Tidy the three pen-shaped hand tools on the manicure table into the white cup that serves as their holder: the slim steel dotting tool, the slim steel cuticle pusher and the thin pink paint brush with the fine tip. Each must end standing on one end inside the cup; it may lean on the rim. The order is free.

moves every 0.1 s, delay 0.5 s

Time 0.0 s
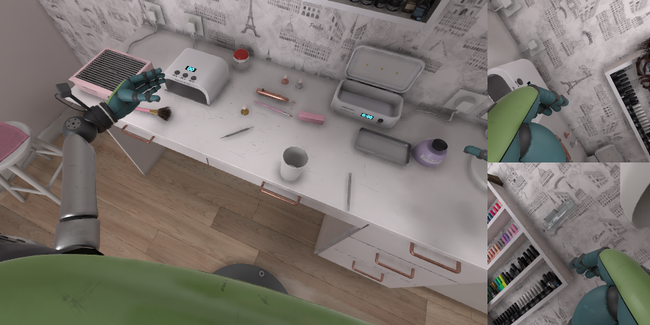C561 R619592319438491578573459554096t515488623i521606624m504606625r487607622l472604602e615600188 L442615375598489516514485402096t515512623i521394624m504394625r487393622l472396602e416629261

hold
Rm500498500
Ri498500500m500481499r500489501l500498501
Ri496500500m500456485r500458494l502476507
Ri495500500m502445462r502437467l506446496
Rm502459456r503449447l507439468
Ri498500500m502482469r502477457l505461455
Rl501489465
Rm500499494l500500486
Ri500499500m500500495r500501495l500501493
R501500504499502498500t500506501i500494501
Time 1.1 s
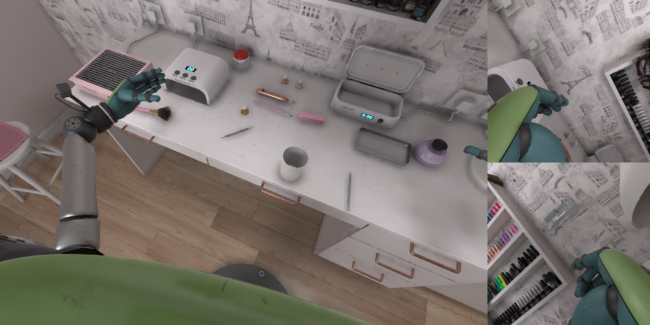C561 R619593319438491578573459554076t515488623i517605624m505553599r488550602l476562606e615600188 L442615375598489516514485402096t515512623i521394624m504394625r487393622l472396602e416629261

R502499509497504495500t500511501i500489501
R503499515494506492500t500512501i500486498
R503501519492508489500t500511499i499486492
R502502521490508487500t500511494i500486485
R500503520489507487500t500512485i501489485
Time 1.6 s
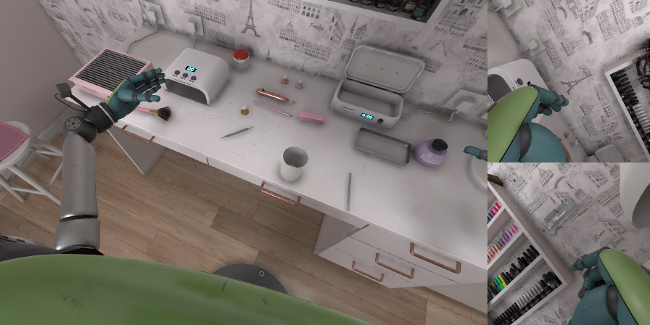C561 R620593319438492578573459554071t515488623i516604624m506543575r490540568l478538561e615600188 L442615375598489516514485402096t515512623i521394624m504394625r487393622l472396602e416629261

R499504519488506486500t500511484i501490491
R497506518488504486500t500509488i501490497
R496508517488502486500t501511495i501489500
R495510515488501486500t502510498i501495500
R493510513488499486500t501506500i500499500
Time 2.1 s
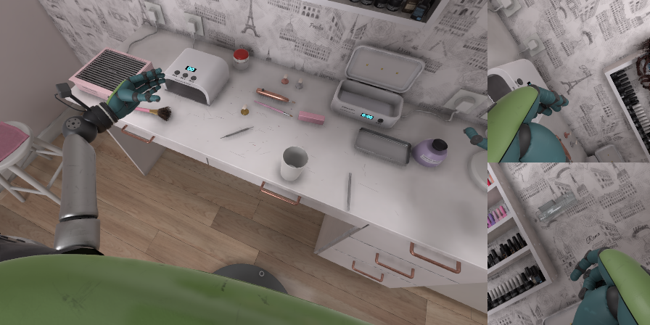C561 R621594329448514584572453552039t515507621i515580613m506543574r490540566l478539559e616602193 L442615375598489516514485402096t515512623i521394624m504394625r487393622l472396602e416629261

R492511512488498486500t500502499i501496498m500500499r500500499l501501499
R491512510488496486500t499496500i500498500m500500501r501500500l501500500
R490514508488495486500t500501500m500500501r501500500
R490515507488494486500t501503500r500500501l500500501
R489515505489493486500r499500500
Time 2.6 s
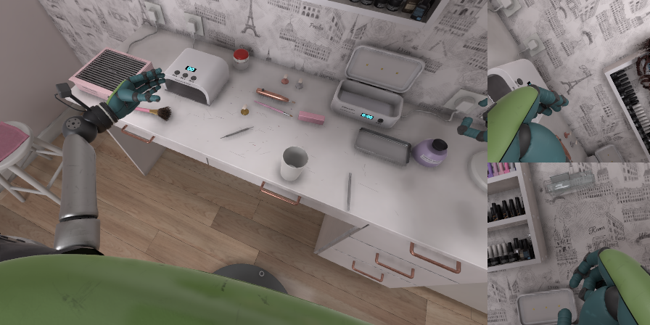C561 R619599338460544580561448559016t517524606i517567608m506543574r490540566l478539559e623596200 L442615375598489516514485402096t515512623i521394624m504394625r487393622l472396602e416629261

R489515503490491487500t500503499i500496499m500500499
R489517502490490487500t500507497i501492496m500500497r500500497l500500498
R489518501490490487500t500501500i500498499m500501500r500500499l501500500
R488518500491489488500i499503501r500500501l500500501
R487518499491488489500i499505502r500500501l500500501
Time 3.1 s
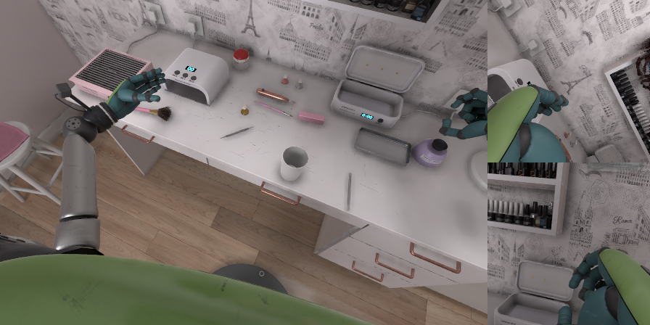C561 R614609342469572563539449577013t517527606i517566608m506543574r490540566l479539560e634578210 L442615375598489516514485402096t515512623i521394624m504394625r487393622l472396602e416629261

R488518499491488489500m500500501
R487519498492487488500
R487519497493486489500
R488519496493485490500
R489519496494485490500
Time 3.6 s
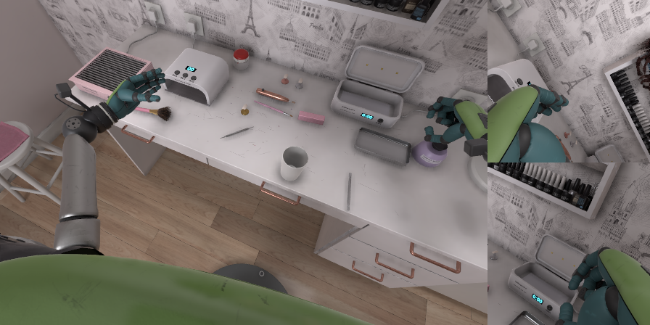C561 R609618342476586546514457589010t517529606i518564607m506544574r490540566l479539560e637569217 L442615375598489516514485402096t515512623i521394624m504394625r487393622l472396602e416629261

R488519495495484490500e499494515
R489519494495484491500
R490518494495484491500
R489519494496483492500
R490519494497483492500
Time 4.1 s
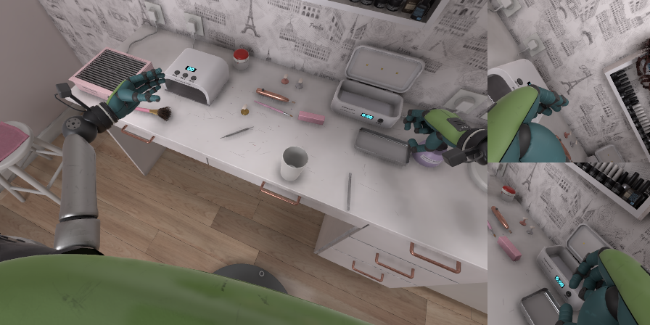C561 R603628340486595528484470594011t517528606i517566608m506544574r490540566l479539560e638564226 L442615375598489516514485402096t515512623i521394624m504394625r487393622l472396602e416629261

R491519494497483493500
R492518494497483493500
R491518493497482494500
R492518492498482494500
R493516493499482495500
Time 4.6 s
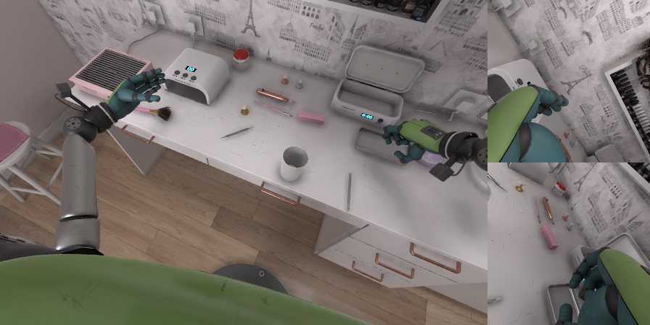C561 R597640336496598517449483584011t517528606i517566608m506544574r490540566l479539560e637564234 L442615375598489516514485402096t515512623i521394624m504394625r487393622l472396602e416629261

R493516493499482495500
R493517494499481496500
R494516493500481497500
R494515493500482497500
R495514493500484497500
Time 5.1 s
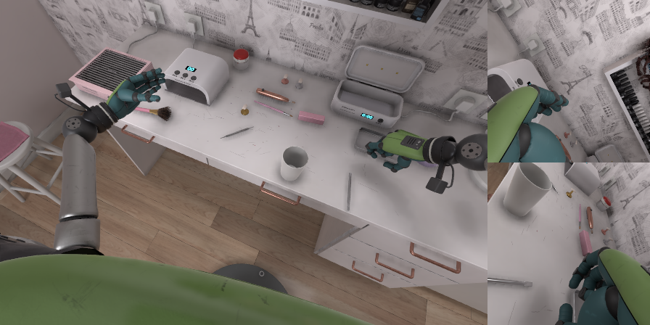C561 R593648332502599512425493566011t517528606i517566608m506544574r490540566l479539560e635568238 L442615375598489516514485402096t515512623i521394624m504394625r487393622l472396602e416629261

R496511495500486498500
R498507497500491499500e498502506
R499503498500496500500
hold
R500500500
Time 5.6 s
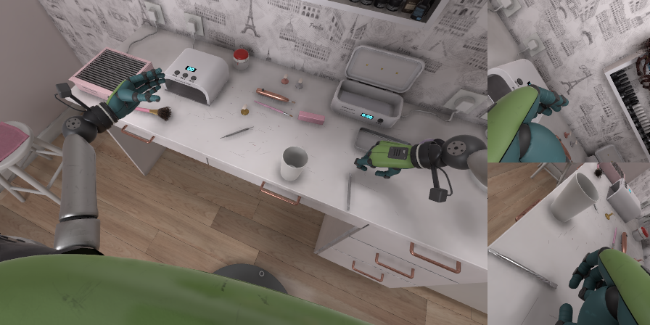C561 R590657329504599513407499537011t517528606i517566608m506544574r490540566l479539560e632574243 L442615375598489516514485402096t515512623i521394624m504394625r487393622l472396602e416629261

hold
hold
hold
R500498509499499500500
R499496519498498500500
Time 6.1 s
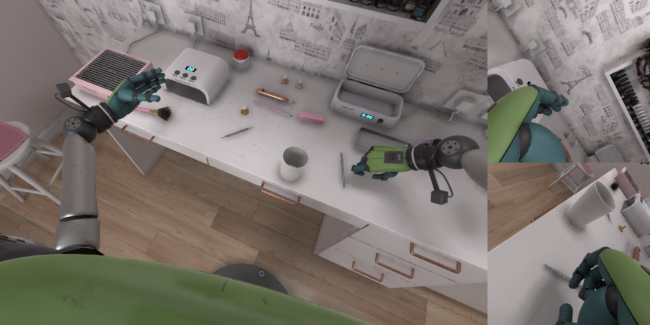C561 R589659327504599513404500527011t517528606i517566608m506544574r490540566l479539560e631575245 L442615375598489516514485402096t515512623i521394624m504394625r487393622l472396602e416629261

R498494529496496501500
R498494535494494501500
R497496539493493501500
R496499538493493501500
R497504530495495501500e467503542
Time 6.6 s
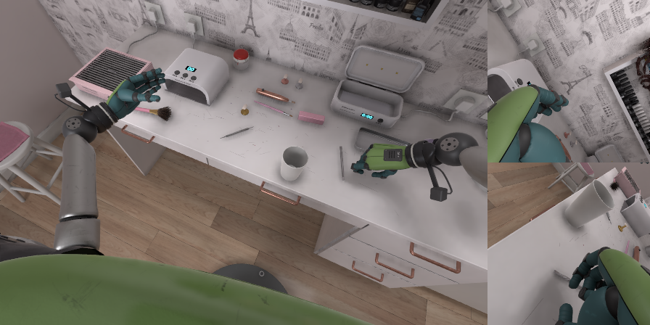C561 R589659330504599512403500526011t517528606i517566608m506544574r490540566l479539560e631576246 L442615375598489516514485402096t515512623i521394624m504394625r487393622l472396602e416629261

R499509520497498500500
R500507510
R500503503500500500500
hold
R500500500
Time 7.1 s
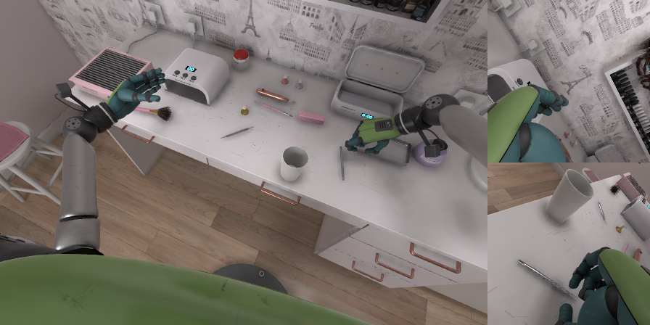C561 R587657348500600502401500515011t517528606i517566608m506544574r490540566l479539560e618579268 L442615375598489516514485402096t515512623i521394624m504394625r487393622l472396602e416629261

R498501500
R491506499
R484512499
R484517499
R489520499
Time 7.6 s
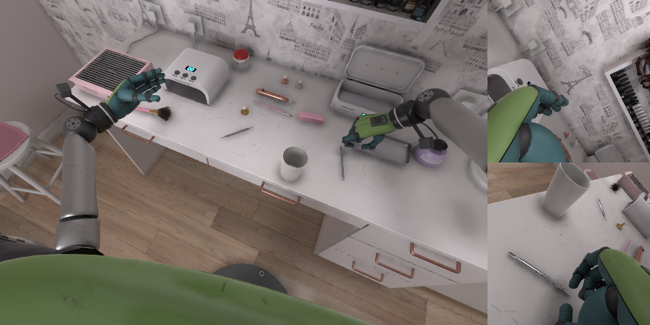C561 R587659352500600500401500514011t517528606i517566608m506544574r490540566l479539560e610580275 L442615375598489516514485402096t515512623i521394624m504394625r487393622l472396602e416629261

R494519499
R496514500
R499511500
R500509501
R499505500
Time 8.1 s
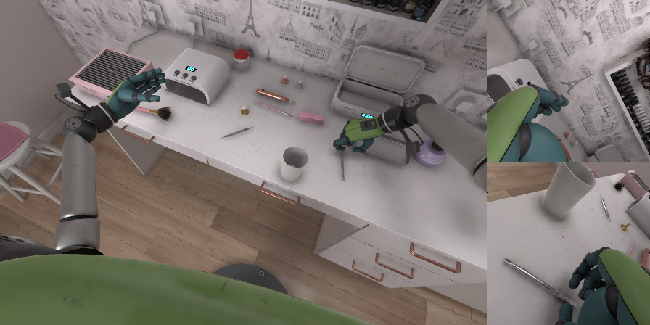C561 R581665352500600500401500514011t517528606i517566608m506544574r490540566l479539560e609583276 L442615375598489516514485402096t515512623i521394624m504394625r487393622l472396602e416629261

R500502500
hold
hold
R500503500
R500505500
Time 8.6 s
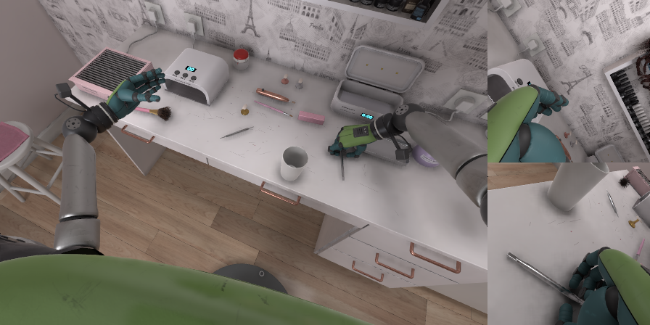C561 R580672352500600500401500514011t517528606i517565607m506544574r490540566l479539560e604587277 L442615375598489516514485402096t515512623i521394624m504394625r487393622l472396602e416629261

hold
Rt500500501i500501502
hold
hold
R499504500t500505500i500496501
R499503501
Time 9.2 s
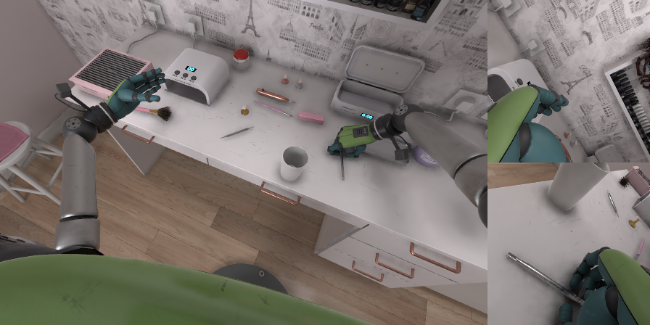C561 R580672352500600500401500514011t517528606i518565607m506544574r490540566l479539560e604588278 L442615375598489516514485402096t515512623i521394624m504394625r487393622l472396602e416629261

Ri500496501
R500503500i500496501
Ri500496501
Rt500502501i500496501
Rt500503500i501496500
Rt500503500i501496500
Rt500503500i501496501
Ri500496501
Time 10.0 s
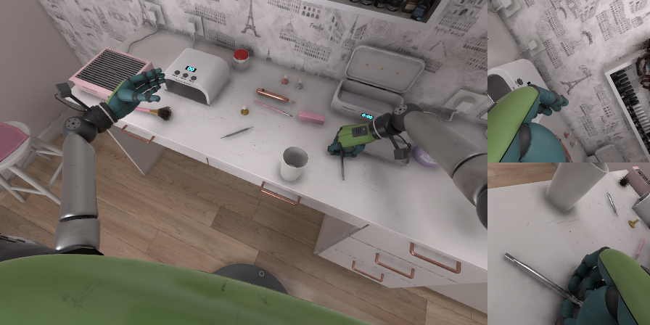C561 R579672352500600500401500514004t518533606i518561607m506544574r490540566l479539560e603588278 L442615375598489516514485402096t515512623i521394624m504394625r487393622l472396602e416629261

Rt500500499i500499500
Rt501507496i501494496m500500497r500500498l500500498
Rt502513492i502489492r500500497l501500497
R501500499t502514491i502488492m500500497r500500497
R501496499t501514493i502486492m500500497r500500497l501501497
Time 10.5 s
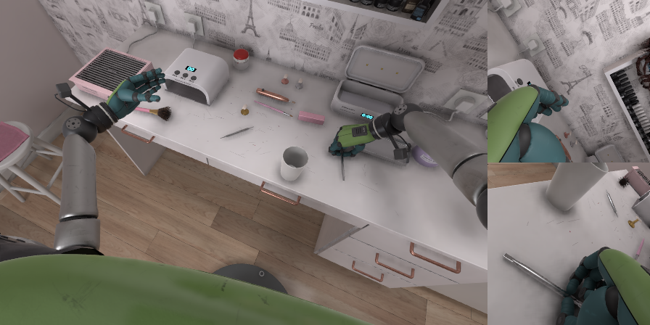C561 R579672353500600500401500514000t518536606i519555607m506544574r490540566l479539560e603588278 L442615375598489516514485402096t515512623i521394624m504394625r487393622l472396602e416629261

R500491499m500500497r500500497
R499488500m500500497r500500497l500500498
R499486500503500499500t502513492m500500497r500500497l500500498e515489493
R497483500507500498500
R494479497512501498500i502486490m500500497r500501497l500501498
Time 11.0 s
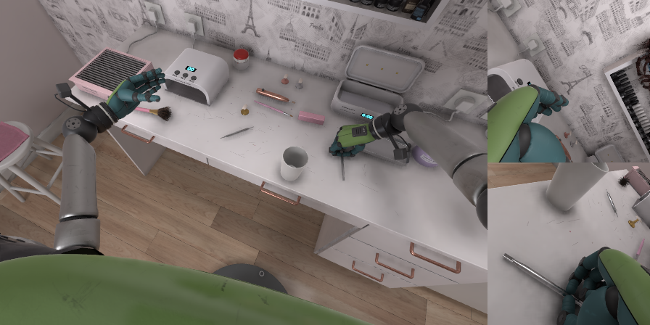C561 R579672352500600500401500514000t518539604i520555607m506544571r490540563l479539557e604587277 L442615375598489516514485402096t515512623i521394624m504394625r487393622l472396602e416629261

R490475496515502497500
R486471495517502497500t502514492i503484490m500500497l500501498
R482468495518501497500
R478466494518501497500m500501498r500501499l500501499e521480480
R476465493517501497500
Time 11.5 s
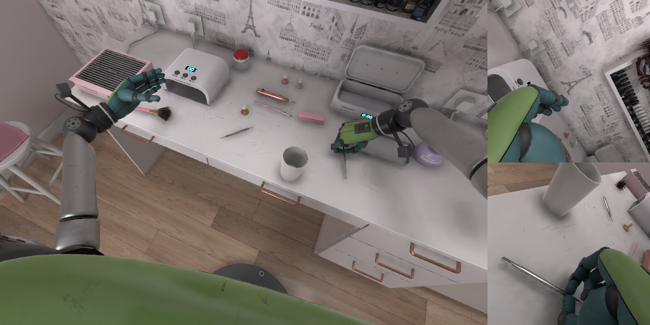C561 R579666352502600505401501514000t518539605i520554608m506544567r490540559l479540554e610583274 L442615375598489516514485402096t515512623i521394624m504394625r487393622l472396602e416629261

R475465492517501497500
R474465492518502497500i503485489r499502499
R473465492518502497500
R472467492517501496500
R473469493517501496500
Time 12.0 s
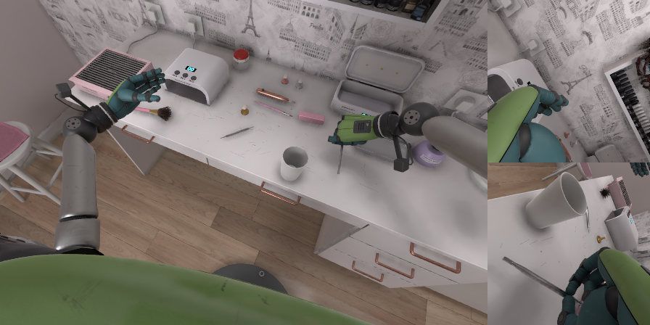C561 R571649351509593535402502518000t518538606i519554608m506544563r490541557l478541551e624575261 L442615375598489516514485402096t515512623i521394624m504394625r487393622l472396602e415629261

R474470494518502497500
R476474494518502497500
R477478494519502496500
R479483494519502496500
R481488495518502496500
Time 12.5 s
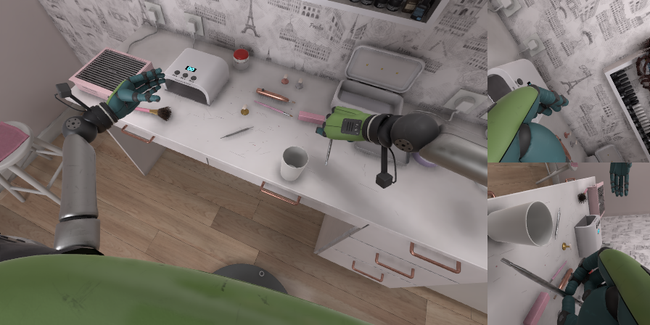C561 R557630348515576563402503521000t518538606i519554608m506545562r490543556l478542551e629571254 L442615375598489516514485402096t515512623i521394624m504394625r487393622l472396602e416629261

R485494496518502496500
R488500497517502496500
R492507498514501497500
R495510499510501498500i503484488
R498508499506500499500
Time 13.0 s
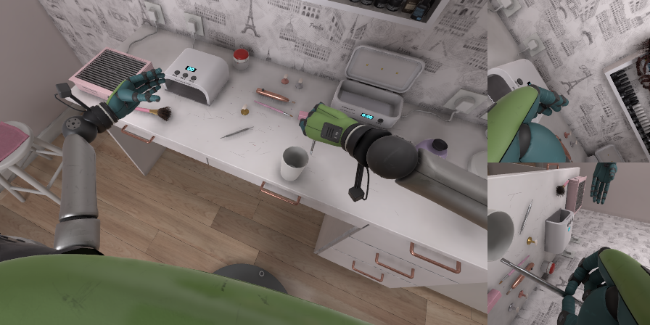C561 R544616345521551583403501524000t518538606i519554608m506545562r490543556l478542551e625586250 L442615375598489516514485402096t515512623i521394624m504394625r487393622l472396602e416629261

R500503499502500499500
hold
hold
R497510494500500501500
R495520488500500502500
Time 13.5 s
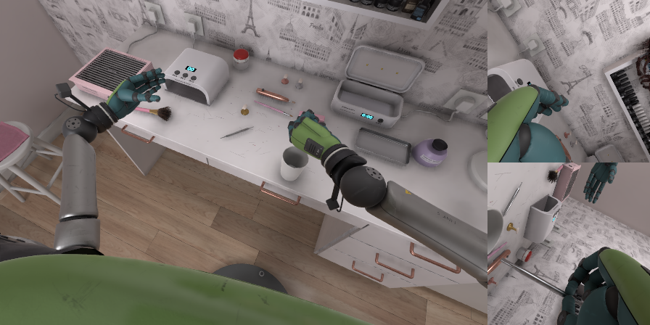C561 R538616344526525593404500527000t518538606i519554608m506545562r490543556l478542551e616603242 L442615375598489516514485402096t515512623i521394624m504394625r487393622l472396602e416629261

R496530488
R498535492
R498538493
R498535493
R498530494
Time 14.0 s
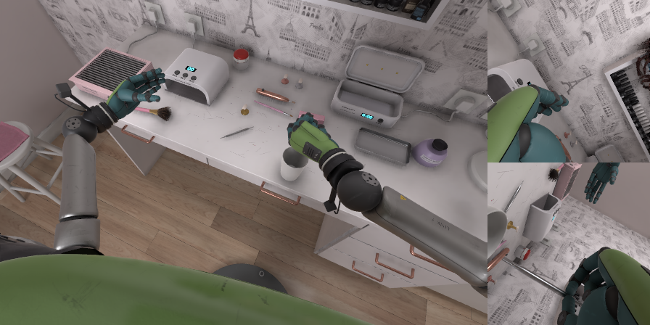C561 R538618343526524593404500527000t518538606i519554608m506545562r490543556l478542551e616604241 L442615375598489516514485402096t515512623i521394624m504394625r487393622l472396602e416629261

R499522496
R500513498
hold
Rt502514492i504484487
hold
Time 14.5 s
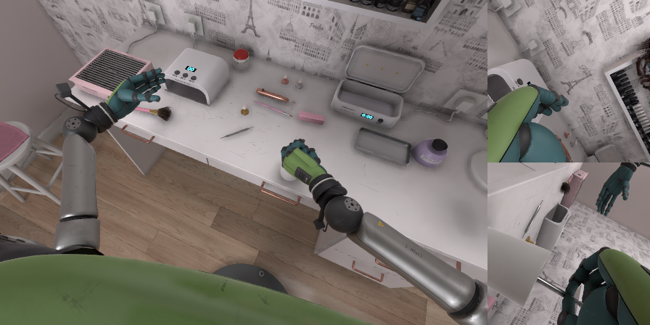C561 R536638337526525593404498527000t518538606i519554608m506545562r490543556l478542551e607615228 L442615375598489516514485402096t515512623i521394624m504394625r487393622l472396602e416629261

Rt502511495i503488491
Rt500504498i501495497
R499500499t500499500i500501500
R499499498t500499500i500501500
R499497498499501500500t500498500i500502500
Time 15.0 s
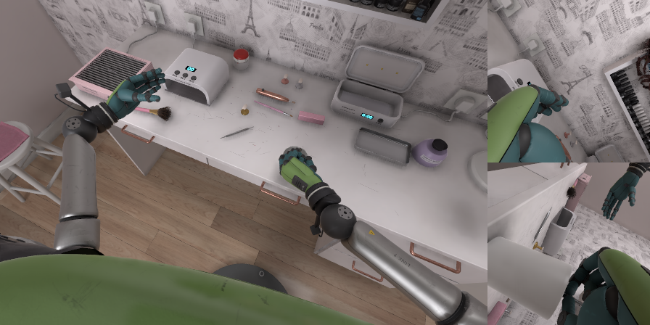C561 R536642336526525593404498527000t518538606i519554608m506545562r490543556l478542551e606617226 L442615375598489516514485402096t515512623i521394624m504394625r487393622l472396602e416629261

R499489497498502502500t500498500i500502500
R497480496496502504500t500494500i499507499m500499502r500499502l500499501
R494476496493504507500t500491501i499510499m500499506r500498504l500498504
R492478498490507509500t500494501m500500507r501497505l501497504
R491482502488508510500t500497500m500500506r500499506l501499505e498496524
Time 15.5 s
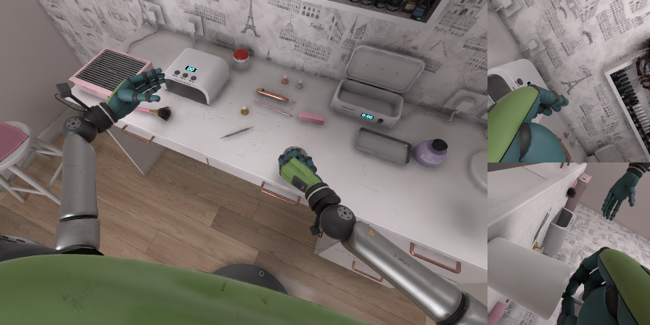C561 R535642336526525593404498527000t518537606i519555608m506545562r490543556l478542551e606617226 L442615375598489516514485402096t515512623i521394624m504394625r487393622l472396602e416629261

R490487506487508511500m500500506
R489492510487508511500r500500503l500500503
R488495513487508511500m500500503r500500502
R487500516487508511500r500500502l500500502
R487503519487508511500r500500502
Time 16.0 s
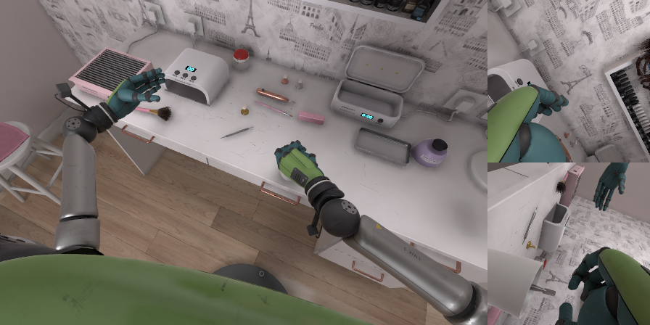C561 R533633334530537588406492535010t517529607i518565607m506544568r490541559l478540554e608614232 L442615375598489516514485402096t515512623i521394624m504394625r487393622l472396602e416629261

R487506521487508511500l501500501
R486510523487508511500
R486512525488508512500
R486514525488507512500
R487516526488508511500
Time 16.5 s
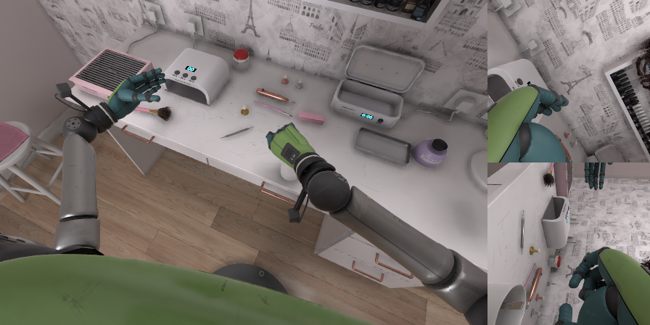C561 R527630339531563571415485551011t518528606i518566607m506544574r490541565l478539558e602615245 L442615375598489516514485402096t515512623i521394624m504394625r487393622l472396602e416629261

R487517526487508511500
R488518526487508511500
R489519525488508511500
R489519523488508511500
R489519522488507511500
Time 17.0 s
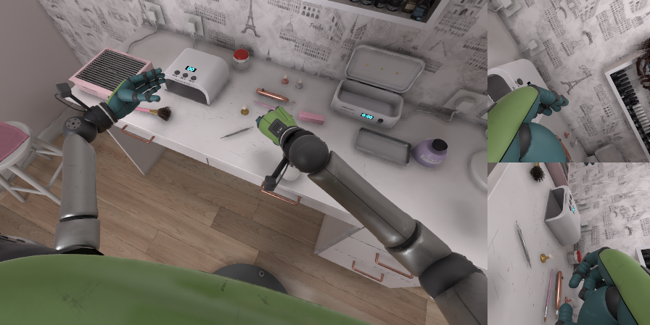C561 R520636351525583550427482566011t518528606i518566607m506544574r490541566l479539560e589617258 L442615375598489516514485402096t515512623i521394624m504394625r487393622l472396602e416629261

R491518521488507511500
R492518519488508511500
R494516516488508511500
R495515513488508510500
R496513509490506509500
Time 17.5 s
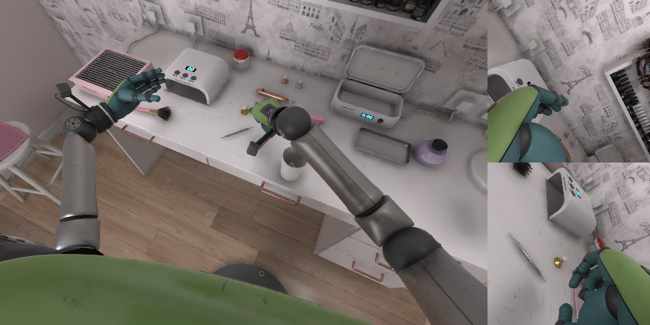C561 R513647364512596525442487580011t518528606i518566607m506544574r490541566l479539560e575616269 L442615375598489516514485402096t515512623i521394624m504394625r487393622l472396602e416629261

R497511506493505507500e496492510
R499505503497503503500e502494506
R500502501499501501500
hold
hold
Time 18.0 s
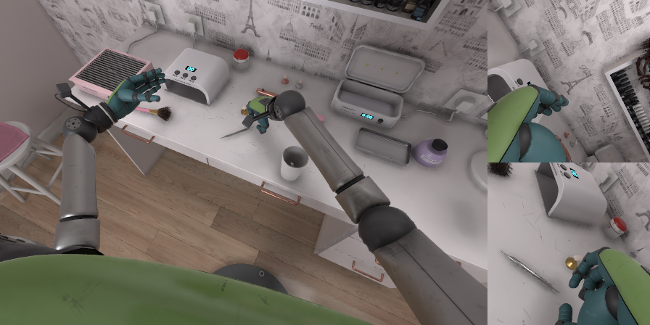C561 R508657373492600499458498591011t518528606i518566607m506544574r490541566l479539560e562611278 L442615375598489516514485402096t515512623i521394624m504394625r487393622l472396602e416629261

R492506504e495495506
R483513507e489489512
R482518507e487488512
R487521505e487490510
R493520503e490493507
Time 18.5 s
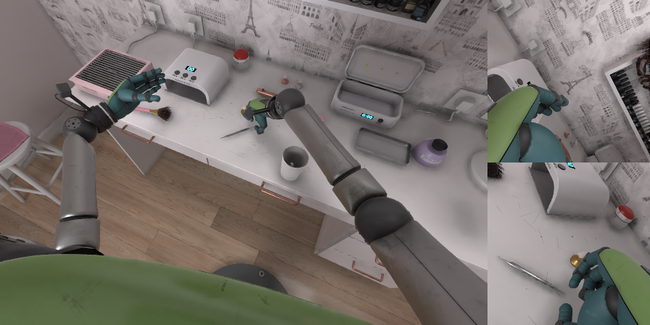C561 R507660374487599495461500592011t518528606i518566607m506544574r490541566l479539560e563609280 L442615375598489516514485402096t515512623i521394624m504394625r487393622l472396602e416629261

R496516502e493495504
R499512500e496497503
R499509500e497497502
R500505500
hold
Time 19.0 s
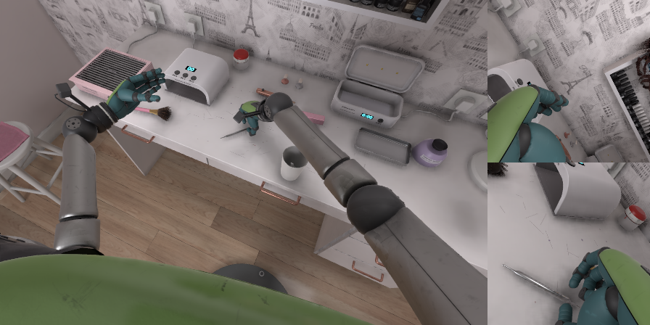C561 R501667377487599494461500592011t518528606i518566607m506544574r490541566l479539560e558605285 L442615375598489516514485402096t515512623i521394624m504394625r487393622l472396602e416629261

Ri500499501
hold
Rt500502501i500498501
R500504499t500504500i500495500
R500503499
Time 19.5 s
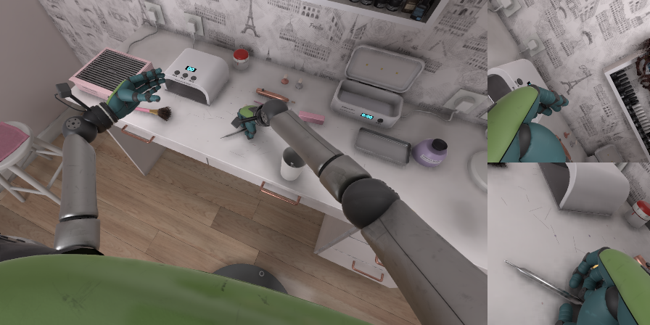C561 R500672378487599495461500592011t518528606i518566607m506544574r490541566l479539560e556603286 L442615375598489516514486402096t515512623i521394624m504394625r487393622l472396602e416629261

Rt500504500i500495500e501497502
Ri501496501
R501503499t500502501i500496501
Rt500502501i500495501
Rt500503500i500495500
Rt500503500i501495500
Rt500503500i501495500
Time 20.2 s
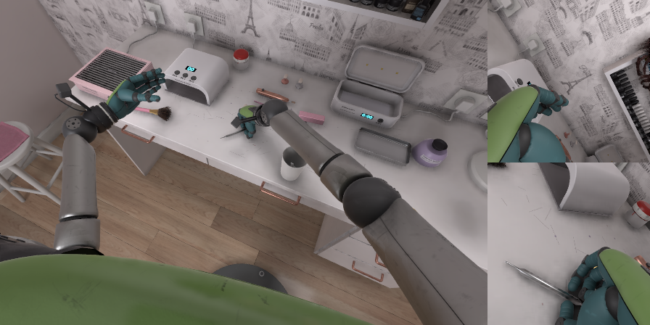C561 R499672378487599495461499592004t518532606i518560607m506544574r490541566l479539560e556602287 L442615375598489516514485402096t515512623i521394624m504394625r487393622l472396602e416629261

Rt500501499i500497499
Rt501507496i501493495m500500497r500500497l500500498
Rt502513492i503488491
Rt502514492i503487491m500500497r500500497l501500497
R501499499t502515492i503486491m500500497r500500497
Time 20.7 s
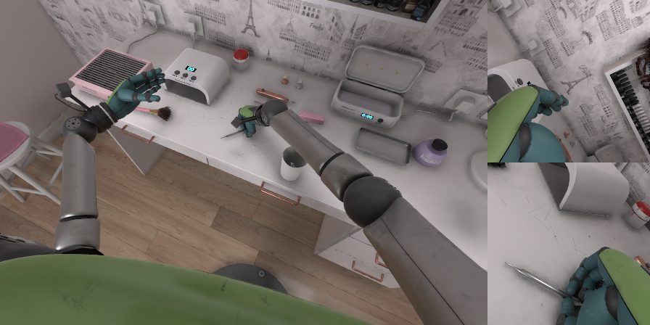C561 R499672378487599495461499592000t518536606i519554608m506544574r490541566l479539560e556602287 L442615375598489516514485402096t515512623i521394624m504394625r487393622l472396602e416629261

R501495499m500500497r500500497l501501497e506497502
R500491499m500500497r500500497e509495503
R500488500500499499500t501510495i502489494m500500497r500500497l500500498e510494504
R501486499502499497500t500506497i501493496m500500497l500500498e514493504
R503483497504498494500m500500497r500501497l500500498e519492504
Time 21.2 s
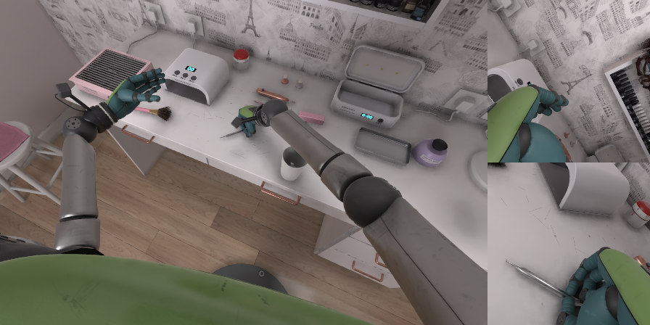C561 R500672377487599495461500592000t518537605i519553607m506544570r490540562l479539557e556602287 L442615375598489516514485402096t515512623i521394624m504394625r487393622l472396602e416629261

R507480493507497490500m500500497l500501498e522493502
R509477490509496487500t501508496i502492495m500501498e524495499
R512474487510496485500t501510495i502491494m500501498r499501499l500501499e526495497
R514472484510497485500t501511494i502489493l500501499
R517469481510496485500t502513493i501488492r499501499
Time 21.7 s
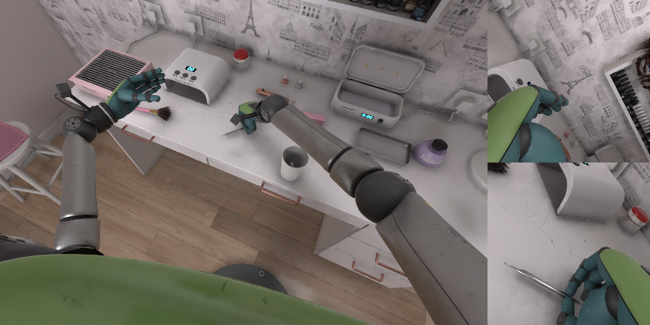C561 R500665377492600498459499591000t518536606i519553608m507544565r490541558l479540553e563599289 L442615375598489516514485402096t515512623i521394624m504394625r487393622l472396602e416629261

R520468480510496485500t502514492i502486491r500501499
R521468478509496484500t502515491i503486490
R522468477509496484500
R523468476510496484500e525493492
R524469476510496485500
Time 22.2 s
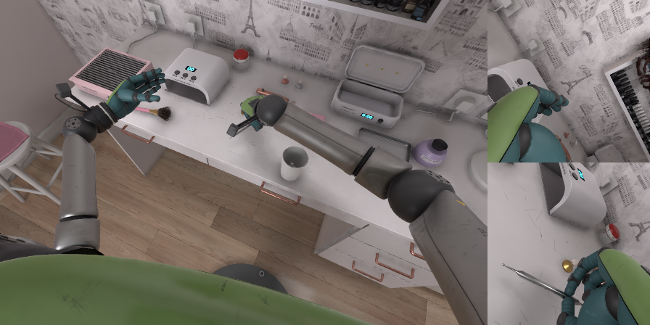C561 R507653371515598514453494588000t517537606i519553608m507545563r490542556l478541551e574597287 L442615375598489516514485402096t515512623i521394624m504394625r487393622l472396602e416629261

R523470476509496484500
R523472477509496484500
R522475477510496484500
R521477478510496484500
R518481480510496484500e515488496
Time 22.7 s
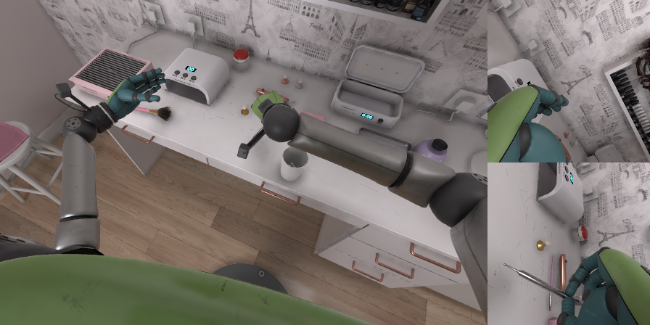C561 R521633358542583536443492582000t518537606i519553608m507545562r490543556l478542551e592592283 L442615375598489516514485402096t515512623i521394624m504394625r487393622l472396602e416629261

R516484483510497485500e513489497
R514489486509497485500
R511493489509497485500
R507499492508497488500t502513493i503487491
R504502495506498491500t502508496i502491494r500501499
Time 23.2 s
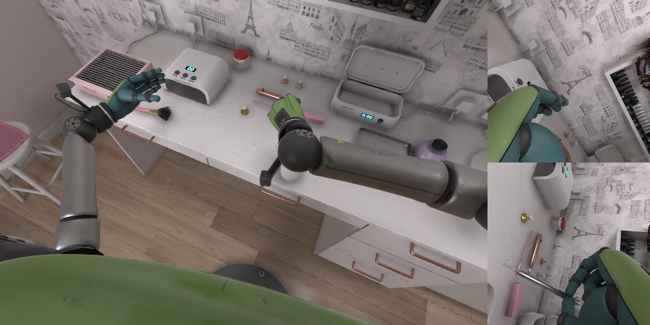C561 R532620347558563553436495577000t518537606i519553608m507545562r490543556l478542551e601587280 L442615375598489516514485402096t515512623i521394624m504394625r487393622l472396602e416629261

R502503498503499495500t501506497i501493495
hold
R500500500
hold
R501501499
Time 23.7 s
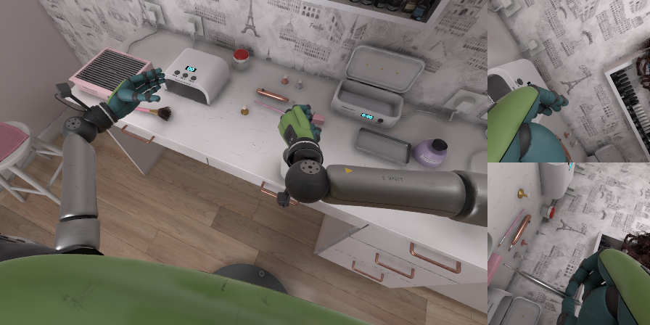C561 R539615342567537565431499572000t518537606i519553608m507545562r490543556l478542551e606584277 L442615375598489516514485402096t515512623i521394624m504394625r487393622l472396602e416629261

R505506494500500501500
R509513489
R506522490500501501500
R500530493e497513494
R496534495e493514496
R496534495e492515496
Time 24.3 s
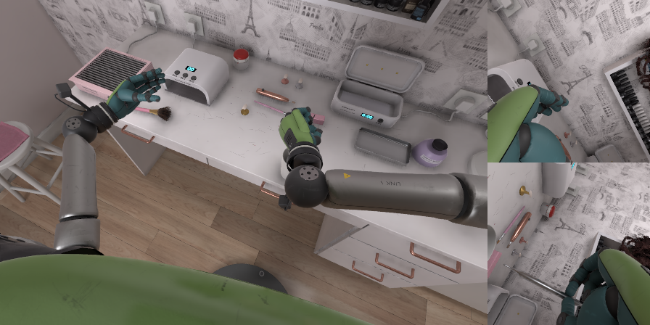C561 R539615341567534566430500572000t518536606i519553608m507545562r490543555l478542551e606584277 L442615375598489516514485402096t515512623i521394624m504394625r487393622l472396602e416629261

R495532496e492515496
R496530496e492514496
R497525497e494511496
R497518498e495508497
R498510499e497504498
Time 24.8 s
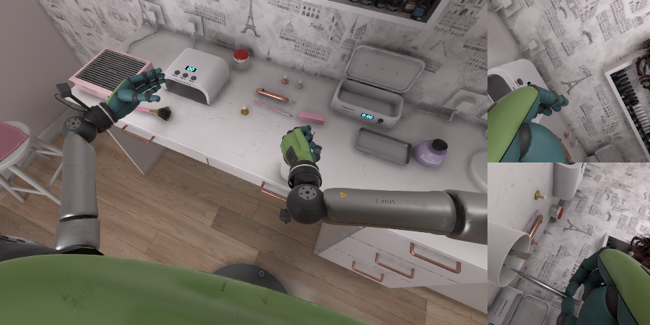C561 R541628337567535565431499572000t518536606i519553608m507545562r490543555l478542551e607590273 L442615375598489516514485402096t515512623i521394624m504394625r487393622l472396602e416629261

Re500501499
hold
hold
R500500499t501503499i501496498
Rt500500499i500499500
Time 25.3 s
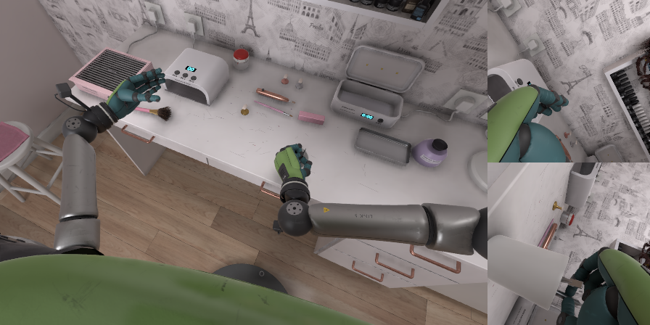C561 R539642335567535565431499572000t518536606i519553608m507545562r490543555l478542551e602597271 L442615375598489516514485402096t515512623i521394624m504394625r487393622l472396602e416629261

R499499499t500499500i500501500
R498498498501500501500t500498500i500502500
R495493497500502503500t500498501i500503500
R492488497500504506500t500495501i499507500m500499502r500499502l500499501
R491486500499507510500t500492500i499510499m500499506r500499504l500499504
R492486505499509513500t500495500r500498507l501498504
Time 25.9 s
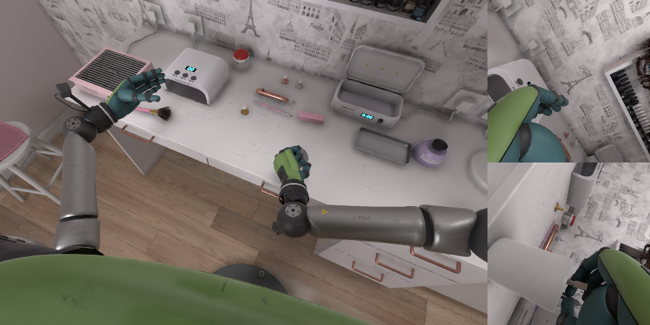C561 R538643334567535565431499572000t518536606i519553608m507545562r490543555l478542551e602597271 L442615375598489516514485402096t515512623i521394624m504394625r487393622l472396602e416629261

R494486512499510514500i499505500m500500506r500499505l501499505e490502506
R496488518499510515500t500501500m500500506l500500502e490501508
R497490525499511516500r500500502l500500502e490501507
R499493529499511515500m500500503r500500502l500500502e489502507
R501495532500511515500e489501507
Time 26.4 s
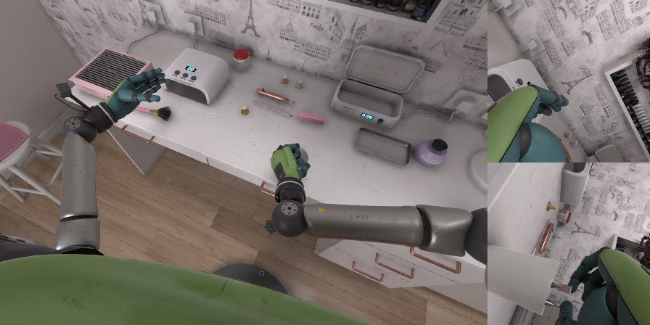C561 R536639333568541561436493576007t518530607i518561608m507544565r490542557l478541552e600599271 L442615375598489516514485402096t515512623i521394624m504394625r487393622l472396602e416629261

R503497535500510515500r500500502l500500502e490500507
R504500537499510515500e488500508
R505503539499510515500m500500501r500499501e487501508
R505506539500510515500r500499501l501500501e485501508
R506510539500511516500e484501508
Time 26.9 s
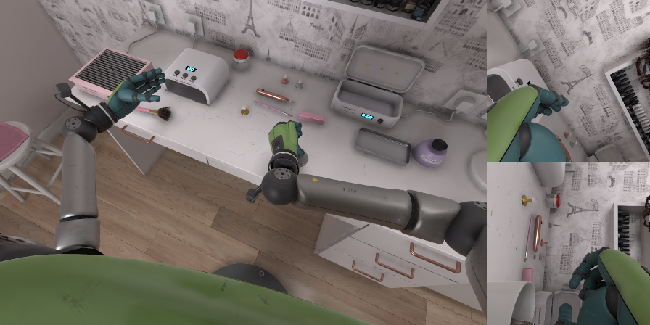C561 R533634344564561546456479588011t518528606i517566608m507544573r490541563l478540557e595600274 L442615375598489516514485402096t515512623i521394624m504394625r487393622l472396602e416629261

R506513537499511516500
R506516536499510515500
R506520533500510515500
R506524529500510515500
R505528523500510515500
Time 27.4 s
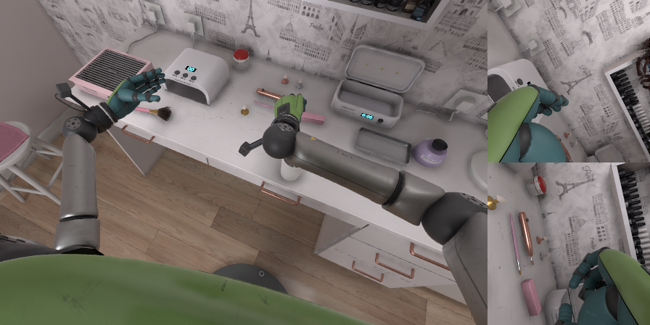C561 R535635363553578534482472594011t518528606i517566608m507543574r490541565l478539559e588600279 L442615375598489516514485402096t515512623i521394624m504394625r487393622l472396602e416629261

R504531518500510514500
R503531512500507510500
R501529507500504507500e488502501
R500518503
R501506500500501501500
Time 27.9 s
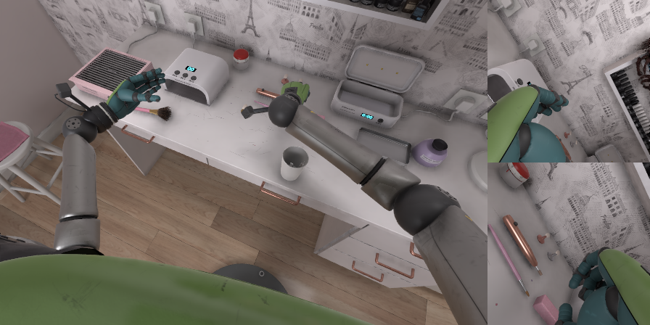C561 R538645381534591523509472596011t518528606i517566608m507543574r490540566l479539560e577602283 L442615375598489516514485402096t515512623i521394624m504394625r487393622l472396602e416629261

hold
R500500500
hold
R499500502
R498505509500499500500
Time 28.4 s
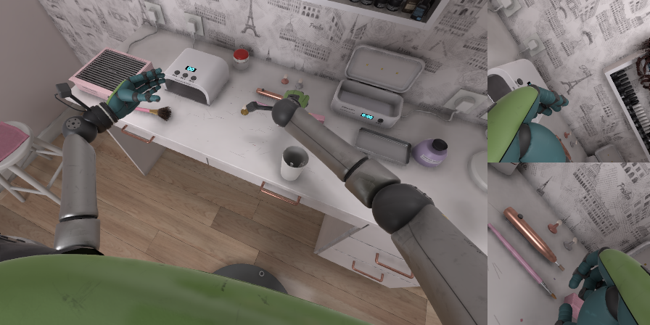C561 R538660387520596519525476594011t518528606i517566608m507543574r490540566l479539560e569603284 L442615375598489516514485402096t515512623i521394624m504394625r487393622l472396602e416629261

R496511517e482490512
R495516518500499500500e479486515
R496518514e478487513
R498517509501499500500e481491509
R499514504e486495505
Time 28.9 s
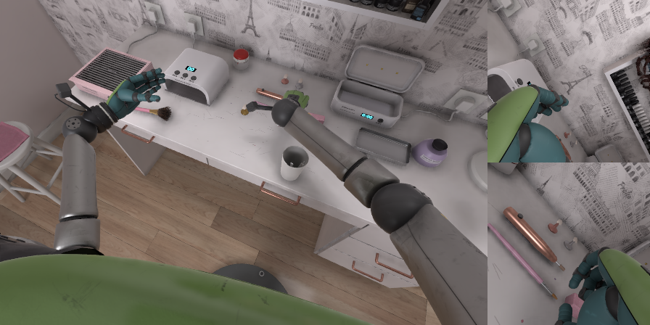C561 R538660388520596519526476594011t518528606i517566608m507543574r490540566l479539560e569603284 L442615375598489516514485402096t515512623i521394624m504394625r487393622l472396602e416629261

R500511502e489497503
R500509500e491498502
hold
hold
hold
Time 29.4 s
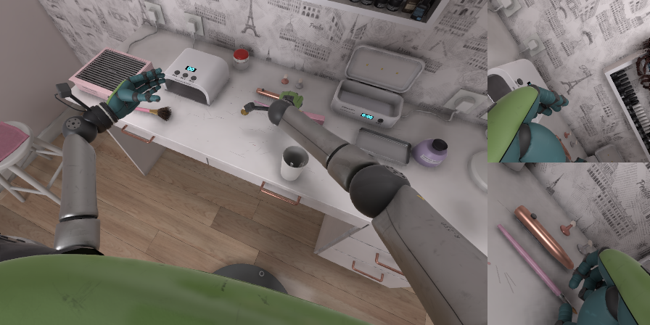C561 R537669395519596520524476594011t518528606i517566608m507543574r490540566l479539560e558598290 L442615375598489516514485402096t515512623i521394624m504394625r487393622l472396602e416629261

R502504499t502502501i501497500
R502503500t502505500i501495500
Rt501505500
R501504500t501504500i500495500
R501504499t501503500i500495500
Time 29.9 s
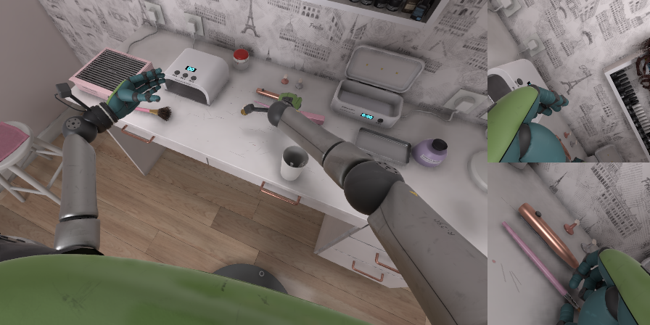C561 R536671396519596519524476594011t516529606i517566608m507543574r490540566l479539560e555596292 L442615375598489516514486402096t515512623i521394624m504394625r487393622l472396602e416629261

Ri500495500
R502504499t501503500i501495500
Rt501503500i501495500
R502504500t501504500i501495500
R501504500t501500500i500499500
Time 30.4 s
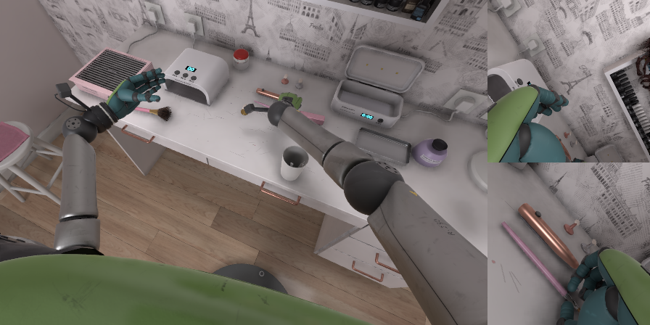C561 R536671396519596519524476594004t516532607i518559608m507543574r490540566l479539560e555596292 L442615375598489516514485402096t515512623i521394624m504394625r487393622l472396602e416629261

Rt501502498i500497497m500500499r500500499l500500499
Rt502506496i501494495m500500497r500500497l500500497
R501503499t502509496i502492495
R501499499m500500497r500500497l501500497
R501496499t502510496i501491495m500500497r500500497l501501498
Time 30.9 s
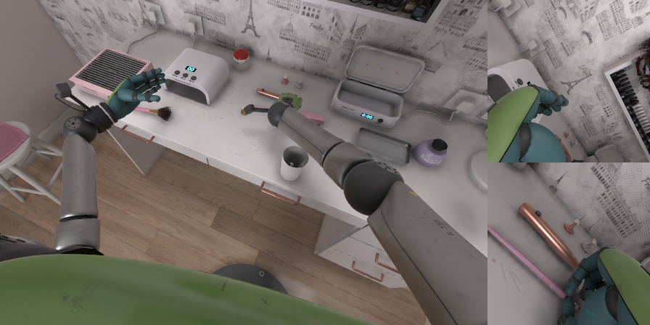C561 R536671396519596520524476594000t517536606i519553608m507543574r490540566l479539560e555596291 L442615375598489516514485402096t515512623i521394624m504394625r487393622l472396602e416629261

R500491500m500500497l501501498e509495503
R500487500i499491495m500500497r500500497l500500498e512493504
R500481499500500499500t502508496i502492495m500500497l500500498e516493503
R500474497499500497500t501504498i501494497m500500497r500501497l500500498
R499462496499499493500i501496497m500500497l500501498
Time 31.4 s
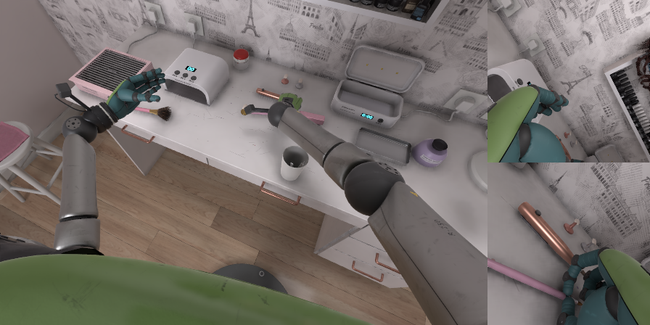C561 R537671395519596520524476594000t517536606i523552607m507544571r490540562l479540556e555596291 L442615375598489516514485402096t515512623i521394624m504394625r487393622l472396602e416629261

R500453492498498489500i500495497m500500497l500501498
R500450487497498485500m500501498r499501498
R500452482497497482500t501505497i501494496m500501498l500501499
R499454478497497481500t501506497i501493496r499501499
R500458473497497481500t501507497i502492495r500502499
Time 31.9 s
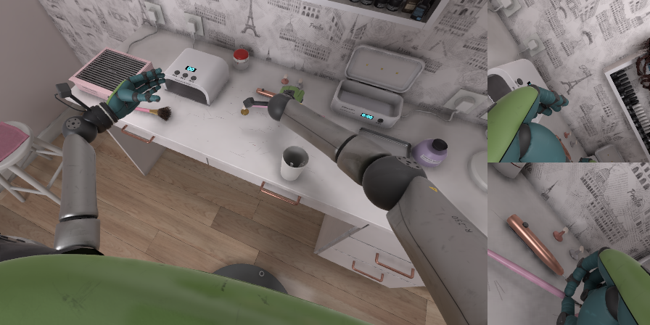C561 R537660395523595520523475594000t518536606i519552608m507544566r491541558l479540553e563594292 L442615375598489516514485402096t515512623i521394624m504394625r487393622l472396602e416629261

R500463470497497482500t501508496i502492494
R501467468497498481500t501510495i502491493
R501470466497498481500e509486504
R500474465497497481500e508486504
R500479464497498481500e506488503
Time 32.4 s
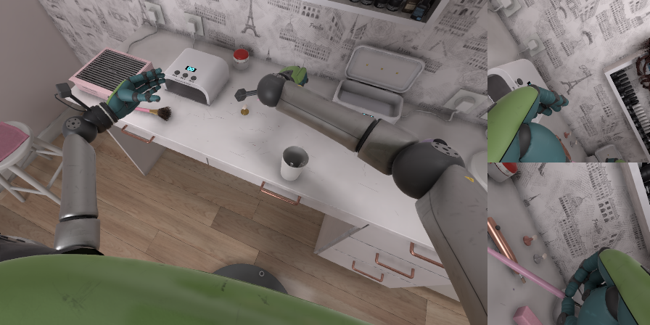C561 R537634386549586518510474596000t518536606i519552608m507545563r490542556l478542551e573586295 L442615375598489516514485402096t515512623i521394624m504394625r487393622l472396602e416629261

R500482464497498481500e503489503
R500484464497498481500e502490503
R499487466497497482500e500498501
R496492475498497486500e498536485
R500496482498499489500e494565470
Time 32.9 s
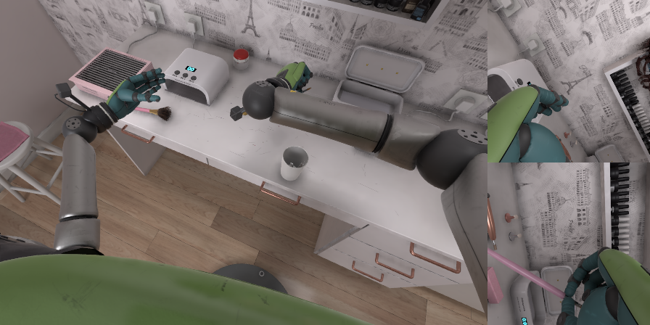C561 R539617368574565518496478597000t518536606i520552608m507545563r490543556l478542551e579579296 L442615375598489516514485402096t515512623i521394624m504394625r487393622l472396602e416629261

R505498485498501491500e493560468
R504497486499500491500e494538477
R501497485499499490500e495526482
R501497481498498486500t501508496i501491494e496524482
R500497478498498482500t501507497i501492495e497522481
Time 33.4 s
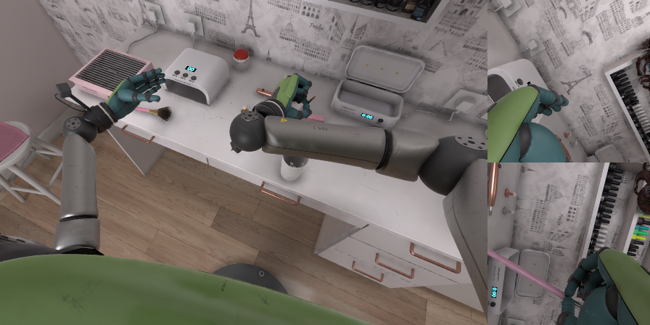C561 R538609351589542521485484598000t518536606i520552608m507545563r490543556l478542551e581582294 L442615375598489516514485402096t515512623i521394624m504394625r487393622l472396602e416629261

R500498479498498481500t501508496e500516485
R500499484498498483500t501507497i500493495e502511488
R501500490498498486500t500504498i499495497e502510489
R500500494498498490500i499496497e500508491
hold
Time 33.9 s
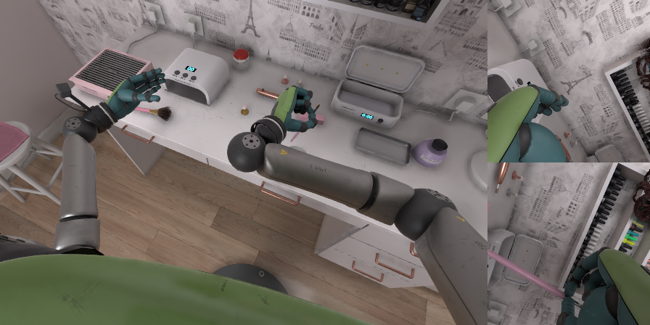C561 R540606342595523521480491598000t518536606i520552608m507545563r490543556l478542551e578603281 L442615375598489516514485402096t515512623i521394624m504394625r487393622l472396602e416629261

R500500499500500499500
R500500500
hold
R500500501500500502500
R500501501499500505500e495509491
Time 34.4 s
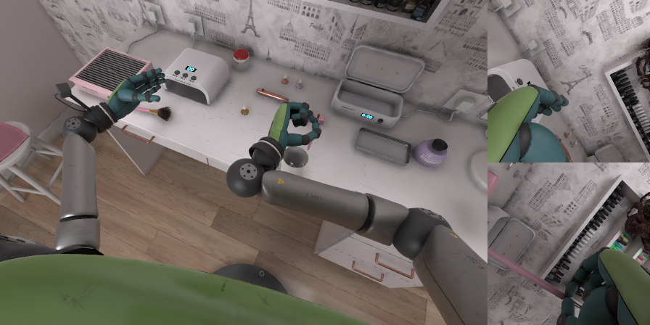C561 R540605336597499525475500597000t517536606i519552608m507545563r490543556l478542551e578610274 L442615375598489516514485402096t515512623i521394624m504394625r487393622l472396602e416629261

R499502501499500509500e491516485
R499504501498500512500e488518483
R499510501498500511500e487518480
R498523500499500507500e487521475
R497534500500500504500e490517476
R496538500
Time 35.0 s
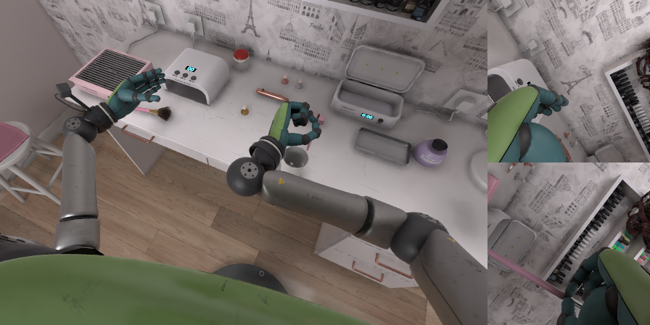C561 R540605336597504525475500597000t517536606i519552608m507545563r490543556l478542551e577611273 L442615375598489516514485402096t515512623i521394624m504394625r487393622l472396602e416629261

R496537500
R496537499
R497533499
R498526499
R498518499
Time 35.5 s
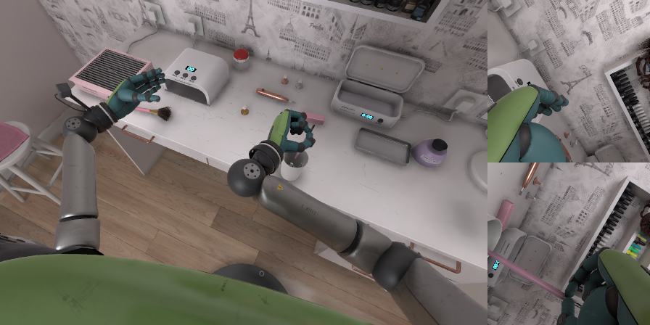C561 R539619336595519524476498597000t517536606i519552608m507545563r490543556l478542551e570622260 L442615375598489516514485402096t515512623i521394624m504394625r487393622l472396602e416629261

R499508500
hold
hold
R500500500t500503499
R499500500t500501499i500498499
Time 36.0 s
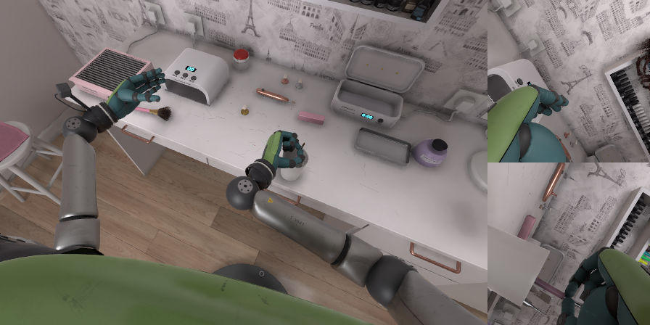C561 R537634336595519524476498597000t517536606i519552608m507545563r490543556l478542551e568625256 L442615375598489516514485402096t515512623i521394624m504394625r487393622l472396602e416629261

R498499500t500499500i500501500
R497498499
R492493498t500498500i500502500
R485488496t500495500i499507500m500499503r500499502l500499501e491498507
R477480494t500490501i499513500m500499506r500496504l500500503
R472473493t499487501i498516500r500499505l500499504e476500506
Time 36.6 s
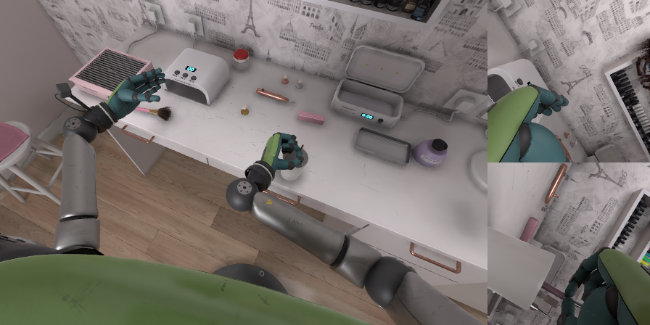C561 R537635336595519524476498597000t517536606i519552608m507545563r490543556l478542551e568625255 L442615375598489516514485402096t515512623i521394624m504394625r487393622l472396602e416629261

R470468492t498484502i498517499m500500506r500499503l500499503e473499507
R471468492t497486508i497517505m499500506r500501504l501497504e480491520
R477473494t498486514i498517514r500500504l501498503e488485526
R483479496t501483515i499516517l501499503e490489519
R491489497t502480509i500516510m500500501r500500502
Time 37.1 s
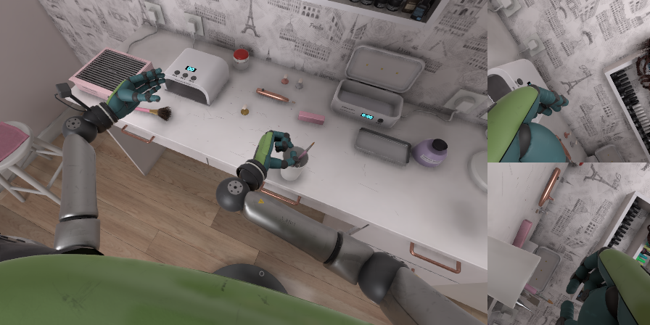C561 R530630334595519524476498597006t517530606i518560608m507544566r490542558l478541552e564625258 L442615375598489516514485402096t515512623i521394624m504394625r487393622l472396602e416629261

Rt502482502i500511503r500500502l500500502
R500500500t500489499i501509500r500499501l500500501
Rt499495499i501508499r500499501
hold
Ri500502499
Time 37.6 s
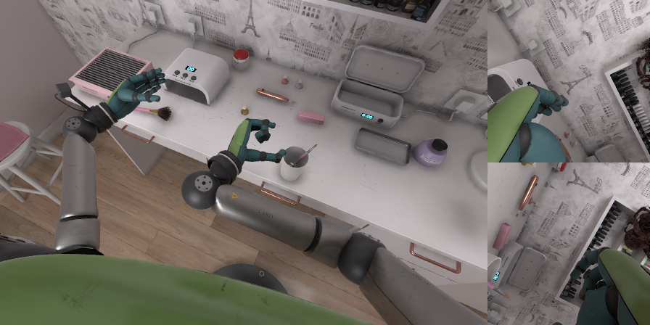C561 R516614330595519524476498597050t515503623i515592624m506544574r490541564l479539558e553620267 L442615375598489516514485402096t515512623i521394624m504394625r487393622l472396602e416629261

hold
hold
hold
hold
hold
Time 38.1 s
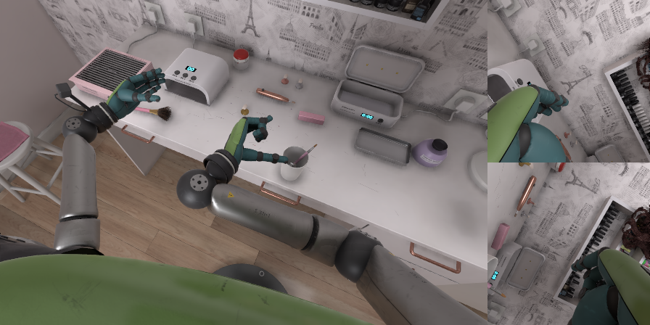C561 R516614330595519524476498597071t515488623i516604624m506543574r490540566l479539560e553620267 L442615375598489516514485402096t515512623i521394624m504394625r487393622l472396602e416629261

hold
hold
hold
hold
hold
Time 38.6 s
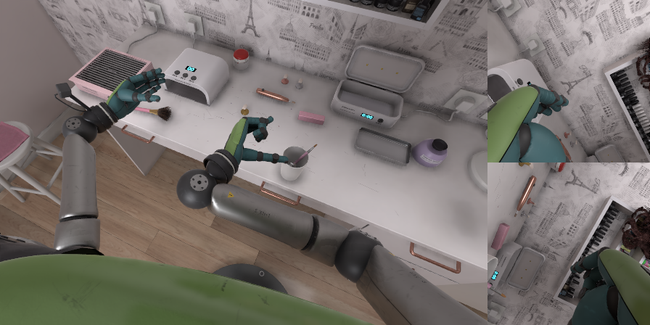C561 R516614330595519524476498597069t515488623i516601625m506543574r490540566l479539560e553620267 L442615375598489516514485402096t515512623i521394624m504394625r487393622l472396602e416629261

hold
hold
hold
hold
hold
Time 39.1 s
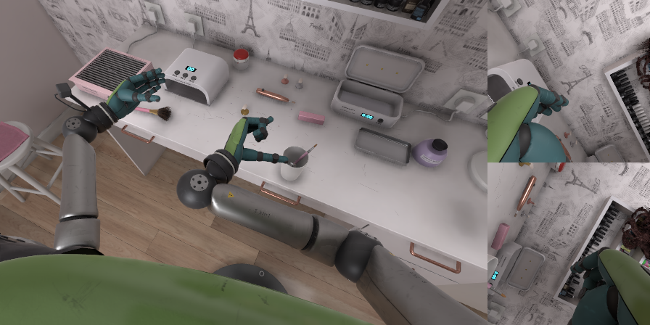C561 R516614330595519524476498597069t515488623i516601625m506543574r490540566l479539560e553620267 L442615375598489516514485402096t515512623i521394624m504394625r487393622l472396602e416629261

done
